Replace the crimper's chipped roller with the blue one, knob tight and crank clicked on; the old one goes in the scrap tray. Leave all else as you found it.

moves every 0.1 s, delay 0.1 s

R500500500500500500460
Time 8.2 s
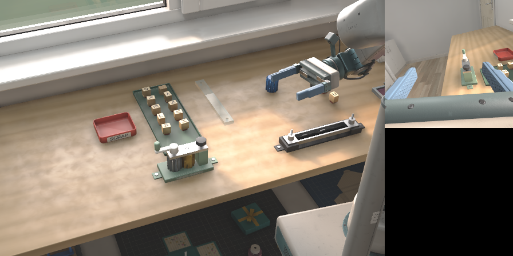C540 R559717549410507457458516589110e624647517

R494501498501500499460
R483503495502500498460
R470506491503501495474
R459508488505501493500
R450510485508501490500
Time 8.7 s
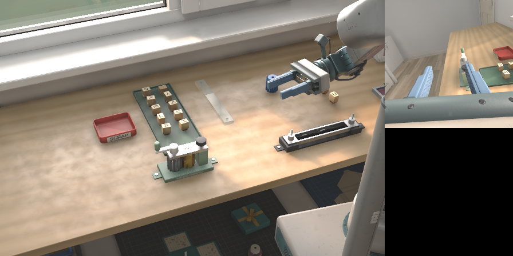C540 R548719546410514458460514590054e619646514

R444512484510501488500
R442512483511501485500
R441513483511502484500
R441513483512502483500
R441513483512501483500
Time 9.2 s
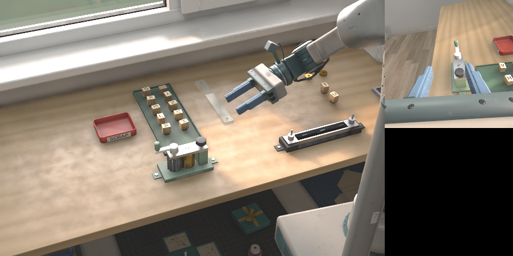C540 R519725538417543464464508593054e608642506

R442513484512501483500
R442514484511501484500
R446520485510500486500
R452529487508500488500
R466537492505501492500
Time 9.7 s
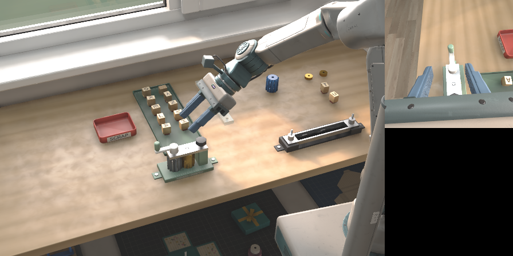C540 R491735530432568473464501593054e595645510

R482539496503501495500
R495534499
R499525500
R500515501
hold
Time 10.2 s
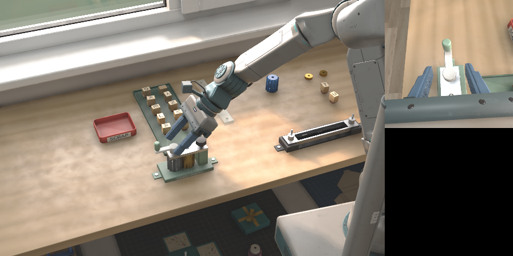C540 R486749529435572475465501594054e588651518

R501501500
hold
hold
R499502499
R498503499501500500460
R498503499500500500460
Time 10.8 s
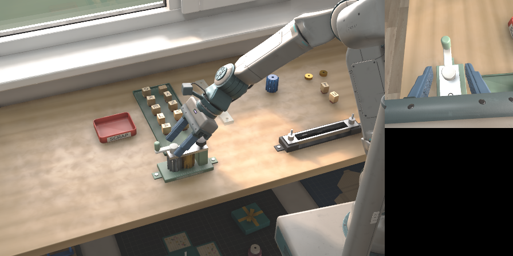C540 R486750529435572476465500594051e587652520

R499501500500500500465
hold
R500500500
R500497500
R500493500
R500489500
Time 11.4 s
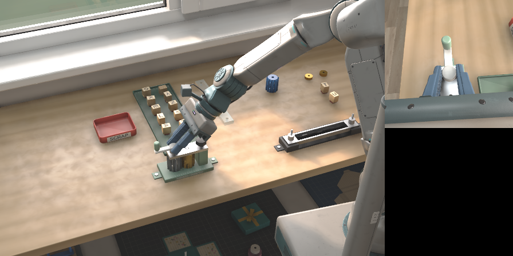C540 R486750529435572476465500594023e587651519

R500486499
R494481497500500499500
R487477494501500498500
R472482487502500496500
R459491481503500494500
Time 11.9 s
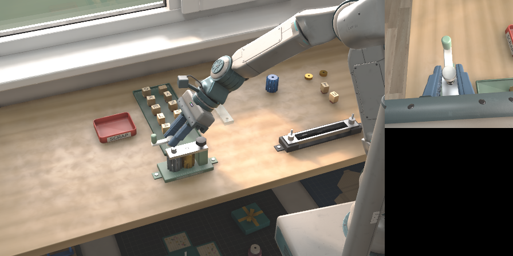C540 R483742528436573476465500594023e587649514

R450499476503500492500
R448504475504500491500
R451515477504500491500
R457528480504500491500
R474542488503500492500
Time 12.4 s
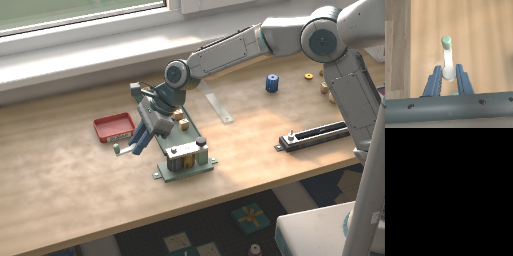C540 R458744516449584480464500593023e561657506

R490550495503500494500
R500548500502501496500
R501539501
R501526500500500499500
R501517501
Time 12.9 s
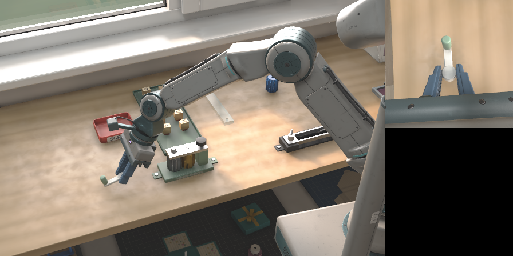C540 R453764514456588484465500594023e551665506

R501508500
hold
R500500500
hold
hold
R500500500500500500516
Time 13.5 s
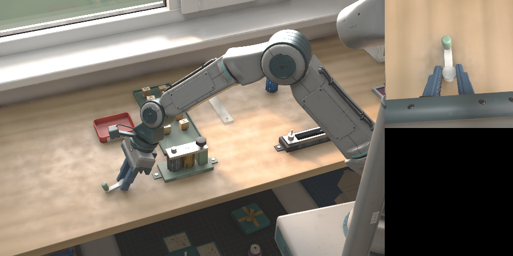C540 R453769514456588483464500593023e550667507

hold
hold
hold
R500494500
R500483500
R501468500501501499511
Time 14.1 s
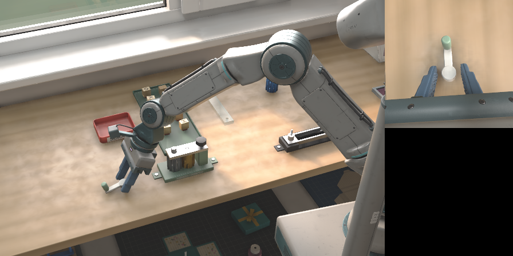C540 R453768514456588483464500593039e550666507

R501456501501503497500e513484486
R510452504502505494500
R525454513503509490500
R542465519504511487500
R555482524504513485500
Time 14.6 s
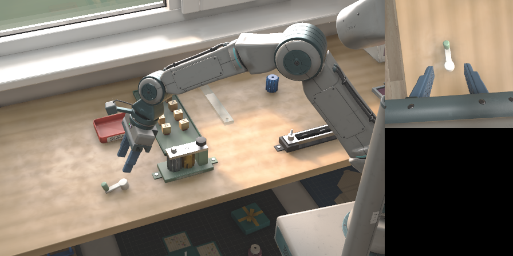C540 R459746517464593490473500596050e559656498

R562496528503514483500
R565501529502515483500
R564502528502514483500
R563502526501513485500
R554507522500510487500
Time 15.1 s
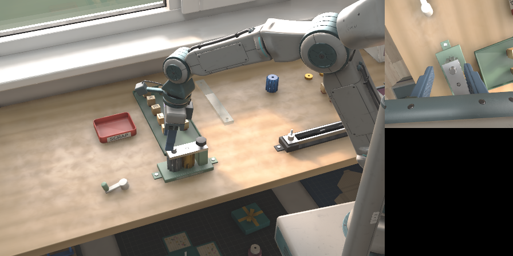C540 R490744530489599500497500600050e570649494

R542515517500507491500
R525522511500504494500
R511521505
R503515501
hold
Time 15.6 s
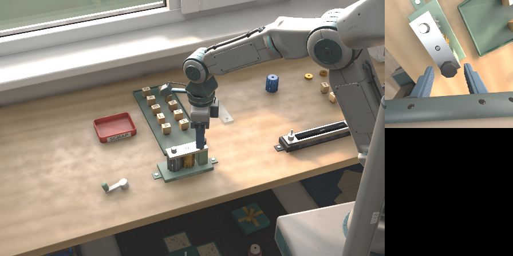C540 R505751536500600500507500600050e571649495

hold
R500500500
hold
R500500500500500500460
R500500500500500500460
R500500500500500500462
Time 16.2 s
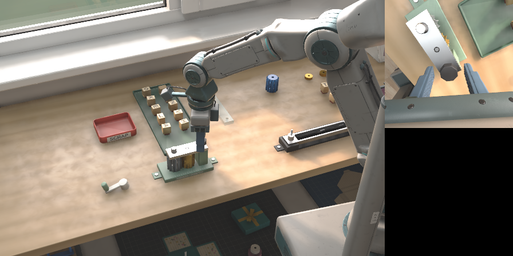C540 R505753536500600500506500600029e570650496

hold
R500500500500496500500
R500500500500477500500
R500500500500456500500
R500500500500444500500
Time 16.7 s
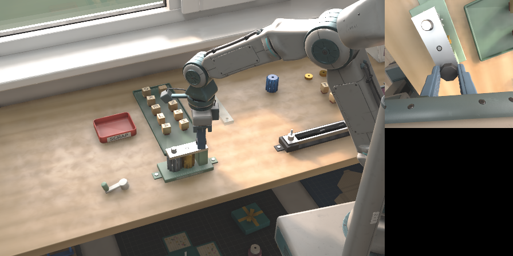C540 R505753536500600500477500597028e570650497

R500499500500441500500
R501499500500440500500
R501499500500441500500
R501499500500441500500
R500499500500441500500
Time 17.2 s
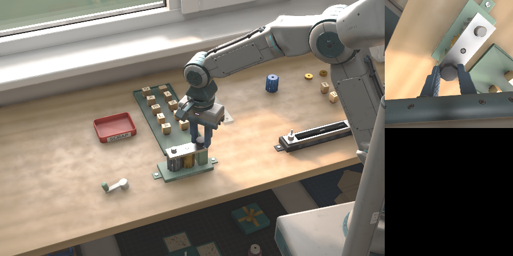C540 R505753536500600500405500530028e573650502

R500499500500440500500
R500499500500440500500
R500499500500441500500
R500499500500441500500
R500499500500441500500
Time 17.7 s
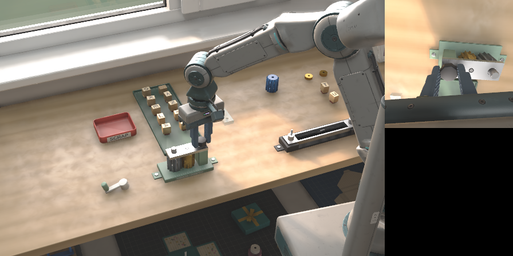C540 R505753536500600500426500433028e576650507

R500499500500441500500
R500499500500441500500
R500499500500440500500
R500499500500440500500e507504517
R500499500500441500500
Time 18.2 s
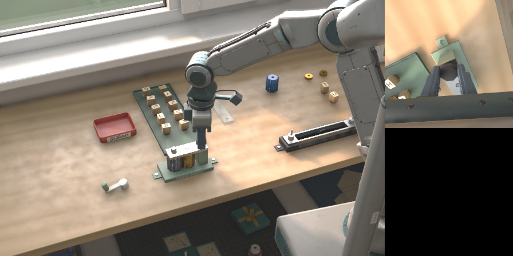C540 R505753536500600500520500402028e579651513

R500499500500441500500
R500499500500441500500
R500499500500441500500
R500499500500441500500
R500499500500441500500
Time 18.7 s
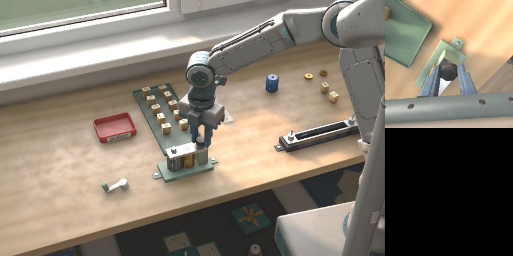C540 R505753536500600500595500467028e583654521

R500498500500441500500
R500498500500441500500
R500498500500444500500
R500498500500464500500
R500498500500485500500
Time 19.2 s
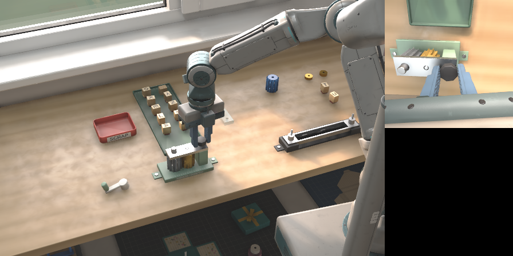C540 R505753536500600500583500556028e585658530

hold
hold
R500500500
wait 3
R500500500500500500512
hold
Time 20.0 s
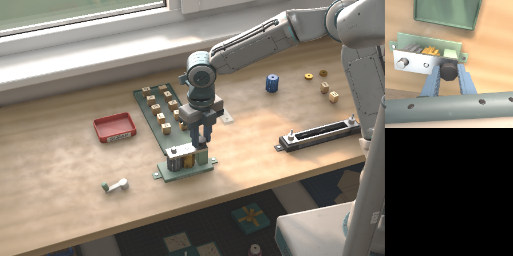C540 R505753536500600500582500558040e585658530

R501500500500501500500
R501499500500519500500
R501499500500543500500
R500499499500557500500
R500499499500561500500
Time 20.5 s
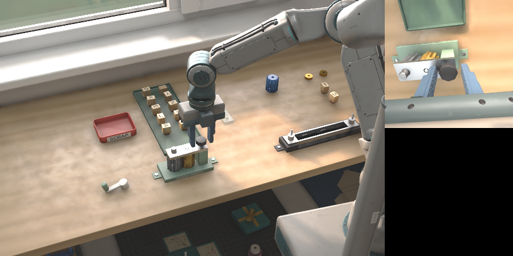C540 R505752536500600500599500513040e584656525

R500499500500561500500
R500500500500561500500
R501500500500561500500
R501500500500561500500
R500500500500561500500
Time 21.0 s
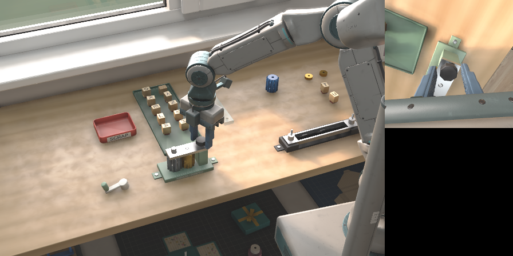C540 R505752536500600500567500426040e581652518

R500500500500561500500
R500500500500561500500
R500499499500561500500
R500500500500561500500
R500500500500561500500
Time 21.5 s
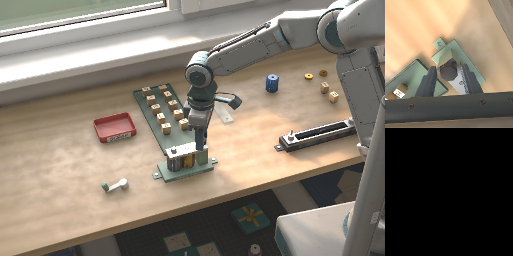C540 R505752536500600500468500405040e578650510

R500500500500562500500
R500500500500562500500
R500500500500561500500
R500500500500561500500
R500499500500561500500
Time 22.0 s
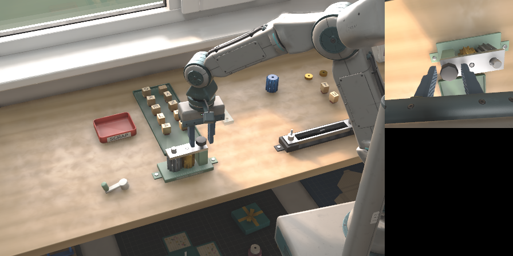C540 R505752536500600500400500494040e574649503

R500500500500561500500
R500500500500561500500
R500500500500561501500
R500500500500561501500
R501500500500561500500
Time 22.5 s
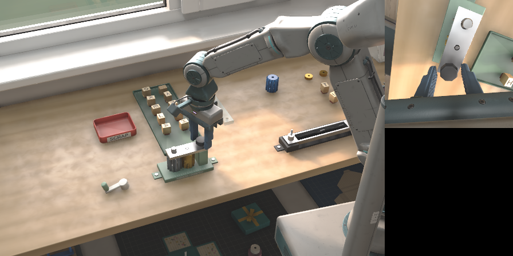C540 R505752536500600500438500578040e572649499

R500500500500561499500
R500500500500560500460
R500500501500542500500
R501500501500519500500
hold
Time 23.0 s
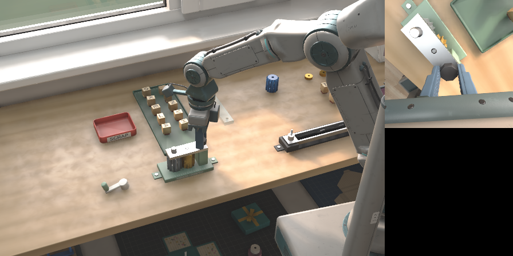C540 R505752536500600500524500597028e569650494

R501500500500499500500
R500500500500481500500
R500500500500458500500
R500499500500442500500
R500499500500439500500
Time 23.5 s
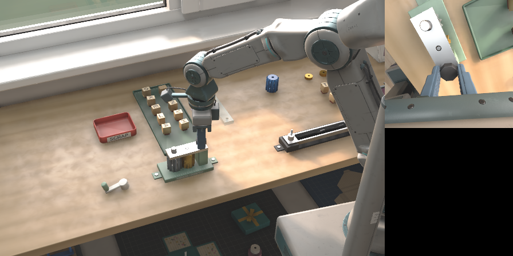C540 R505752536500600500477500597028e570649497

R500499500500439500500
R500499500500439500500
R501499500500438500500
R501499500500438500500
R501499500500439500500
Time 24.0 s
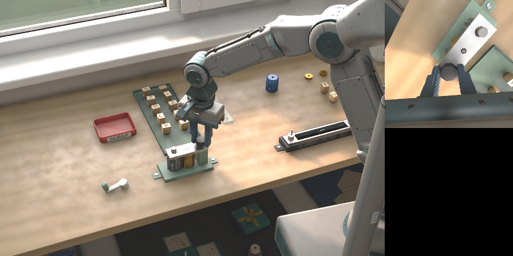C540 R505752536500600500403500526028e573649501

R501499500500439500500
R501499500500439500500
R501499500500439500500
R501499500500439500500e508502514
R501499500500439500500
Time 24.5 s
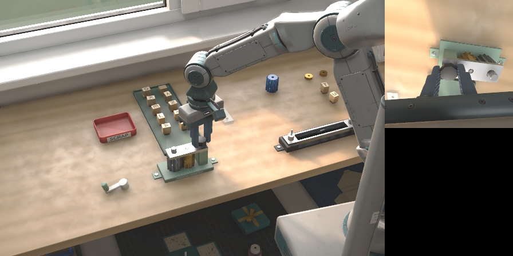C540 R505752536500600500423500436028e575650506

R501499500500438500500
R501499500500438500500
R501499500500439500500
R501499500500439500500
R501499500500439500500
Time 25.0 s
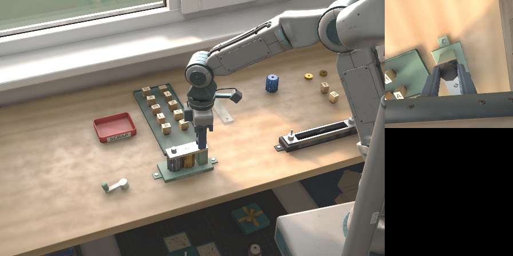C540 R505752536500600500530500405028e580651514

R501499500500439500500
R501499500500439500500
R501499500500439500500
R501499500500439500500
R501498500500438500500
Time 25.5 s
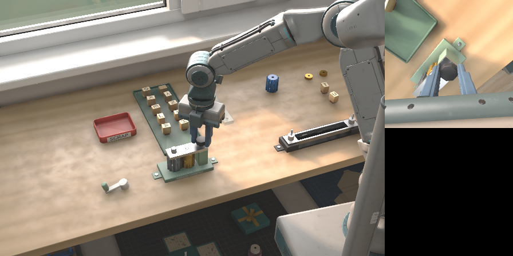C540 R505752536500600500598500480028e583654522

R500498500500438500500
R500498500500440500500
R500498500500458500500
R500498500500481500500
hold
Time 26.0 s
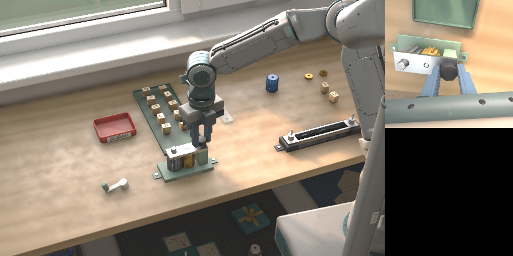C540 R505752536500600500582500558028e585658529

hold
R500498500500500500512
hold
R501499500500502500500
R501501500500520500500
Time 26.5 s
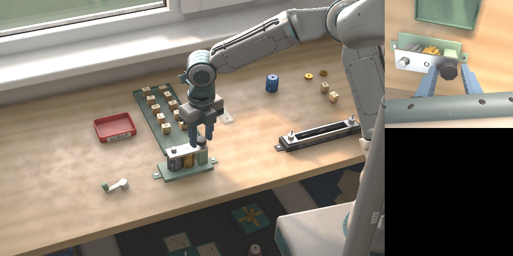C540 R505752536500600500582500558040e586658529

R501501500500542500500
R500500499500557500500
R500500500500561500500
R500500500500561500500
R500500500500561500500
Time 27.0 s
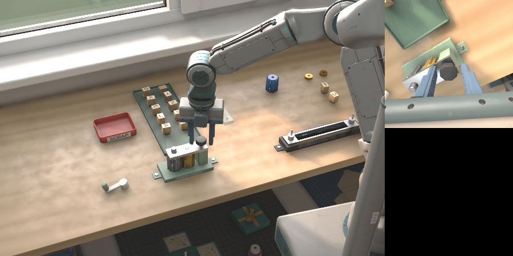C540 R505752536500600500598500481040e583654522

R501500500500561500500
R501500500500561500500
R500500500500561500500
R500500500499561500500
R500500500499561500500
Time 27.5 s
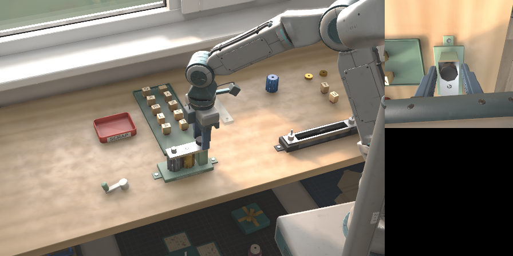C540 R505752536500600500531501405040e580651514

R500499500500561500500
R500499499500561500500
R500500499500561500500
R500500500500561500500
R500500500500561500500
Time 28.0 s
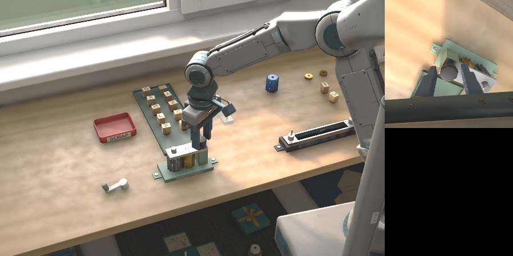C540 R505752536500600500424500435040e576650506

R500500500500562500500
R501500500500562500500
R500500500500561500500
R500500500500561500500
R500500500500561500500
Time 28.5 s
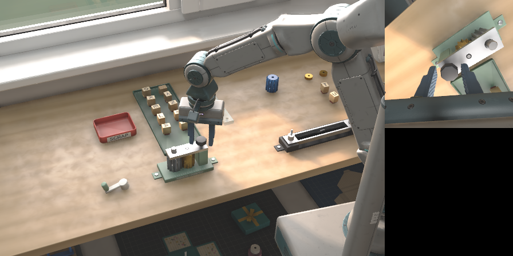C540 R505752536500600500407500536040e573649501

R500500500500561500500
R500500500500561500500
R500500501500561500500
R500500501500561500500
R500500500500560500460
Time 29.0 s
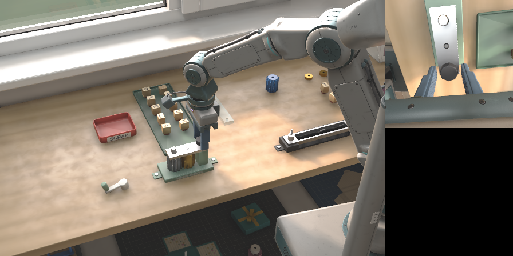C540 R505752536500600500476500597040e571649497

R500500500500542500500
R500500500500519500500
hold
R500500500501499500500
R500500500500480500500
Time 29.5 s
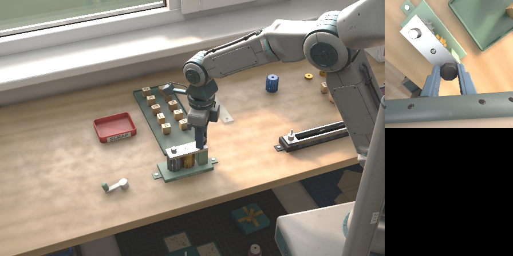C540 R505752536500600500524500597028e569650494

R500500500500457500500
R500500500500443501500
R500500500500439501500
R500500500500439500500
R500500500500439500500
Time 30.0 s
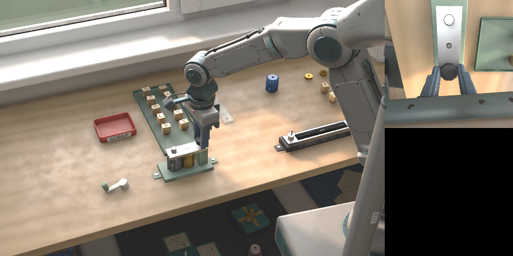C540 R505752536500600500438500579028e572649498

R500500500500439500500
R500500500500439500500e508499513
R501500500500439500500
R501500500500438500500
R501499499500438500500
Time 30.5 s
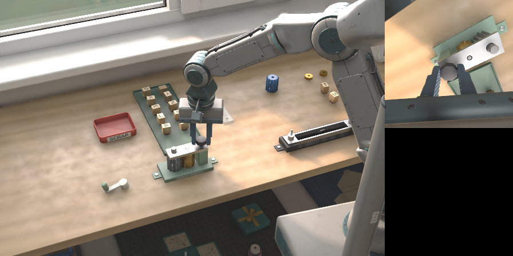C540 R505752536500600500401500484028e575649504

R501499499500439500500
R501499499500439500500
R501499500499439500500
R501499500499439500500
R501499500500439500500
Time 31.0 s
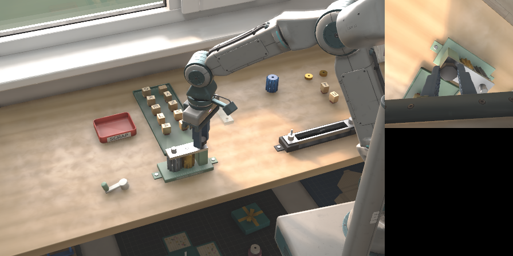C540 R505752536500600500467500406028e578650510

R501499500500439500500
R501499500500439500500
R501499500500439500500
R501499500500438500500
R501499500500438500500
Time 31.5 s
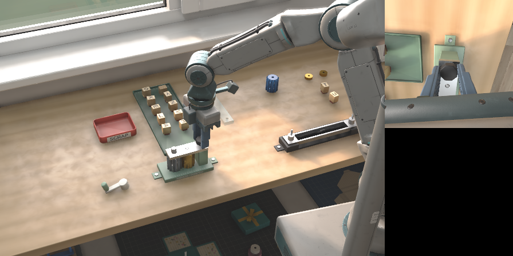C540 R505752536500600500567500426028e581652516

R501499500500439500500
R501499500500439500500
R501499500500439500500
R500499500500439500500
R500499500500440500500
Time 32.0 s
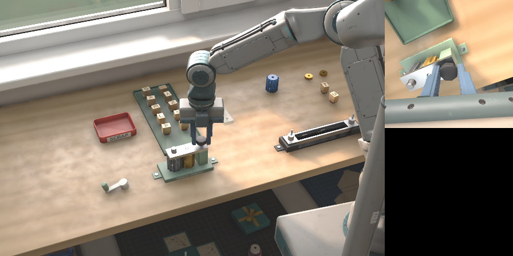C540 R505752536500600500599500513028e584654523

R500499500500458500500
R500499500500481500500
hold
hold
R500499500500500500512
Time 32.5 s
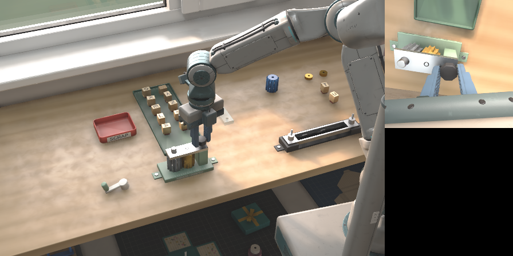C540 R505752536500600500582500558028e585657529

hold
hold
hold
R501500500500502500500
R501500500500519500500
R500500500500542500500
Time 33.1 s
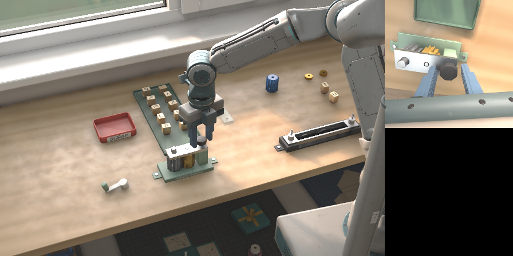C540 R505752536500600500583500555040e585657529

R500500500500557500500
R500500500500561500500
R501500500500561500500
R500499500500561500500
R500499500500561500500
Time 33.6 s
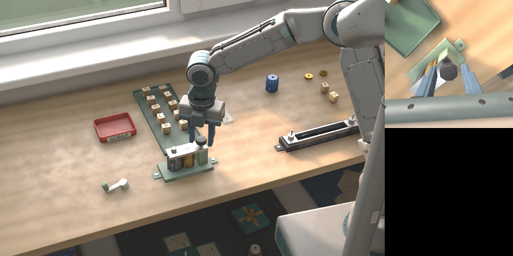C540 R505752536500600500587500451040e582652518

R500500500500561500500
R500500500500561499500
R501500500500561499500
R500500500500561500500
R500500500500561500500
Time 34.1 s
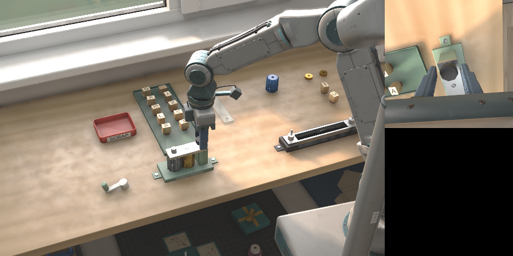C540 R505752536500600500499500400040e578650511

R500500500500561500500
R500500500500561500500
R500500499500561500500
R500500500500562500500
R500500500500562500500
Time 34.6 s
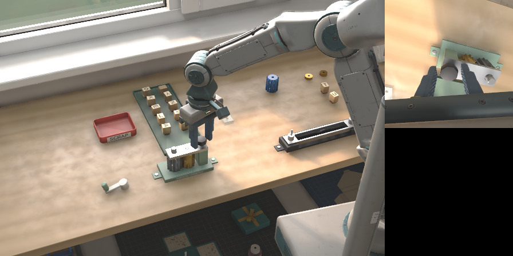C540 R505752536500600500417500444040e576650506

R500500500500561500500
R500500500500561500500
R500500500500561500500
R500500500500561500500
R500500500500561500500
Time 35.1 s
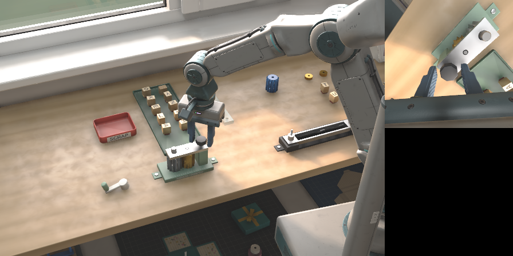C540 R505752536500600500416500555040e572649500

R500500500500561500500
R500500500500561500500e497500493
R501500500500561500500
R501500501500560500460
R500500500500542500500
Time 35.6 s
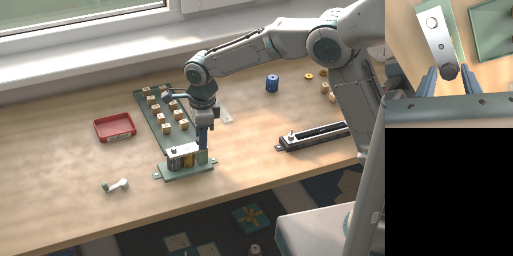C540 R505752536500600500497500600037e571649497

R500500500500519500500
hold
R500500500500499500500
R500500500500481500500
R500500500500458500500
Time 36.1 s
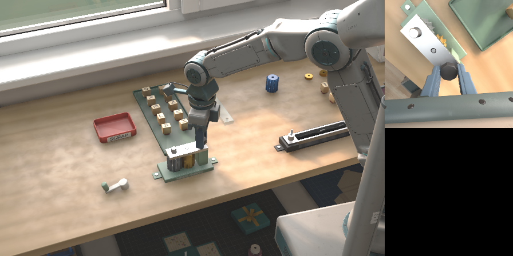C540 R505752536500600500522500597028e570649495

R500500500500442500500
R500499500500439500500
R500499500500439500500
R500499500500439500500
R500499499500438500500
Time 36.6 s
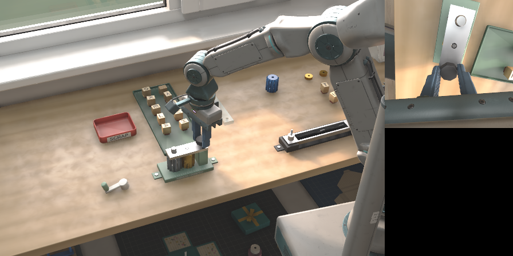C540 R505752536500600500423500564028e573649500

R500499499500438500500
R500499499500439500500
R500499499500439501500
R501499499500439500500
R501499499500439500500
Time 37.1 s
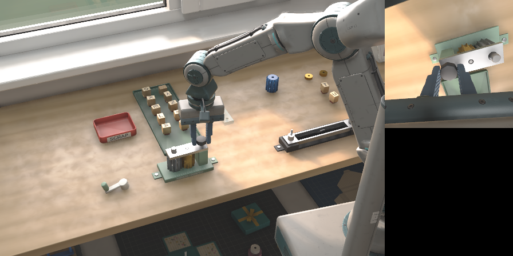C540 R505752536500600501407501463028e575650505

R501499499499439500500
R501499499500438500500
R501499499500438500500
R502499499499439500500
R502499500499439500500
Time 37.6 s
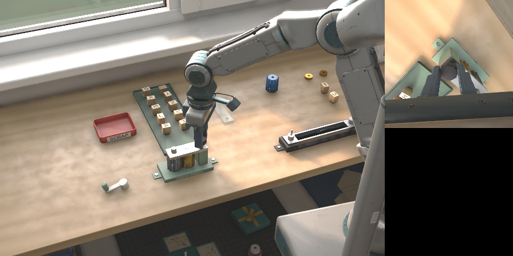C540 R505752536500600501478501403028e577650509

R502499500500439500500
R502499500500439500500
R501499500500439499500
R501499500500439499500
R501499500500439500500e508507519
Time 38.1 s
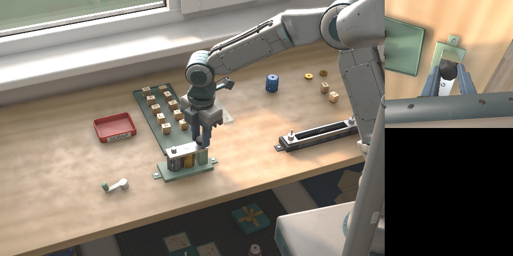C540 R505752536500600500581500442028e581652517

R501499500500439500500
R501499501500438500500
R501498501500438500500
R500498501500440500500
R500498501500459500500
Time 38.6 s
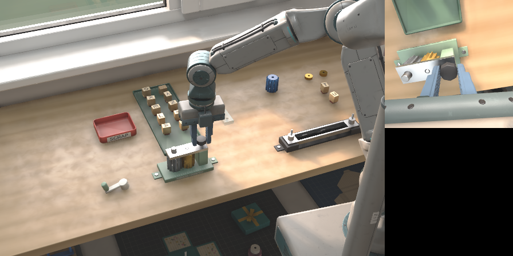C540 R505752536500600500594500534028e584656525

R500498501500481500500
hold
hold
R500500500500500500500
hold
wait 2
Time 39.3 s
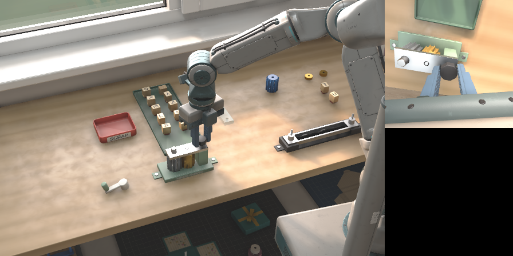C540 R505752536500600500581500559028e586658529

R500500500500501500513
hold
R500500500500500500500
hold
hold
R501499500500516500500
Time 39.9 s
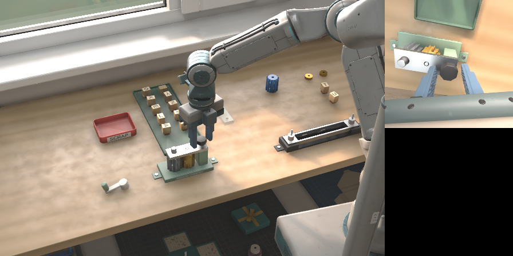C540 R505752536500600500581500558041e586658529

R500499501500540500500
R500499500500556500500
R500499500500561500500
R501499500500562500500
R500500500500563500500
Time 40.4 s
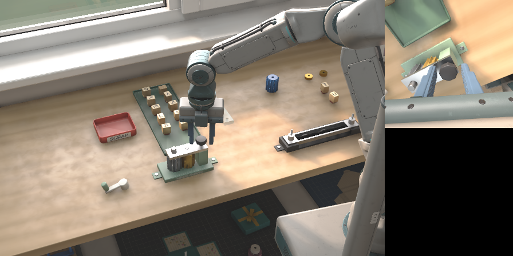C540 R505751536500600500597500474041e583653520

R500500500500562500500
R500500500500562500500
R500500500500562500500
R500500500500562499500
R500500500500562499500
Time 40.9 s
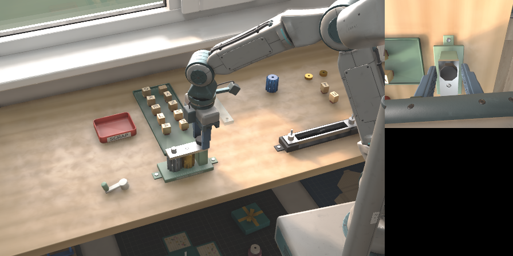C540 R505752536500600500522500402041e579651512

R500499500500562500500
R501500500500562500500
R501500500500562500500
R500500500500562500500
R500500500500562500500
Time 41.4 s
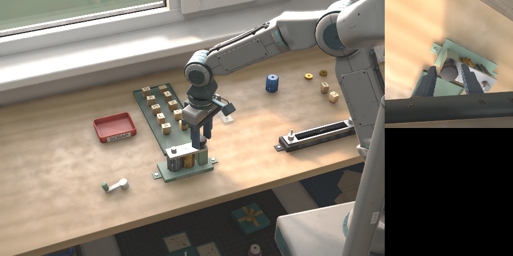C540 R505752536500600500431500428041e577650507

R500500500500562500500
R500500500500562500500
R500500500500562500500
R500500500500562500500
R499500500500562500500
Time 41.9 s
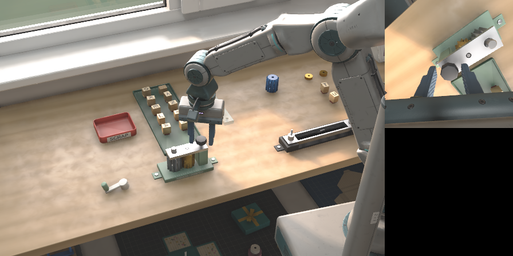C540 R505752536500600500404500527041e574649502

R500500500500562500460
R500500500500547500500
R501500500500524500500
hold
hold
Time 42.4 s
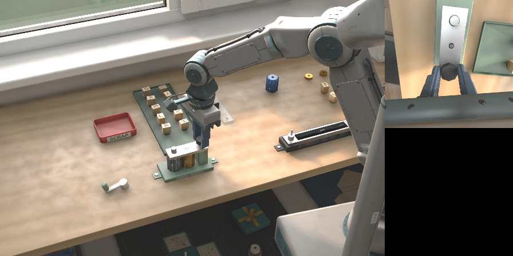C540 R505752536500600500449500586028e572649498

R501500500500484500500
R501500500500461500500
R501500500500444500500
R501500500500438500500
R501500500500437500500
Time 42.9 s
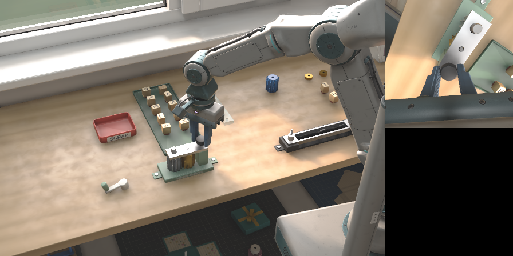C540 R505752536500600500407500536028e573649501

R501499500500438500500
R501499500500438500500
R501499500500438500500
R501499500500438500500
R501499500500438501500
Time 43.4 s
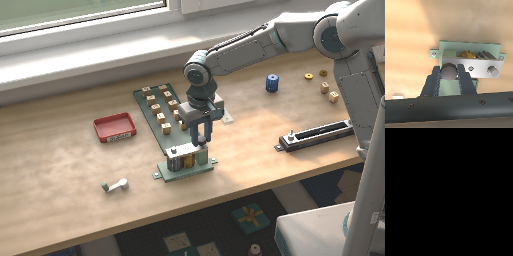C540 R505752536500600500418500443028e575650505

R501499500500437500500
R501499500500437500500
R501499500500438500500e508503516
R501499500500438500500
R501498500500438500500
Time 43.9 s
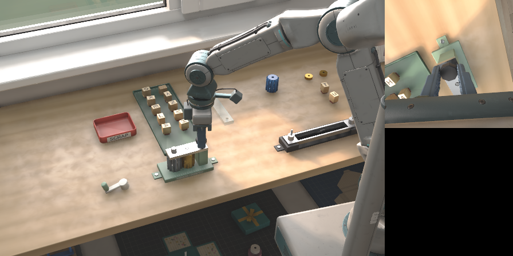C540 R505752536500600500523500403028e579651513

R501498500500438500500
R500498500500438500500
R500498500500438500500
R500498500500437500500
R500498500500437500500
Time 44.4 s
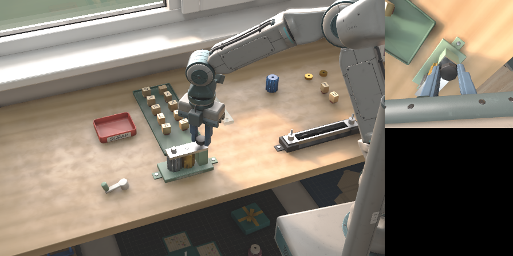C540 R505751536500600500597500475028e583653521

R500498500500438500500
R500500500500439500500
R500500500500453500500
R500500500500476500500
hold
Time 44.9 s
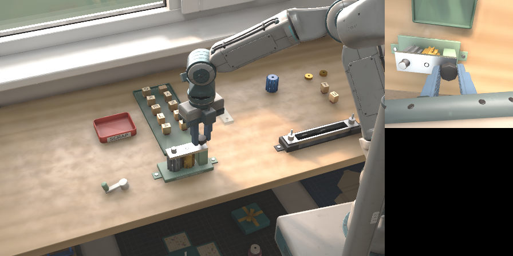C540 R505751536500600500583500556028e585657528

hold
R501499500
R501495500
R501490500500502500500
R506484501500511500500
R513480503500524500500
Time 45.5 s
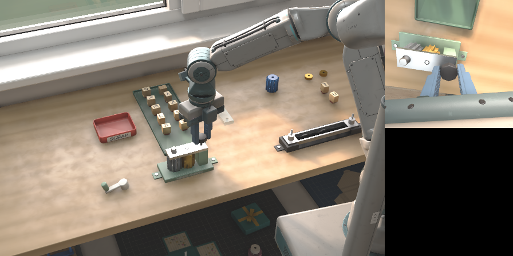C540 R505749536500600500582500557028e586656527

R523484506500538500500
R529492508500547500500
R531499510500552500500
R530502509500553500500
R527507508500553499500
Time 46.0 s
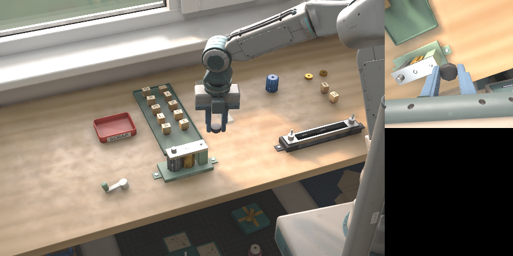C540 R518743540499600500599501485028e595647513

R523513506500553499500
R517520505500553500500
R512526503500553500500
R506531502500553500500
R502535501500551500500
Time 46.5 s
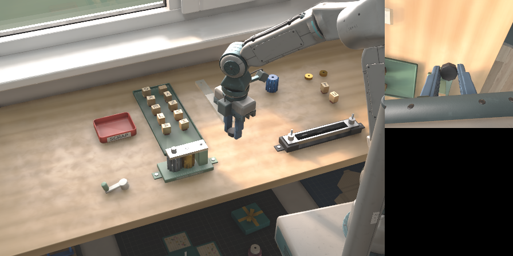C540 R527753542500600500547500412028e593646510

R501537500500541500500
R501535500500528500500
R500527500500514500500
R500517499
R500508499
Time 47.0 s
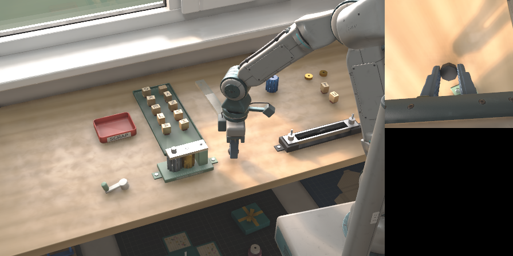C540 R528768542500600500497500400028e586650515

hold
hold
hold
R500500500500500500516
hold
hold
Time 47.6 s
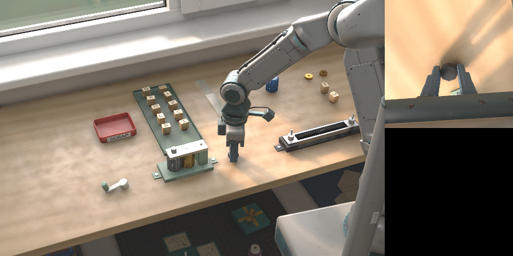C540 R528770542500600500496500400043e585650516

hold
R500494500
R500484501
R500471501500509500509
R500461500500524500500
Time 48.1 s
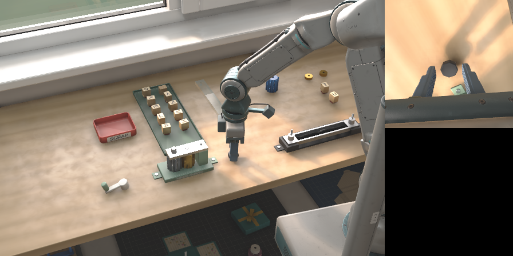C540 R528764542500600500492500400052e587648513

R498458499500539500500
R495461498500548500500
R490469497500552500500
R483476494500553500500
R478484493500554500500
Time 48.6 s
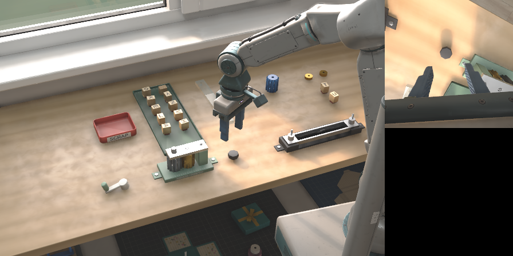C540 R525748541500600500429500430053e590644503

R474491492500554500500
R473496492500554500500
R472498491500554500500
R472499491500554500500
R471500491500554501500
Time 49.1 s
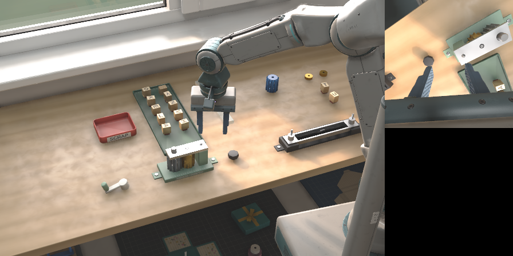C540 R510744537501600500403501525053e581646502

R469501490500554501500
R467503489500555501500
R470511490500549500500
R477522493500538500500
R487527496500525500500
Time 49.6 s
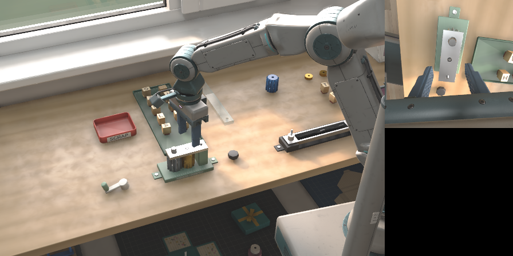C540 R495748532500600500456500590053e568652501

R494523499
R499514500
R500506500500500501500
hold
hold
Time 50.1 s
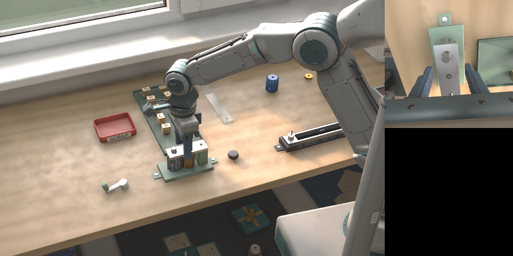C540 R494755532500600500466500594053e565654501

R501500500
R501500500500500500494
hold
R500501500500499500460
R500501500500499500460
R500501500500500500490
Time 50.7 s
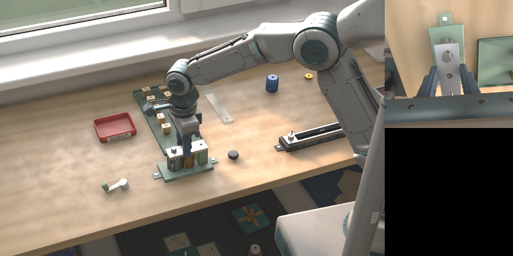C540 R494755532500600500465500594035e565654501

R500501500500500500490
R500500500500500500490
R500495500
R500490500
R500486500
R499485500
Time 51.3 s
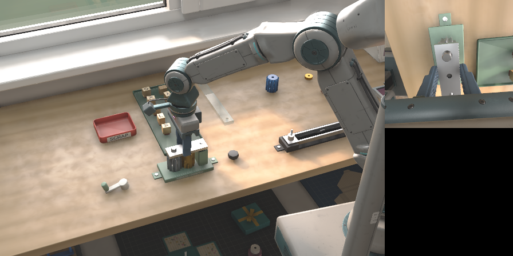C540 R494753532500600500465500594035e565653501

R495481500
R489479501
R474484502e487510507
R459492504
R445498506
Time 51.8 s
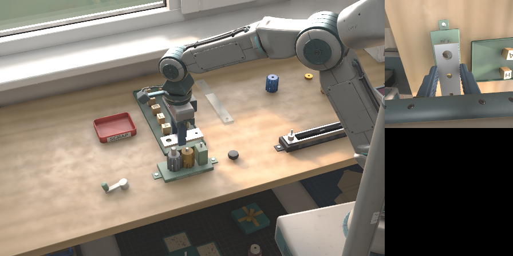C540 R487744532500600500465500594035e561656502

R439501506
R439509506
R445521506
R462537505
R481549502
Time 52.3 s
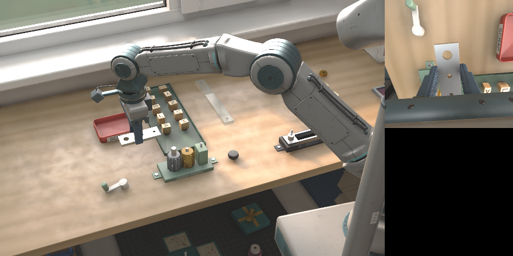C540 R458749536501600500465500594035e539680507

R494549501
R499541501
R501529501
R501518500
R501508500500499500500
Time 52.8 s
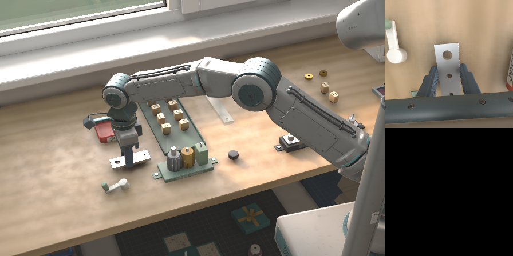C540 R455770536500600500465500594035e535686508

hold
hold
R500501500500500500516
hold
hold
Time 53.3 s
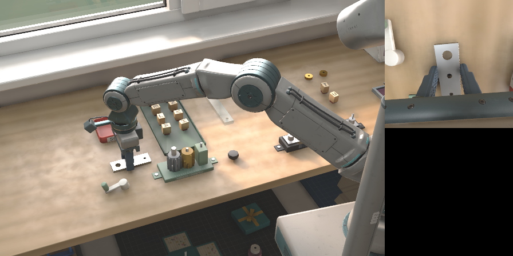C540 R455771536500600500464500593050e535686509

R501500500
R501498500500500500509
R500488500
R500476500500500501500
R499461500498500505500
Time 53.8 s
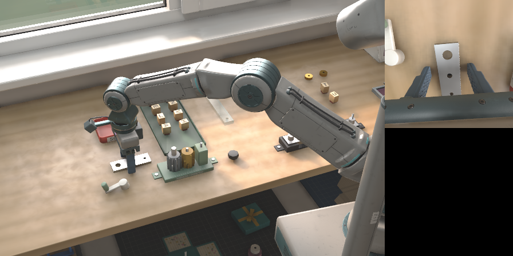C540 R455770536500600500464500593060e535686508

R501452499496500510500
R511448498494500515500
R525452496492500519500
R540467496491500522500
R550483496491501523500e575450510
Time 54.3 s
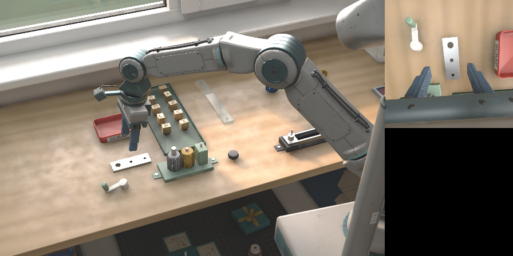C540 R459748535481598493464500593060e550668509

R555494495491501523500
R557497495491500522500e568470505
R554508495492500520500e555482507
R548522496492500518500e544495520
R533534499494500513500
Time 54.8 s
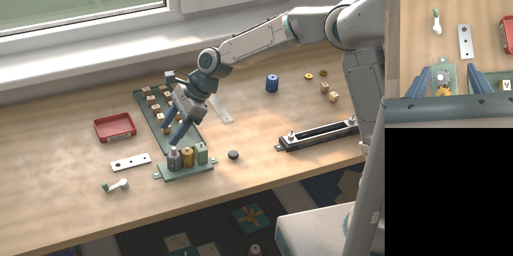C540 R488745532442579480465499594060e589649515

R516539500497499507500
R503534499
R500525499
R500514500
hold
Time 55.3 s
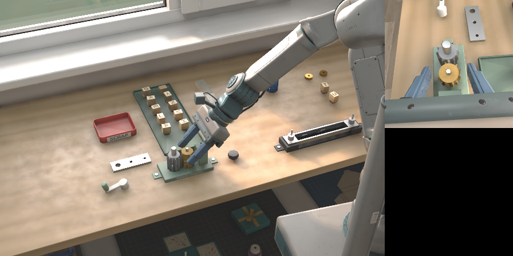C540 R494761532436573476465500594060e591656529

hold
hold
R500500500500500500460
R500500500500500500460
R500500500499500500461
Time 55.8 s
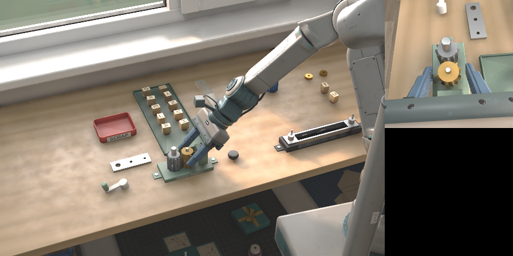C540 R494762532436573476465500594038e591656529

hold
R500496500
R500485500
R500473500
R501465500
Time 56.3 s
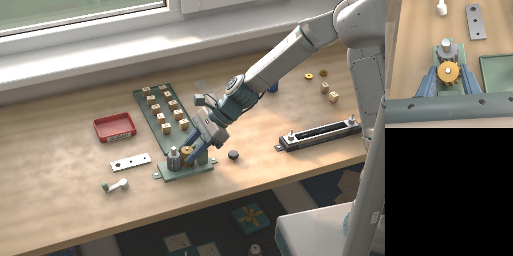C540 R494758532436572475465500594038e592653524

R499462501501501500500
R493459505500503500500
R483462512500505500500
R466473525500509500500
R451486535500513500500
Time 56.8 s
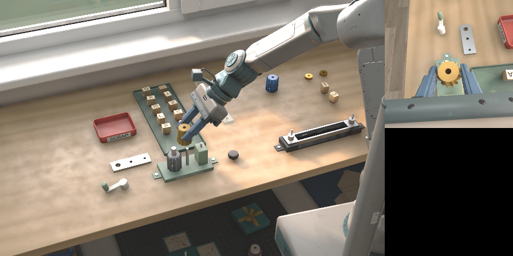C540 R490739535435573479469500595038e591647513

R443496541500516500500
R442499542500517501500
R443500542500519501500
R443501543501519501500
R443503542501519501500
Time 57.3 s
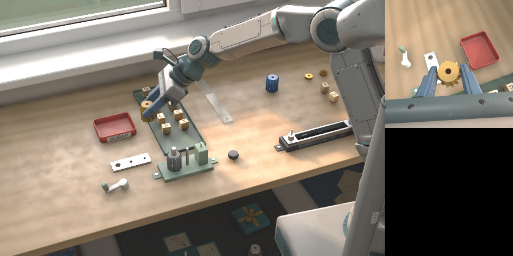C540 R462737556432573497497501600038e570658518

R447509540501517501500
R457524532501515500500
R471536523501512500500
R485539512500508501500
R496531506500505501500
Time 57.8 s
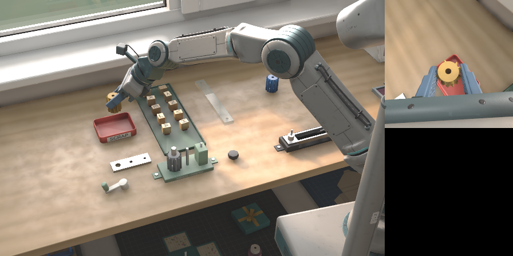C540 R441747572433573515522500598038e549674519

R501518502
hold
R501501500
hold
hold
R502505500
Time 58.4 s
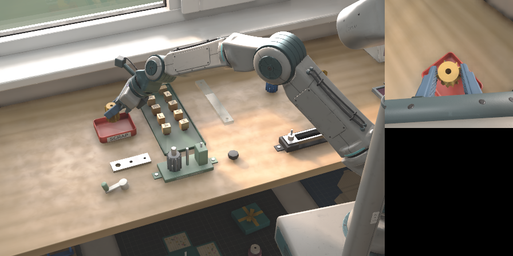C540 R440753573433573517525500597038e548676520

R505512500
R505519501
R503521501
R502519500
R501514500
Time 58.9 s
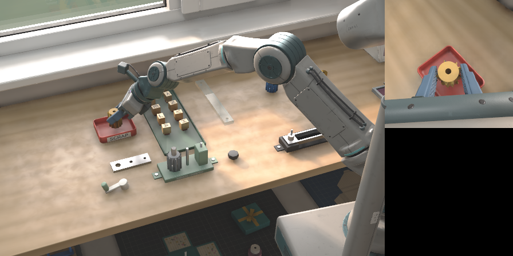C540 R442760573433573517525500597038e549678522

R500507499
hold
R500502500
hold
hold
R500500500
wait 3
R500500500500500500516
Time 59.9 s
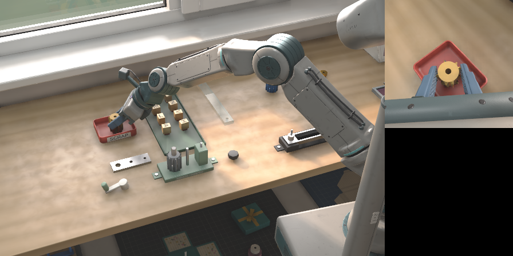C540 R442763573433573517525500597038e548679523

hold
hold
hold
R500498500
R500489500
R502478501500500500516
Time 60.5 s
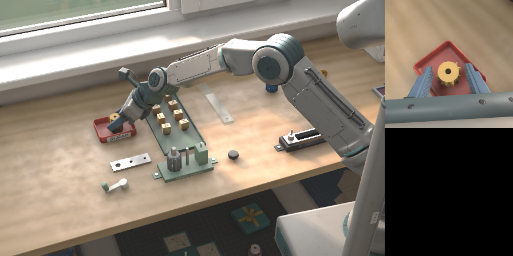C540 R442762573433573517525500597054e548679523

R511469504500501500500
R523469510500503500500
R541479518500505499500
R554492523500507499500
R561499527500509499500
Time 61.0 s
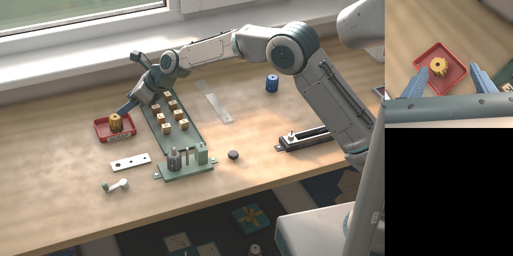C540 R454751578435573520530500596070e555670521

R562500528499511499500
R562500527499511499500
R562501527499512499500
R562501528500513499500
R562501528500513498500
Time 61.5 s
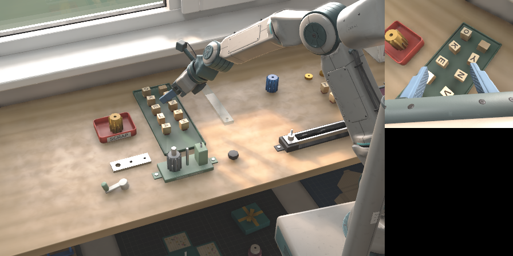C540 R485751591440574532548500588070e573659523

R562500528499513498500
R563500527499514499500
R562500527499514499500
R563500527499513499500
R563501527499512499500
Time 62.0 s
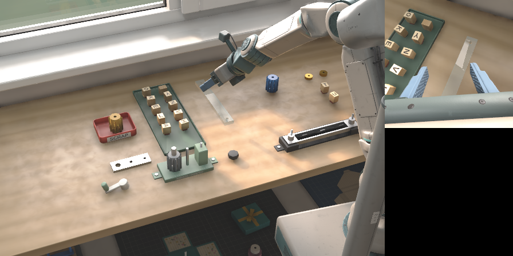C540 R520751606452575545568500573070e589653523

R563501527499512499500e525496504
R562501527499511499500e524497504
R561500527500510499500e523498504
R556500524500508499500e521500504
R548501520499507499500e519501505
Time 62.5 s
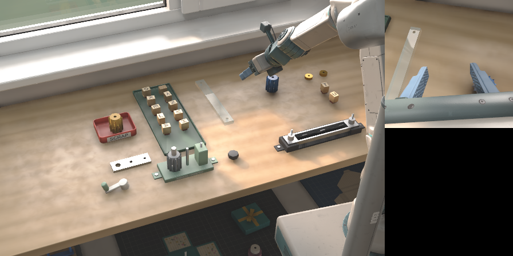C540 R551751619462576552581500559070e602652525

R535505515e516502507
R524507510500503500500
R511506505
hold
hold
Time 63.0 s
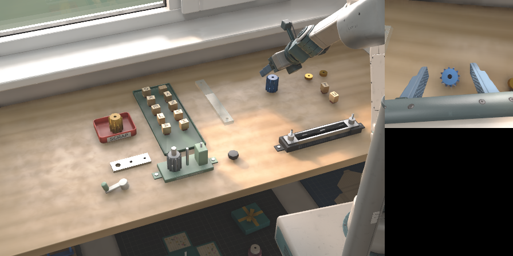C540 R562753623464577553583500555070e607653528

hold
hold
R501507499500506500488
R502515499500513500500
R501522499500516500500
R502522501500515499500
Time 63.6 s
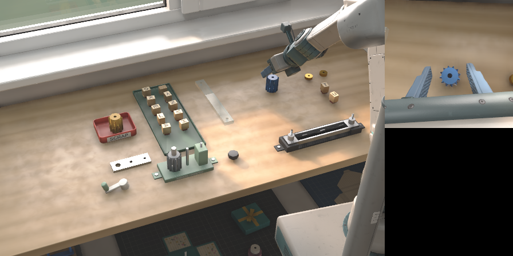C540 R562757623470577557589500546058e603654529

R502520501500509499500
R500514500500504500500
R501507500
R500502500
hold
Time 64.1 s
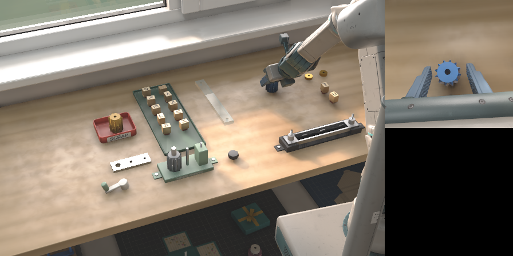C540 R563765623477577560594500535058e601656532

hold
hold
hold
R500500500500500500460
R500500500500500500460
R500500500500500500462
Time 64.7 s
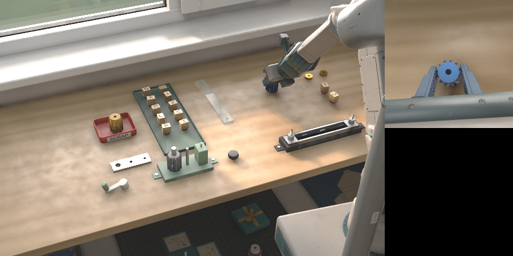C540 R563765623477577560594500535038e601656532

hold
R500494500
R500483500500499500500
R499467499500496500500
R499454499500492500500
R493448492500487500500
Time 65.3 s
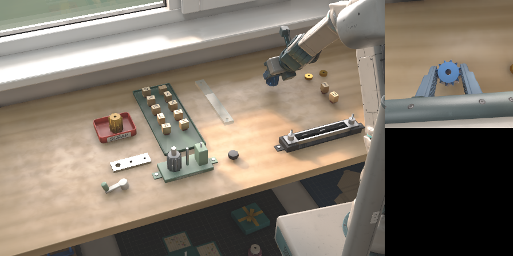C540 R562753623474577559591500541038e596651524

R484450480500483500500
R473462465500479500500
R463479453500476500500
R458494446500474500500
R457500443500473500500
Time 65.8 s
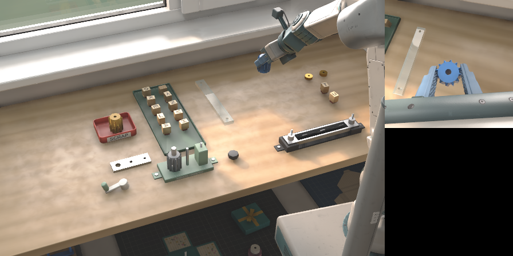C540 R548737605455577546571500571038e600644509

R457500443500472500500
R458500443499471500500
R458501442499471500500
R458501442499471500500
R458500442500471500500
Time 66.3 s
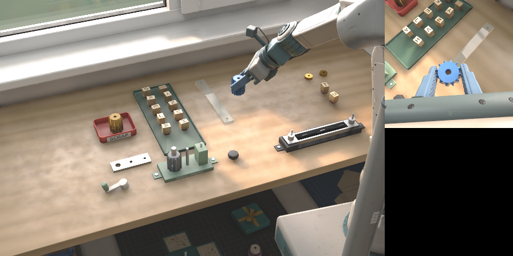C540 R529737580440577522534500594038e601643505

R459500442500472500500
R460500442499473500500
R461500443499475500500
R461500444499477501500
R462500445500480501500
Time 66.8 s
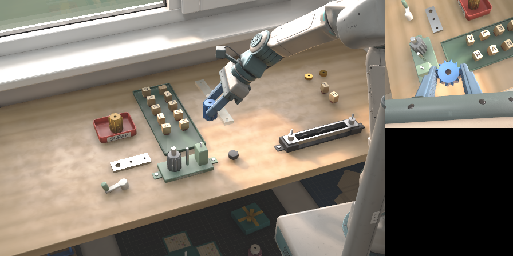C540 R508737551437577492487500599038e597643504

R467505452500484500500
R475513464500488500500
R485518478500492501500
R494519491
R499513497
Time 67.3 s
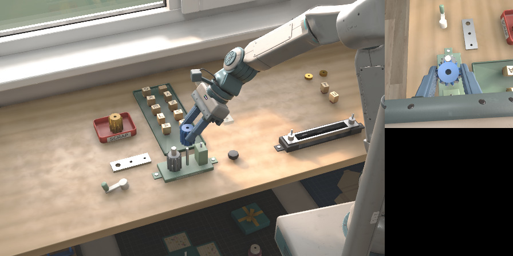C540 R494744532440577478465500594038e590646508

hold
hold
R501500500
hold
hold
R500500501e501501504
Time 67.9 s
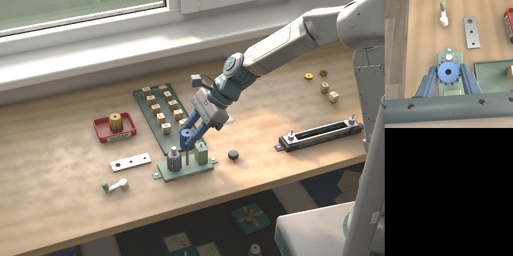C540 R494745532440577478465499594038e589646509

R500501501e501502505
R500503501
R500505500
R500506500
R500506500
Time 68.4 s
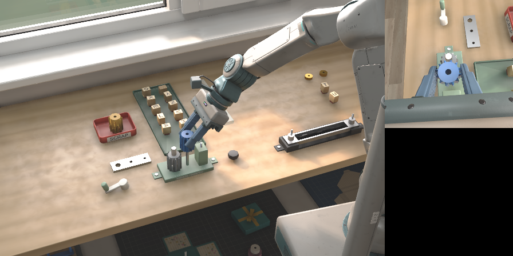C540 R494747532440577478465500594038e589647511

R500505500
R500505500
R500505500
R500506500
R500506500
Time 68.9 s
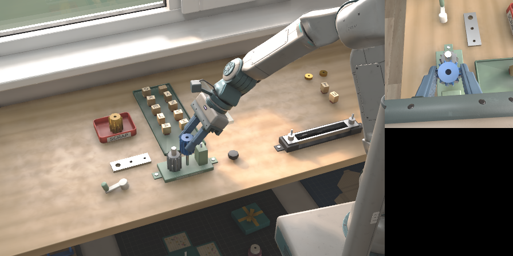C540 R494750532440577478465500594038e589648512

R500506500
R501505500
R501505500
R500506500
R500506500
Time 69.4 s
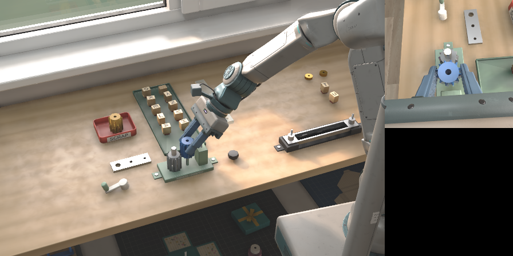C540 R494753532440577478465500594038e588649515

R500506500
R501505500
R500505500
R500505500
R500506500
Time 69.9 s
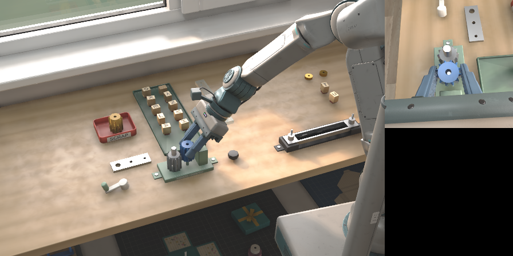C540 R494756532440577478465499594038e587650517

R500506500
R500506500
R500505500
R501505500
R501505500
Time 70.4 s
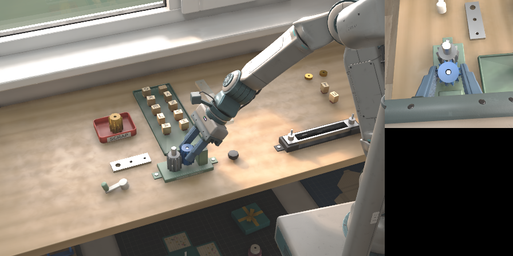C540 R494759532440577478465499594038e586651519

R500506500
R500506500
R500506500
R501505500
hold
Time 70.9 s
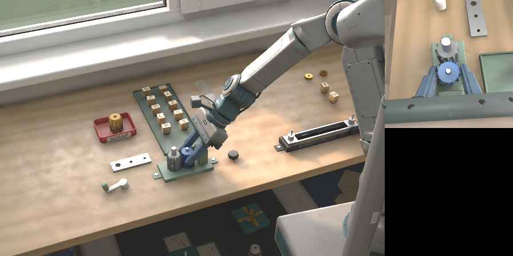C540 R494762532440577478465500594038e585653521

R500500500
hold
hold
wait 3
R500500500500500500516
hold
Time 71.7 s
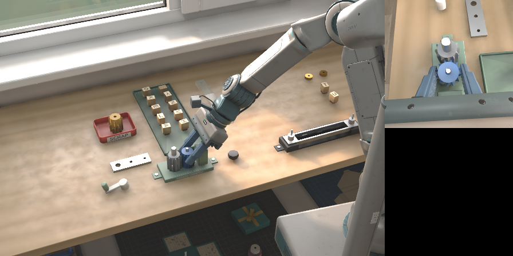C540 R494762532440577478465500594038e585653521

hold
hold
R501499500
R501489500
R500477500500500499510
R496463501501500497500
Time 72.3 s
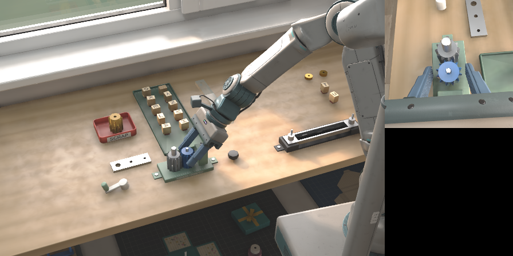C540 R494759532440577478465500594054e586651518

R489456501502500495500
R472464502504500489500
R453480503506500483500
R440495504508500478500
R439501505509500476500
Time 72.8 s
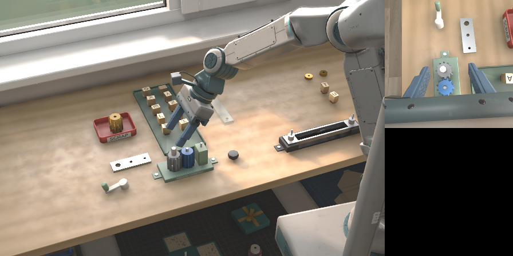C540 R481743533455588483465500594064e573652507

R444508505509500477500
R449516506509500479500
R461526504508500482500
R477538503507500484500
R491542502505500488500
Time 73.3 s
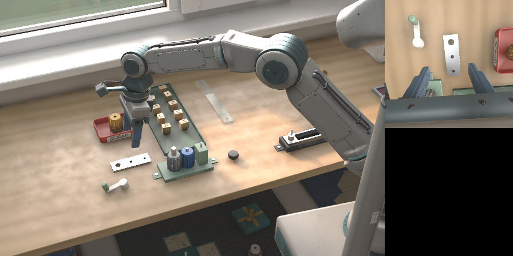C540 R457749536488599495464500593064e545672506

R498537501503500493500
R500523500
R501511500501500499500
hold
R500499500500500500500
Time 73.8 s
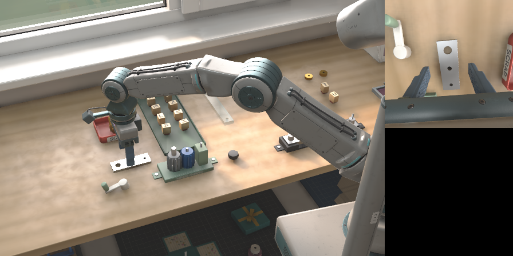C540 R455764536500600500464500593064e535684505

hold
R500501501500500500488
R500509500
R500516500
R500518500
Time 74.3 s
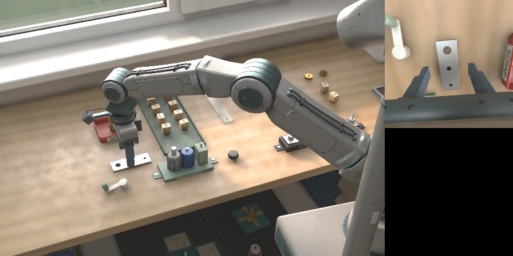C540 R455766536501600500464500593064e534685505

R500515500500500501500
R501509500
hold
hold
hold
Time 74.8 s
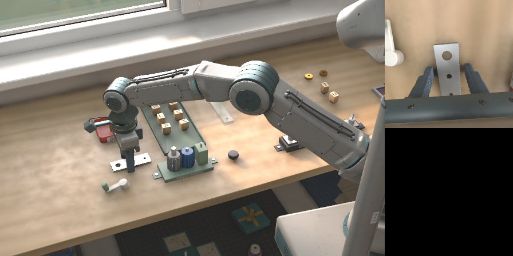C540 R455771536500600500464500593052e534686506

R500500500
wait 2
R500500500499500500495
R500500499499499500460
R500500500500499500460
R500500500500500500490
R500500500500500500490
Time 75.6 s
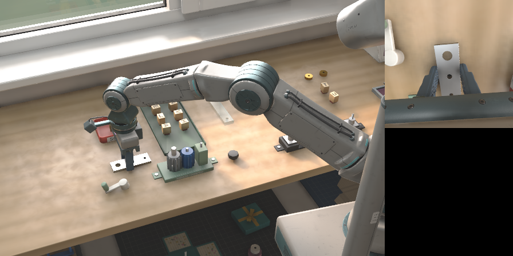C540 R455771536500600500464500593035e534686506

R500498500500500500490
R500489500
R500477500
R500463500
R502454500
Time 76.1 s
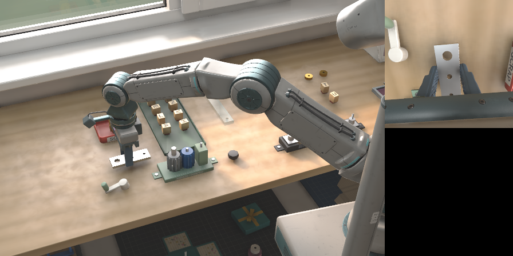C540 R455765536500600500464500593035e534685506

R512449499
R526452498500501500500
R543466496
R555483495
R561495494
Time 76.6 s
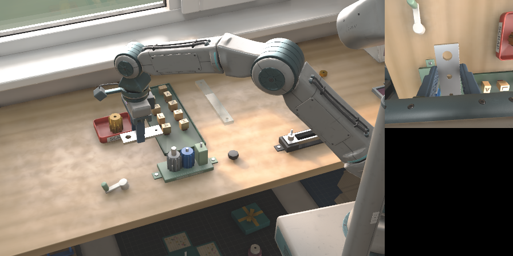C540 R467745535499600500465500594035e545670503

R560499494
R552502494
R541505496
R524510498
R509513500
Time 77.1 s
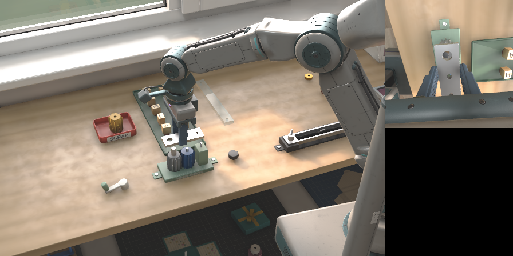C540 R493745532499600500465500594035e565652497

R501510500
R500504500
hold
hold
hold
R500500499
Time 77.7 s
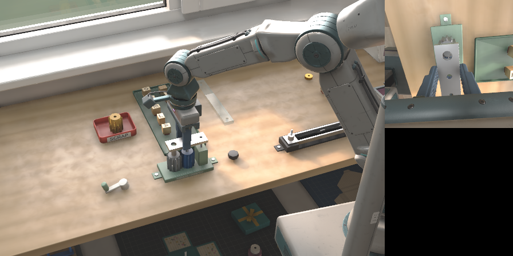C540 R494749532500600500465500594035e565652497

R500501499
R500503499
R500505500
R500506500
R500505500
R500505500
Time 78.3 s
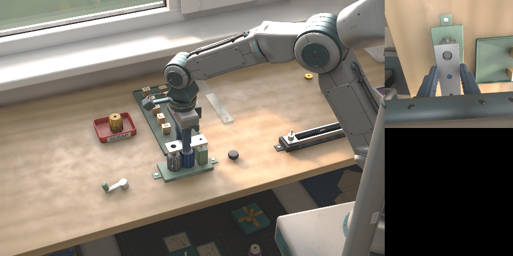C540 R493751532500600499465500594035e565653498

R500505500
R500505500
R500505500
R500505500
R500506500
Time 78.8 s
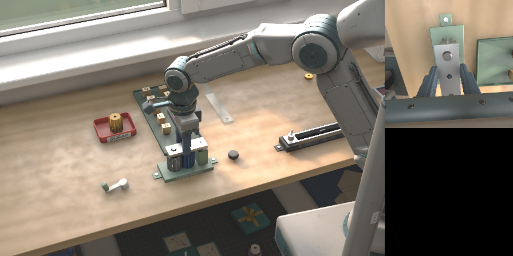C540 R494754532500600500465500594035e564654498

R500506500
R500505500
R500503500500501500500
R500500500500500500500
hold
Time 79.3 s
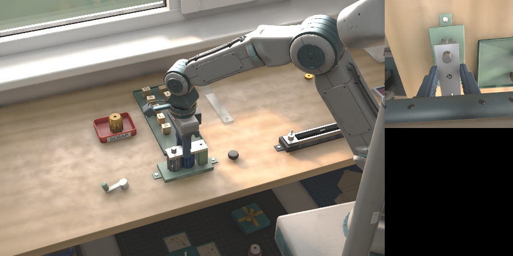C540 R494755532500600500465500594035e563654498

hold
hold
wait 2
R500500500500501500516
hold
hold
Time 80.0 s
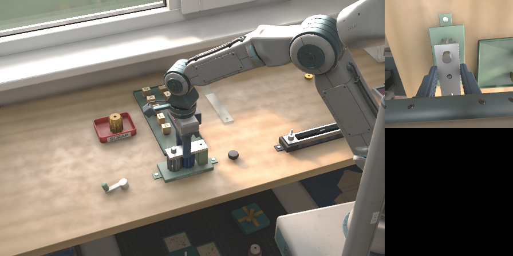C540 R493755532500600500465500594051e563654498

hold
R500496500
R500486500
R503477501500495500507
R512473504500481500500
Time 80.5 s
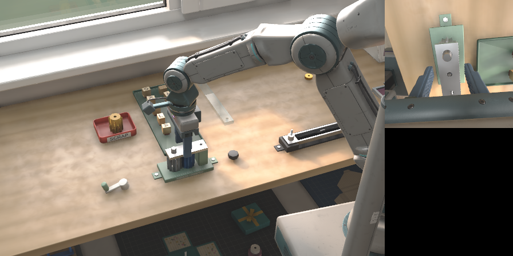C540 R494751532500600500463500593054e565653498

R521475507500467500500
R527485508500455500500
R528494508500449500500
R527500509500447500500
R526500509500446500500
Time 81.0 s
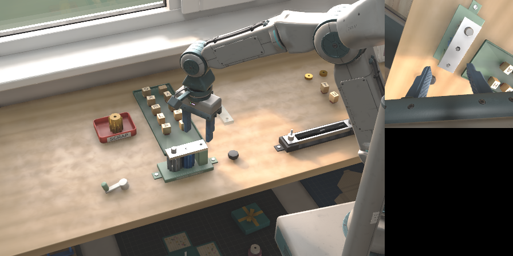C540 R505744535500600500414500551058e574648498

R525500508500446500500
R524500507500446500500
R524500507500446500500
R523502508500446500500
R523505508500446500500
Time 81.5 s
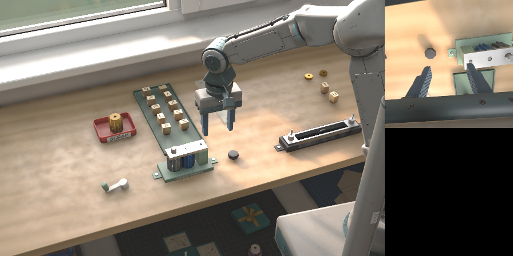C540 R518744539500600500412500452058e586644500

R522510507500446499500
R520515506500446499500
R515521505500446500500
R510528503500446500500
R506531501500451500500
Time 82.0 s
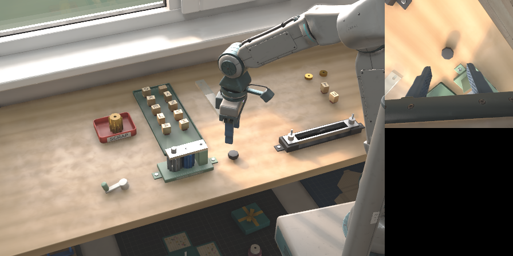C540 R527753542500600500488500401058e589645504

R502529500500464500500
R501523500500478500500
R500513500500490500500
hold
hold
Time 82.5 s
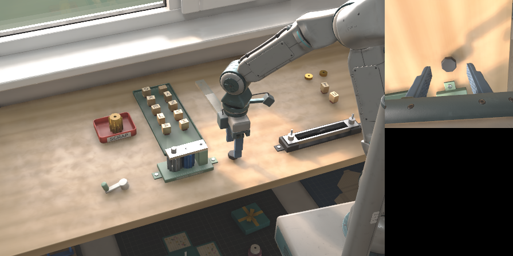C540 R528763542500600500525500403058e586647510

hold
R500509500500500500488
R500517500
R500520500
R501516500
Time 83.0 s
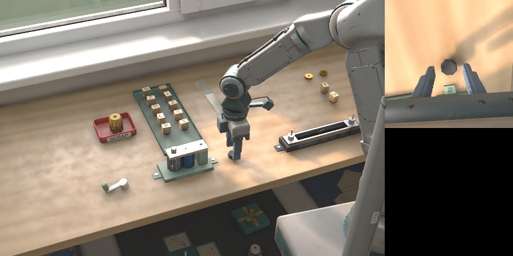C540 R527768542500600500525500403046e584649512

R501509500
R500504500
hold
hold
hold
R500499500500500500460
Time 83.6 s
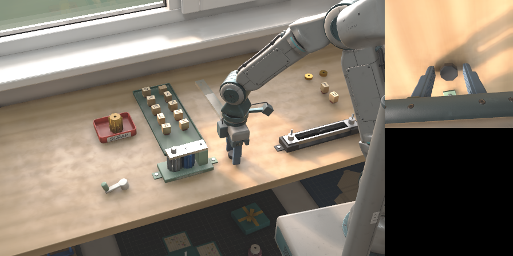C540 R528771542500600500524500403046e583650514

R500499500500500500460
R500500500500500500469
hold
R501494500500498500500
R501483500500496500500
R500472500500485501500
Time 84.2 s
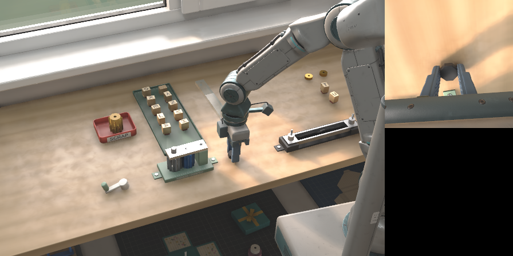C540 R528769542500600500526500403028e585649512

R500465500500468500500
R499462500500454500500
R498464500500448500500
R495469499500447500500
R490473498500446500500
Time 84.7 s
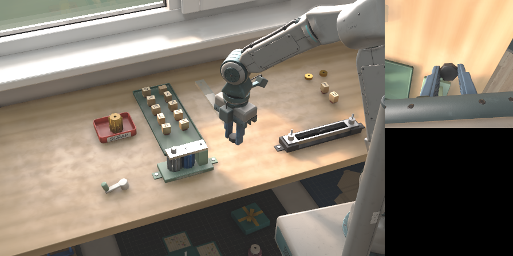C540 R527753542500600500574500433028e592645508

R483478495500446500500
R478485493500446500500
R473492492500446500500
R469496491500446500500
R467502491500450500500
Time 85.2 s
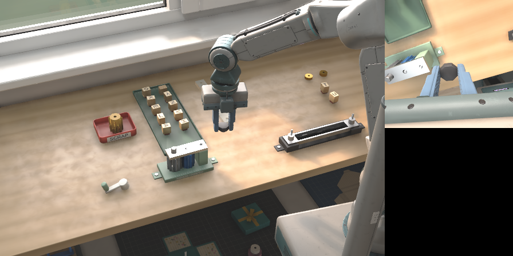C540 R517743539500600500596500530028e591648514

R468509491500455501500
R476515494500468501500
R488517497500484501500
R497513499
R501507499
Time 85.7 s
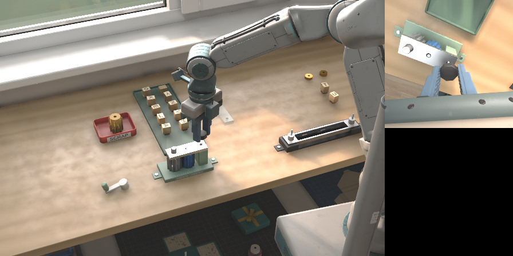C540 R505748536500600500565500576028e585654522

hold
hold
hold
R500500501
R500501501
R500502501
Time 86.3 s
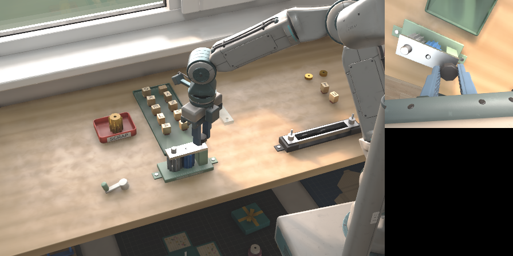C540 R505750536500600500565500576028e584654523

R500504500
R500504500
R500505500
hold
R500502501
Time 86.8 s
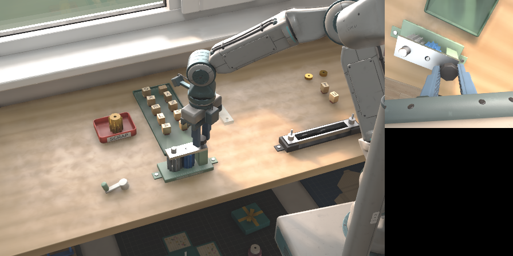C540 R505752536500600500565500576028e584655523

R500500500
hold
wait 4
R501500501500519500500
R501501501500539500500
R500501501499553500500
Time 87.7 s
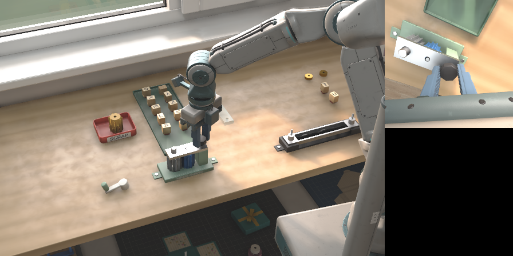C540 R505752536500600500577500564028e583654521

R500501500499557500500
R500501500500559500500
R500501500500559500500
R500501501500559500500
R500501501500559500500
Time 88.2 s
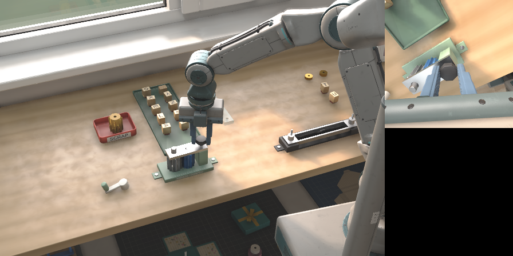C540 R505752536500600500596500471028e580651514

R500501501500559500500
R500501501500559500500
R500501501500559500500
R500502501500559500500
R500502501500558500500
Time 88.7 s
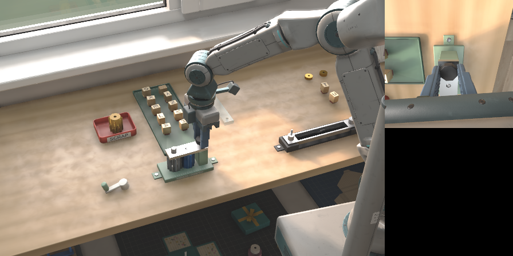C540 R505752536500600500534500406028e577650509

R500502501500558500500
R500502501499559500500
R500502501499559500500
R500502501500559500500
R500502501499559500500
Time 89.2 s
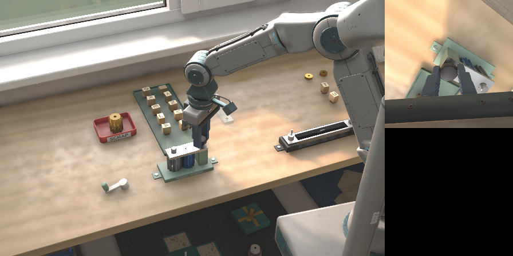C540 R505752536500600500437500422028e575649503

R501502501499559500500
R501502501500559500500
R501502501500559500500
R501502501500559500500
R501502501500559500500
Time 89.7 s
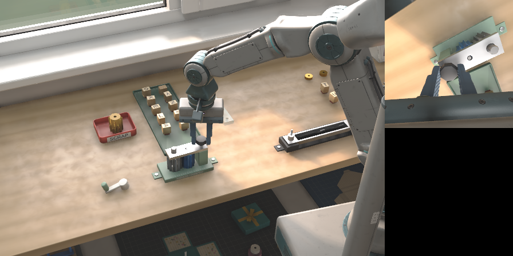C540 R505752536500600500403500524028e571649498

R501502501500559500500
R501502501500558500500
R501502501500555500500
R501500501500536500500
R501499501500515500500
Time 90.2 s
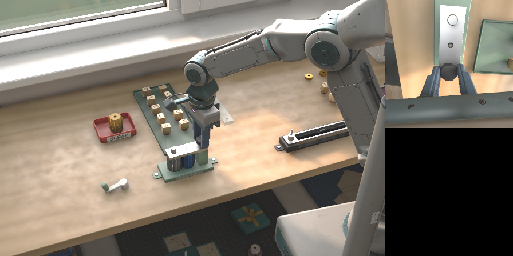C540 R505752536500600500466500594028e569649493

R501498501
hold
hold
R500500500500500500500
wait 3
R501500500500500500512
hold
hold
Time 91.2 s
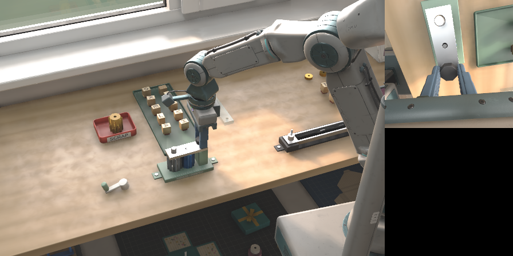C540 R505752536499600500472500596028e569649493

hold
hold
hold
R500499500500490500500
R500499501500469500500
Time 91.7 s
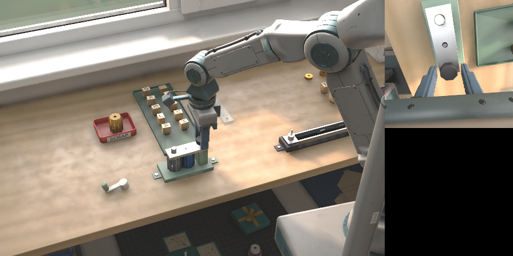C540 R505752536500600500471500596040e569649493

R500499501500449500500
R499499500500441500500
R499499500500439500500
R500500500500439500500
R500501500500439500500
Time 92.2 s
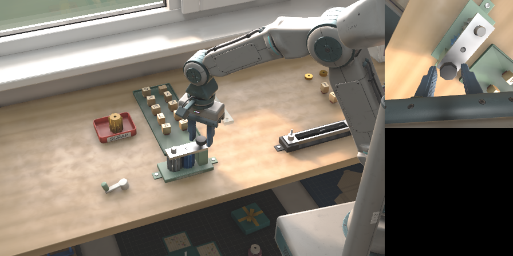C540 R505751536500600500407500537040e571649497

R500500500500439500500
R500500500500439500500
R501500500500440500500
R501500500500440500500
R500500500500439500500
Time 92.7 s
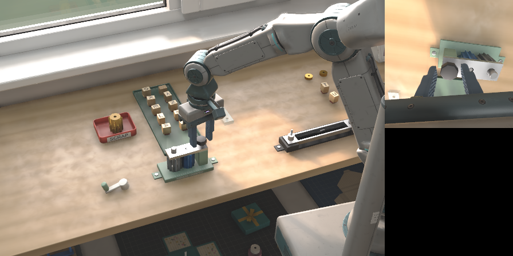C540 R505752536500600500429500429040e575649503

R500500500500439500500
R500500500500439500500
R500500500500439500500
R500500500500439500500
R500500500500439500500
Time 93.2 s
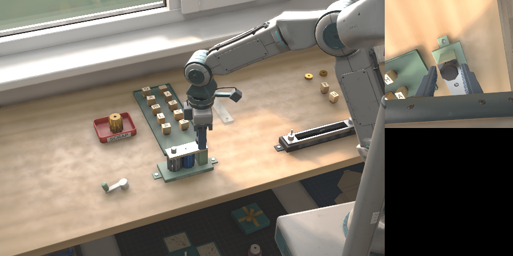C540 R505752536500600500518500402040e577650508

R501500500500440500500
R501500500500440500500
R500500500500439500500
R500500500500439500500
R500501501500439500500
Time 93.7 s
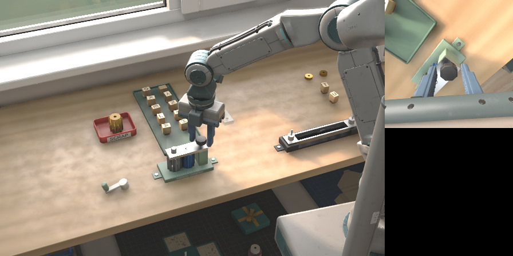C540 R505752536500600500598500478040e580652516

R500501500500439500500
R500500500500439500500
R500500500500440500500
R500500500500440500500
R500500500499448500460
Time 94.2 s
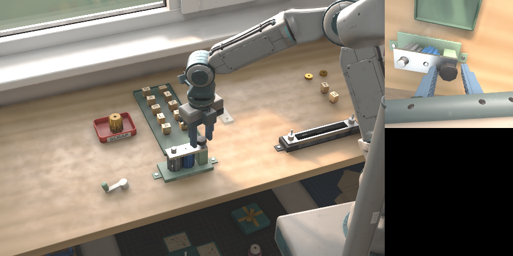C540 R505752536500600501567499574040e583655524

R500500500499470500500
R500500500500490501500
R500500501500499501500
R500500501500509500500
R500500501500531500500
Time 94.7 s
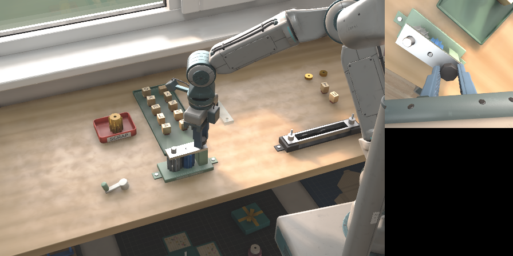C540 R505752536500600500547500588028e584656526

R500500501500551500500
R500500501500560500500
R500500501500561500500
R500500501500561500500
R500500501500561500500
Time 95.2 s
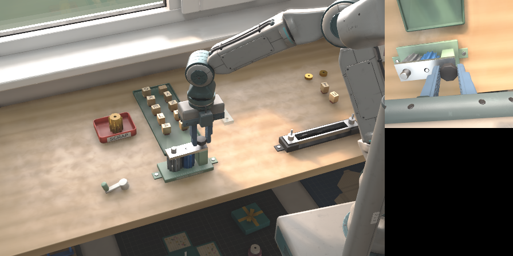C540 R505752536500600500599500511028e581653518

R500500501500561500500
R500500500500562500500
R500500500500562500500
R500500500500561500500
R500500501500560500500
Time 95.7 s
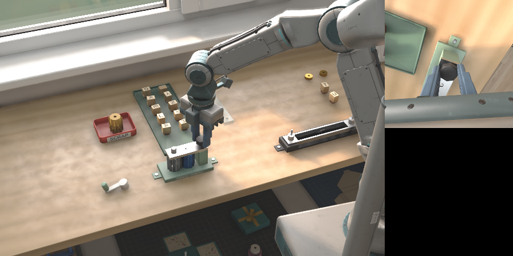C540 R505752536500600500557500418028e578651511

R500500501500561499500
R500500501500561499500
R500500501500561500500
R500500501500561500500
R500500501500561500500
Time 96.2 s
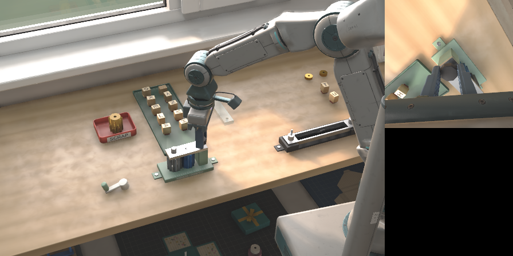C540 R505752536500600500466500406028e576650506

R500500501500561500500
R500500501500561500500
R500500501500561500500
R500500501500561500500
R500500501500561500500
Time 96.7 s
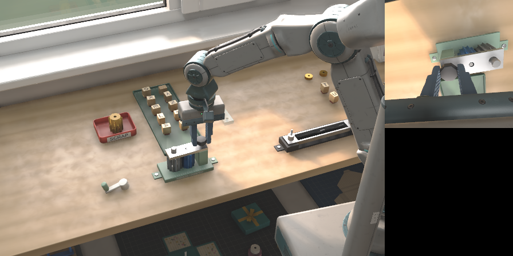C540 R505752536500600500401500484028e573649501

R500500501500561500500
R500500501500561500500
R500500501500561500500
R500500501500561499500
R500500501500552499500
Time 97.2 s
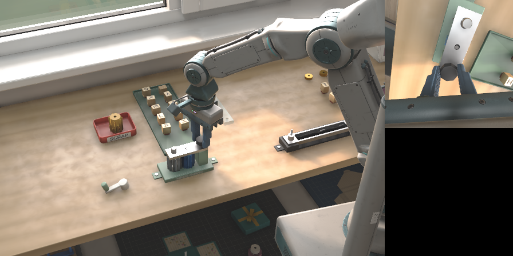C540 R505752536500600500439500579028e570649496

R500500501500530500500
hold
R500500501500501500500
hold
R500500501500500500512
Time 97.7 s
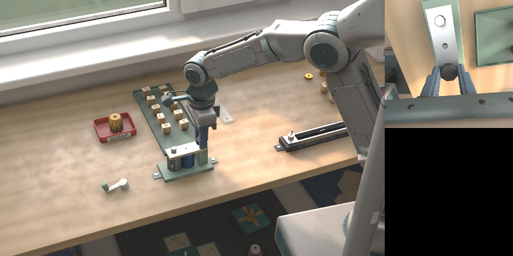C540 R505752536500600500472500596028e569650494

hold
R500501500500498500500
R500500499500480500500
R501500499500457500500
R501500500500443500500
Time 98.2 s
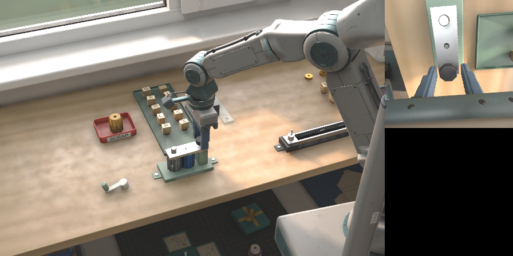C540 R505752536500600500456500590040e569650494

R500500500500440500500
R500500500500439500500
R500500500500439500500
R501500500500439500500
R500500500500439500500
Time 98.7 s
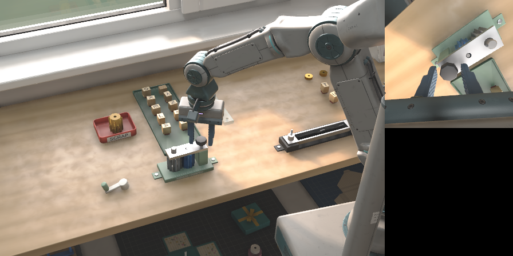C540 R505752536500600500400500495040e573649500

R500500500500439500500
R500500500500439500500
R500500500500440500500
R501499500500440500500
R501499500500439500500e504501507
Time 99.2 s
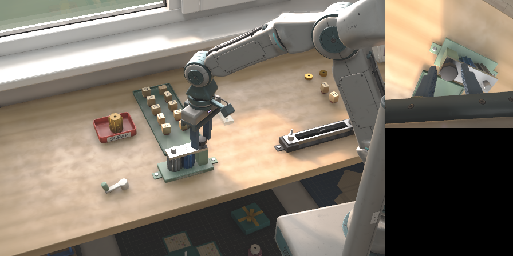C540 R505752536500600500455500411040e575650506

R500500500500439500500
R500500500500439500500
R500500500500439500500
R500500500500439500500
R500500500500439500500
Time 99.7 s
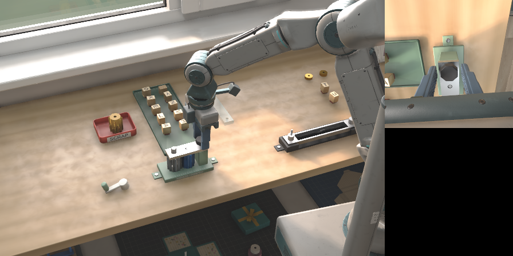C540 R505752536500600500548500412040e577650509

R500500501500440500500
R500500500500440501500
R500500500500439501500
R500500500500439500500
R500500500500439500500
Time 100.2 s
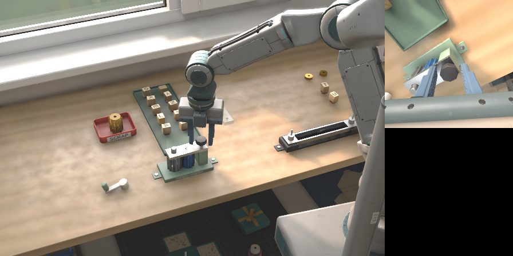C540 R505752536500600500600500510040e581653518

R500500500500439500500
R501500500500439500500
R500500500500441500460
R499500500500459501500
R500500501500481501500
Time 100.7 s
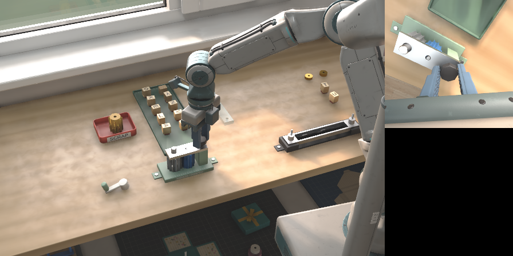C540 R505752536501600500551500586028e584656525

hold
R500500501500502500500
R500500500500520500500
R500500500500542500500
R500500500500557500500
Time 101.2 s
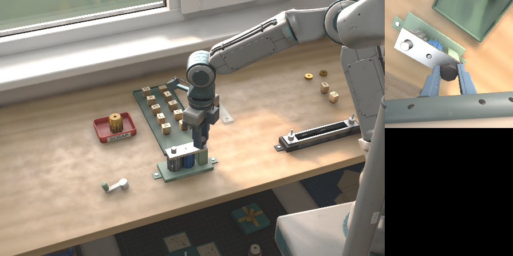C540 R505752536500600500566500575028e583655524

R500500500500561500500
R500500500500561500500
R500500500500561500500
R500500500500561500500
R500500500500561500500
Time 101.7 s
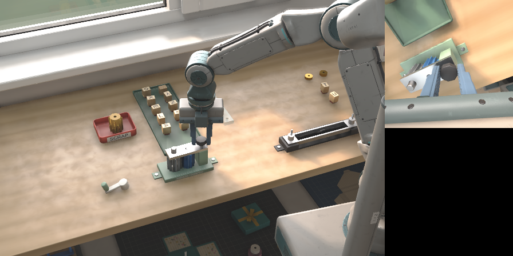C540 R505752536500600500599500489028e581652517

R500500500500560500500
R500500500500560500500
R500500500500561500500
R500500500500561500500
R500500500500561500500
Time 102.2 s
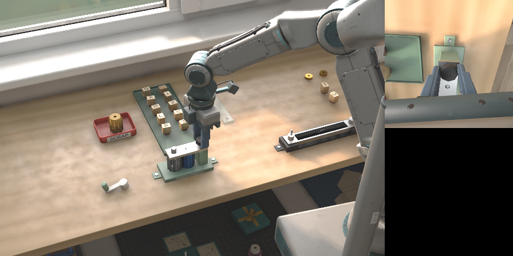C540 R505752536500600500528500404028e577650509

R500500500500561500500
R500500500500561500500
R500500500500561500500
R500500500500561500500
R500500501500561500500
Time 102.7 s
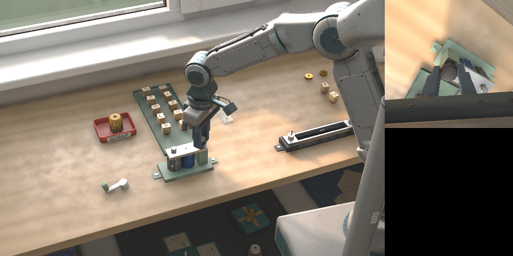C540 R505752536500600500430500429028e574650503

R500500501500561500500
R500500501500561500500
R500500501500561500500
R500500501500561500500
R500500501500560500500
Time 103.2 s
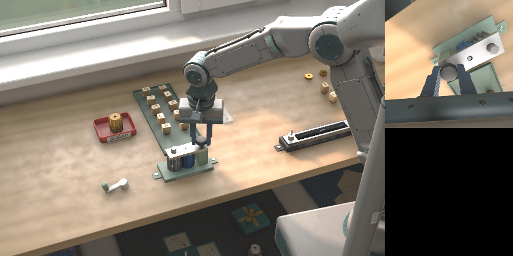C540 R505752536500600500404500527028e572649498

R500500501500560500500
R500500501500561500500
R500500501500560500500
R500500501500542500500
R500500501500519500500
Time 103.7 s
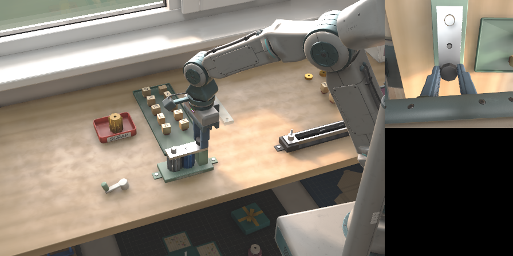C540 R505752536500600500464500593028e569650494

hold
hold
R500500501500500500512
hold
hold
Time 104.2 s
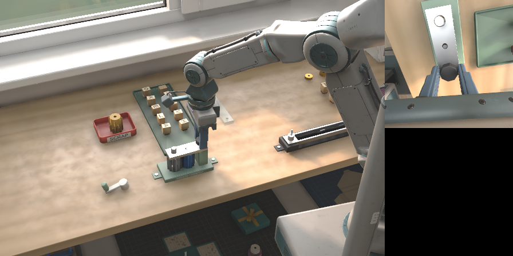C540 R505752536500600500472500596040e569650494

hold
R500500499500498500500
R500500500500480500500
R501500500500458500500
R501500500500443500500
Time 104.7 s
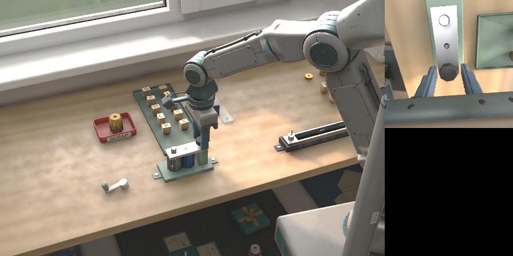C540 R505752536500600500456500590040e569650494

R500500499500439500500
R500500499500439500500
R500500500500439500500
R501500500500439500500
R500500500500439500500
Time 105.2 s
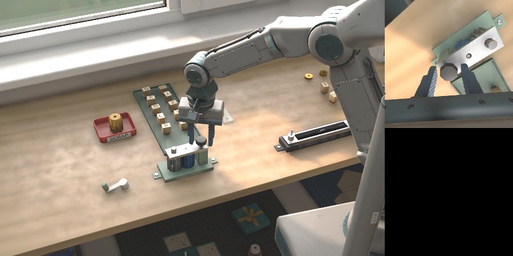C540 R505752536500600500400500495040e573649500

R500500500500440500500
R500500500500440500500
R500500500500439500500
R501500500500439500500
R501499500500439500500
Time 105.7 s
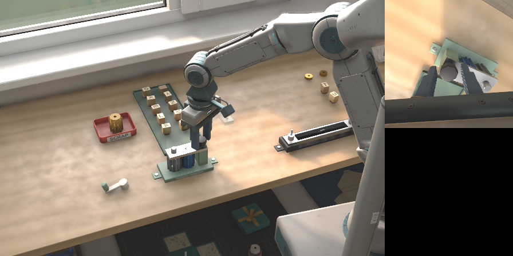C540 R505752536500600500456500410040e575650505

R500499500500439500500
R500500500500439500500
R500500501500439500500
R500500501500440500500e504502509
R500500500500440500500
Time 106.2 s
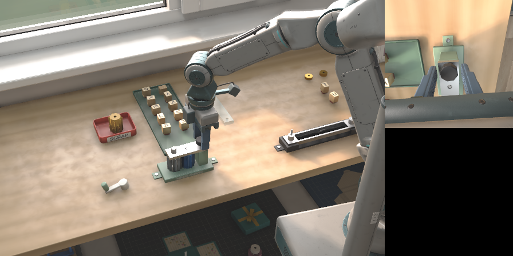C540 R505752536500600500557500418040e578651511

R500500500500439500500
R500500500500439500500
R500500500500439500500
R500500500500439500500
R500500500500439501500
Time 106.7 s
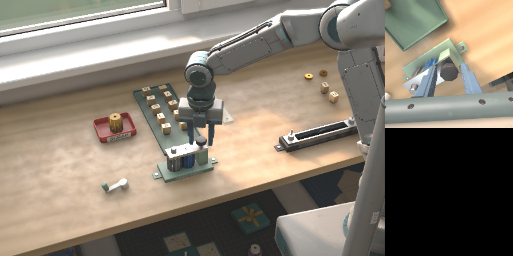C540 R505752536501600500599499510040e581653518

R500500500500440501500
R500500500500440500500
R500500500500441500460
R500500500500458500500
R500500500500481500500
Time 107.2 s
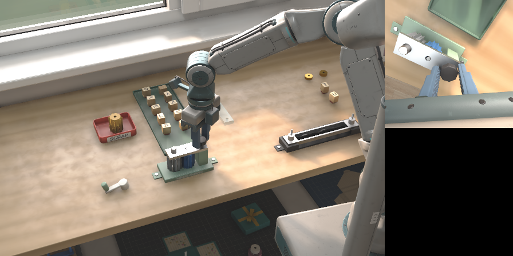C540 R505752536500600500552500586028e584656525

R501500500500496500500
R501500500500502500500
R501500500500519500500
R501500500500542500500
R501500500500557500500
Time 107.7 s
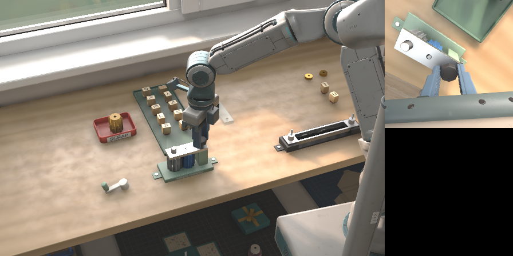C540 R505752536500600500566500575028e583655524

R501500500500561500500
R501500500500562500500
R501500500500561500500
R500500500500561500500
R500500500500561500500
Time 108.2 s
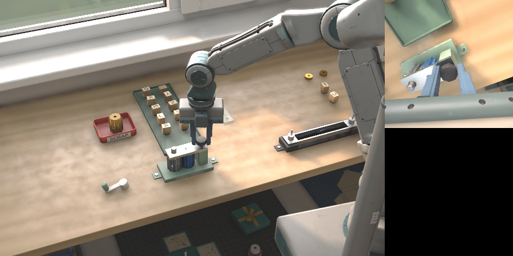C540 R505752536500600500598500478028e580652515

R500500500500561500500
R500500500500561500500
R500500500500561500500
R500500500500561500500
R499500500500561500500
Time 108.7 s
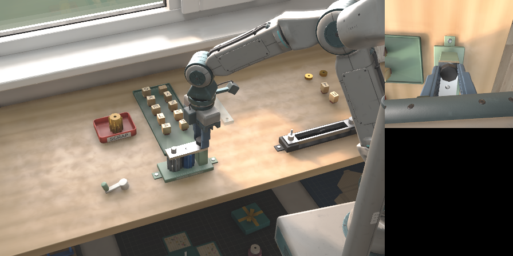C540 R506752536500600500528500404028e577650509

R499500500500561500500
R499500500500560500500
R499500500500560500500
R499500501500561500500
R499500501500561500500
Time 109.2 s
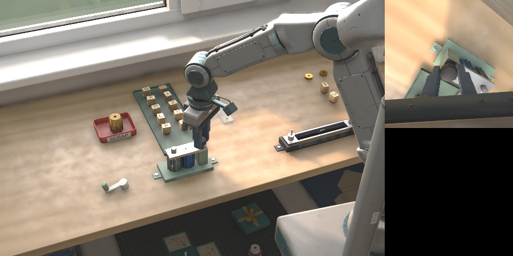C540 R505752536500600500438500421028e575650504

R499500501500561500500
R499500501500561500500
R499500501500561500500
R500500501500561500500
R500501501500561500500
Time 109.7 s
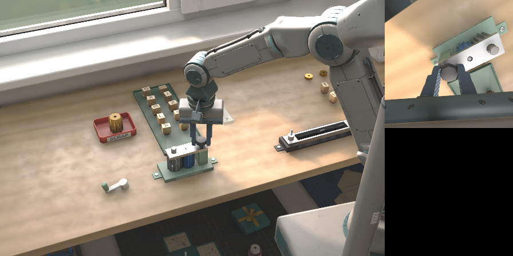C540 R505752536500600500404500527028e571650498

R500501501500561500500
R500501501500561500500
R500501501500559499500
R501501501500542499500
hold
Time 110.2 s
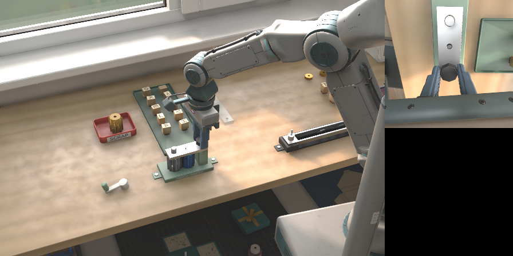C540 R505752536500600500464500593028e569650494

R501500501500504500500
hold
hold
R501500501500500500513
hold
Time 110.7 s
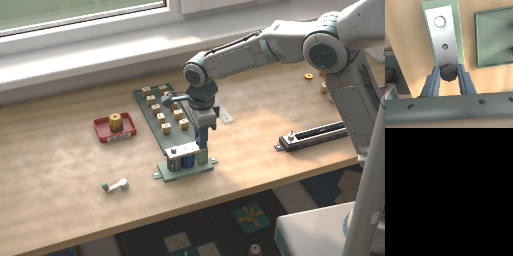C540 R505752536500600500472500596028e569650493

hold
hold
R500500499500490500500
R500500500500468500500
R500500500500449500500
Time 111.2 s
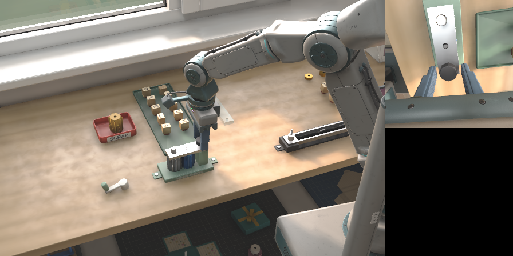C540 R505752536500600500463500593041e569650494

R500500500500440500500
R500500500500438500500
R500500500500438500500
R500500500500438500500
R501500500500438500500
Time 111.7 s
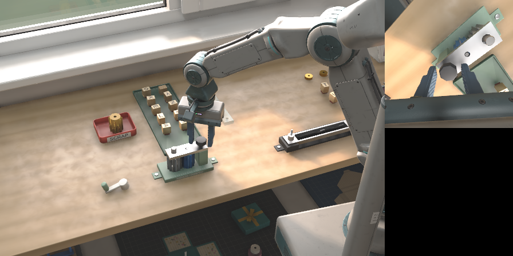C540 R505753536500600500400500504041e572650500

R501500500500439500500
R501500500500439500500
R500500500500438500500
R500500500500438500500
R500500500500438500500
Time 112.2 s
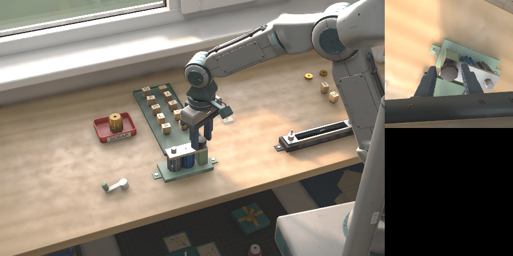C540 R505753536500600500440500420041e574650504

R500499500500439500500
R500500500500439500500
R500500500500438500500
R500500500500438500500e504501509
R500500500500438500500
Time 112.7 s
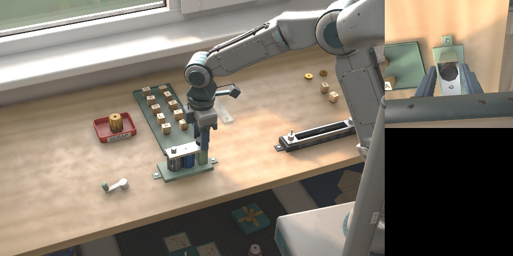C540 R505753536500600500552500415041e578651511

R500500500500439500500
R500500501500439500500
R500499501500438500500
R500500500500438500500
R500500500500447500460
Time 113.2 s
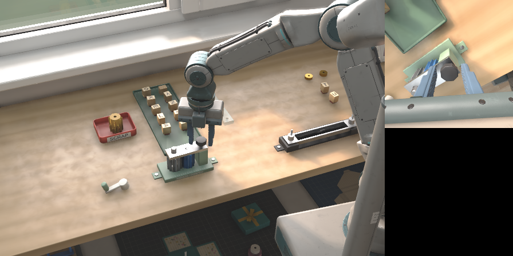C540 R505753536500600500600500506041e580653517

R500500500500470500500
R500500500500490500500
hold
R500500500500509500500
R500500500500531500500
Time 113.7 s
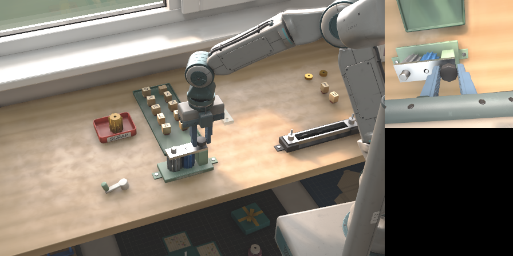C540 R505753536500600500596500528028e581653519

R500500500500551500500
R500500500500560500500
R500500500500561500500
R500500500500562500500
R500500500500562500500
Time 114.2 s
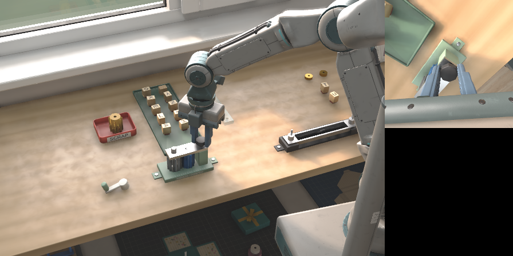C540 R505753536500600500577500436028e578651512

R500500500500562500500
R500500500500561500500
R499500500500561500500
R499500500500562500500
R499500500500562500500
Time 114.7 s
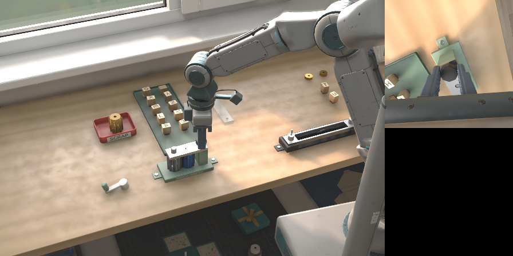C540 R505753536500600500480500402028e575650506

R499500500500562500500
R499500501500562500500
R499500501500562500500
R499500501500561500500
R499500501500561500500
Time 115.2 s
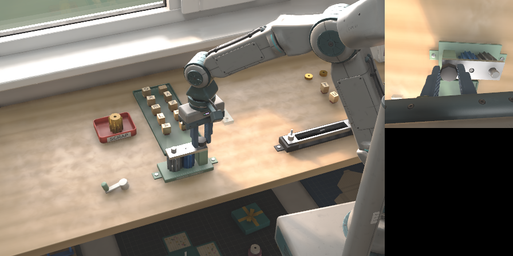C540 R505753536500600500404500471028e573649501

R500501501500562500500
R500501501500558500500
R500501501500550500500
R500501501500542500500
R500501501500538499500
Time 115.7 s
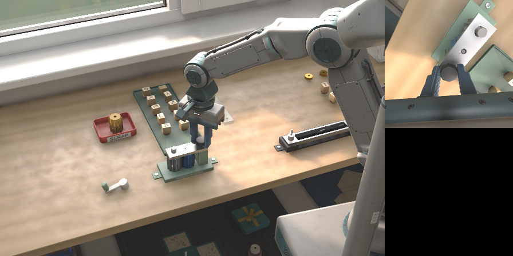C540 R505753536500600500419500559028e570649496

R500501501500533499500
R500500501500520500500
R500500501500508500500
hold
hold
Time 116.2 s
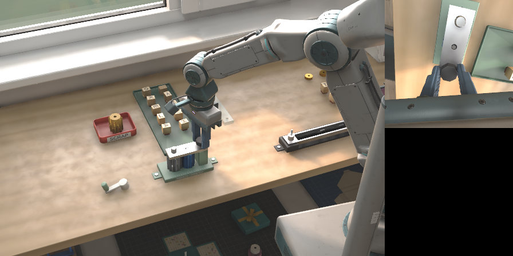C540 R505753536500600500440500580028e569650495

R500500501500501500516
hold
hold
hold
R501496500500500500514
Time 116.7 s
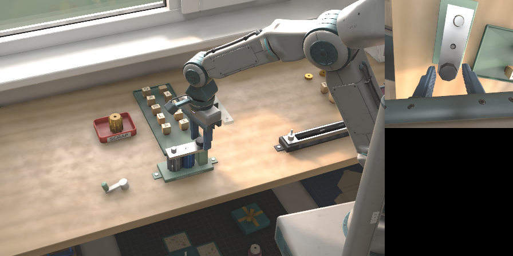C540 R505753536500600500441500581044e569650495

R500486500
R494478497500501501500
R477479489498502503500
R459486481495504506500
R446493476493506510500
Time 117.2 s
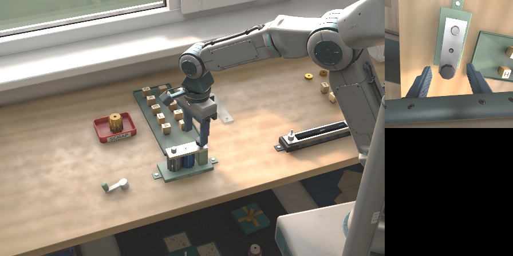C540 R497745533496600497443500582058e569650494

R440497473492508513500
R437499472491510515500
R436501472491510515500
R437504473492510516500
R443512475493509515500
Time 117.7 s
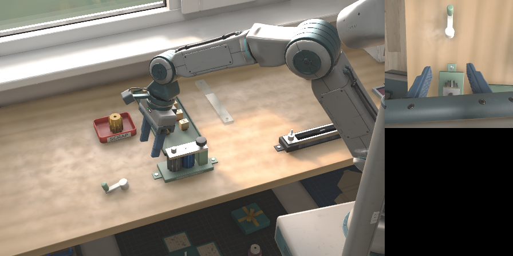C540 R469744521474596487455500589058e560655495

R458525482494507513500
R475534490496505510500
R489533497498504506500
R497524499499502503500
R500512500500501502500
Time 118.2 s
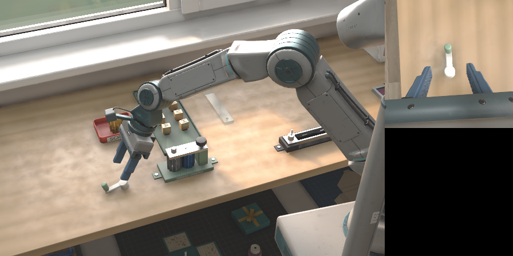C540 R453757514457589483464500593058e551662498

hold
hold
hold
R500511501500500500488
R499522500
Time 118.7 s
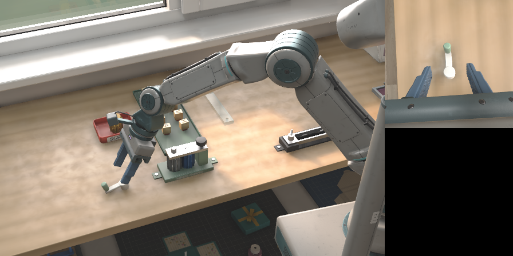C540 R453760514456588484465500594046e551663499

R499527500
R500521499
R501512500
hold
hold
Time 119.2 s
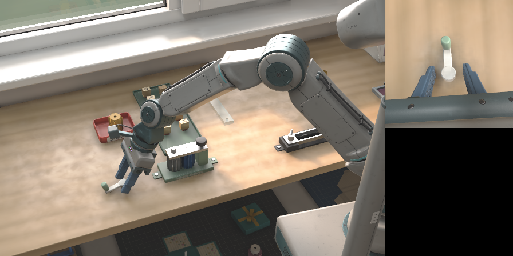C540 R453769514456588484465500594046e548667501

hold
hold
R501500500500500500488
R501499499500500500460
R500499499500500500460
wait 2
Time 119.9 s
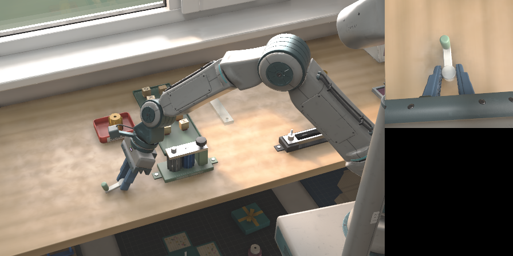C540 R453769514456588484465500594023e548667501

R501498500
R501489500
R500477500
R499462500499500502500
R501454500498500504500
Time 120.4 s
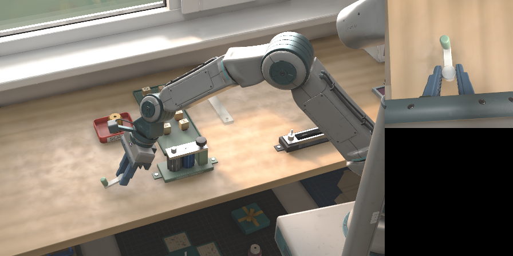C540 R453761514455588483465500594023e551663500

R510448505497500507500
R521450510496500509500
R536464517496500510500
R548482522496500510500
R554494525496500509500
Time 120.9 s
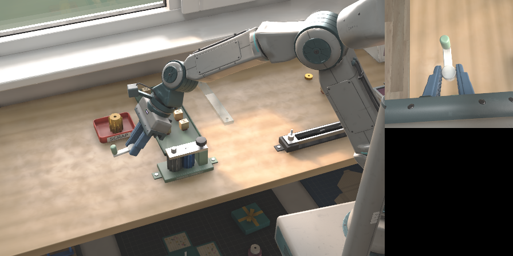C540 R463741519444580479465500594023e565653501

R553499525496500508500
R543506520497500506500
R532513515498500504500
R518517508
R507516503
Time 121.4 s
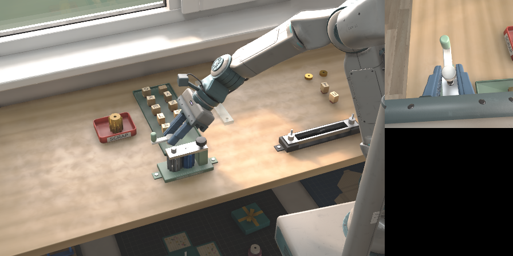C540 R485744529435572476466500594023e583647508

R501511500e494503502
hold
hold
hold
hold
R500500500499500500500
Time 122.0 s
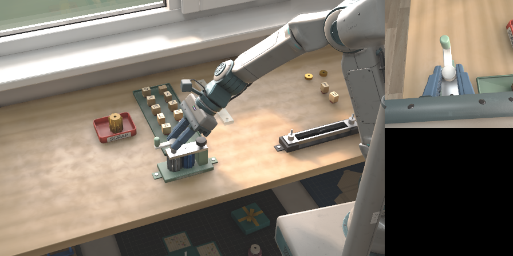C540 R486747529435572476465500594023e582648508

R500501500497500499500
R500502501497500499500
R500504501
R500505500
R500505500
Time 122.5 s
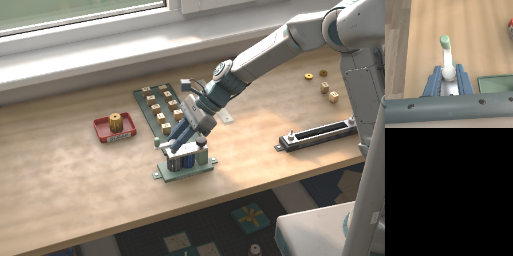C540 R486748529436572474465503594023e581649510

R500505500
R500505500
R500506500
R501506500
R501505500
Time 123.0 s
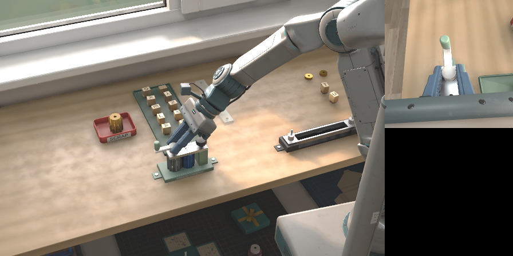C540 R486751529436572474465503594023e580650511

R500507500
R500509500
R500511500
R500511500
hold
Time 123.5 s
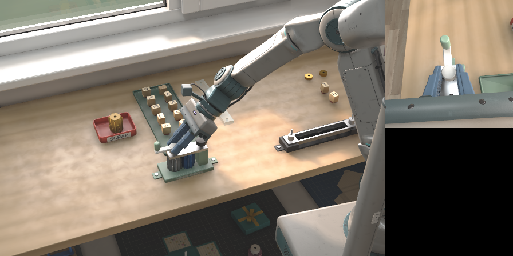C540 R486751529435571474465503594023e580650512

R499501500500500499500
hold
hold
R500501500
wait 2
R500499500500500499500
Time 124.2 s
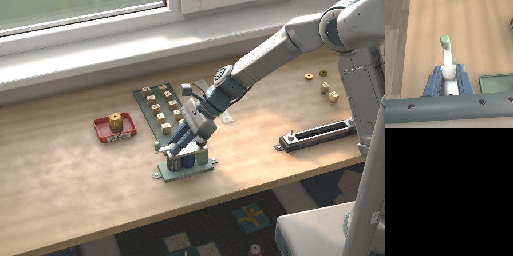C540 R486751529435571474465503594023e580650512

R500498500
R500498500500500499500
hold
hold
R500498500500500500516
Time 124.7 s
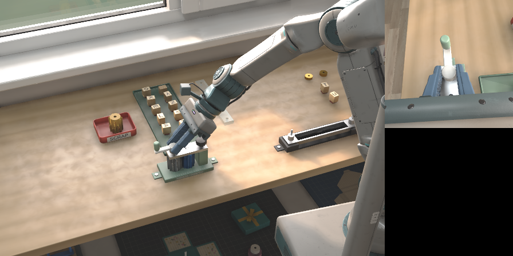C540 R486751529436572474466504594023e580650511

hold
R501499500
hold
R501499500
R500489500
R501477500501500500540
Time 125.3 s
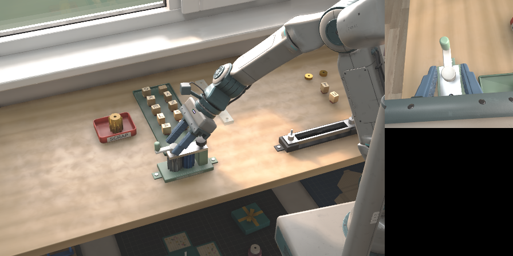C540 R486750529436572474466504594039e580650511

R504463498502500501540
R510455495502500501535
R518455492
R524460490501500501500
R523470491
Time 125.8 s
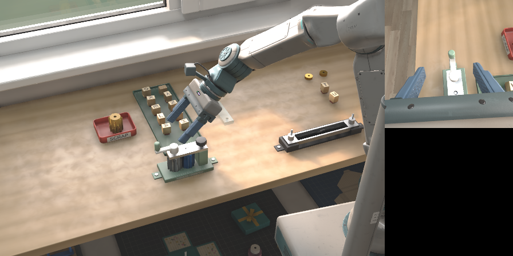C540 R491731527435572476466501594080e592642496

R518478492501499500500
R510489496
hold
hold
hold
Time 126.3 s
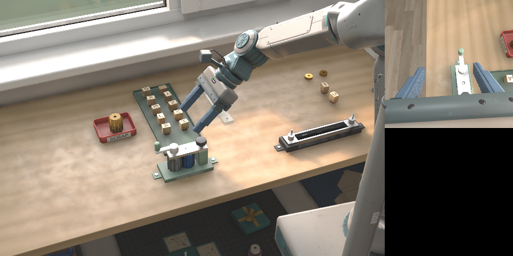C540 R497723524435572476465500594080e597640491

hold
hold
hold
hold
hold
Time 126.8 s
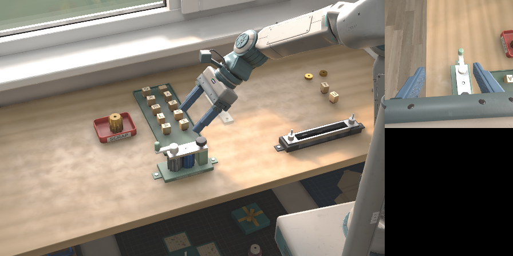C540 R497723524435572476465500594080e597640491

hold
hold
hold
hold
hold
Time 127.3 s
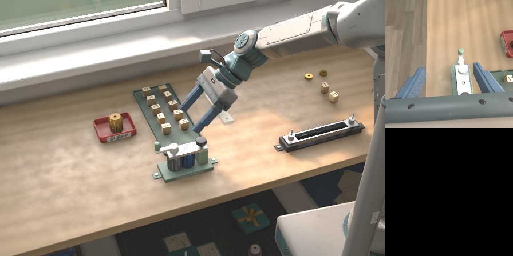C540 R497723524435572476465500594080e597640491

done
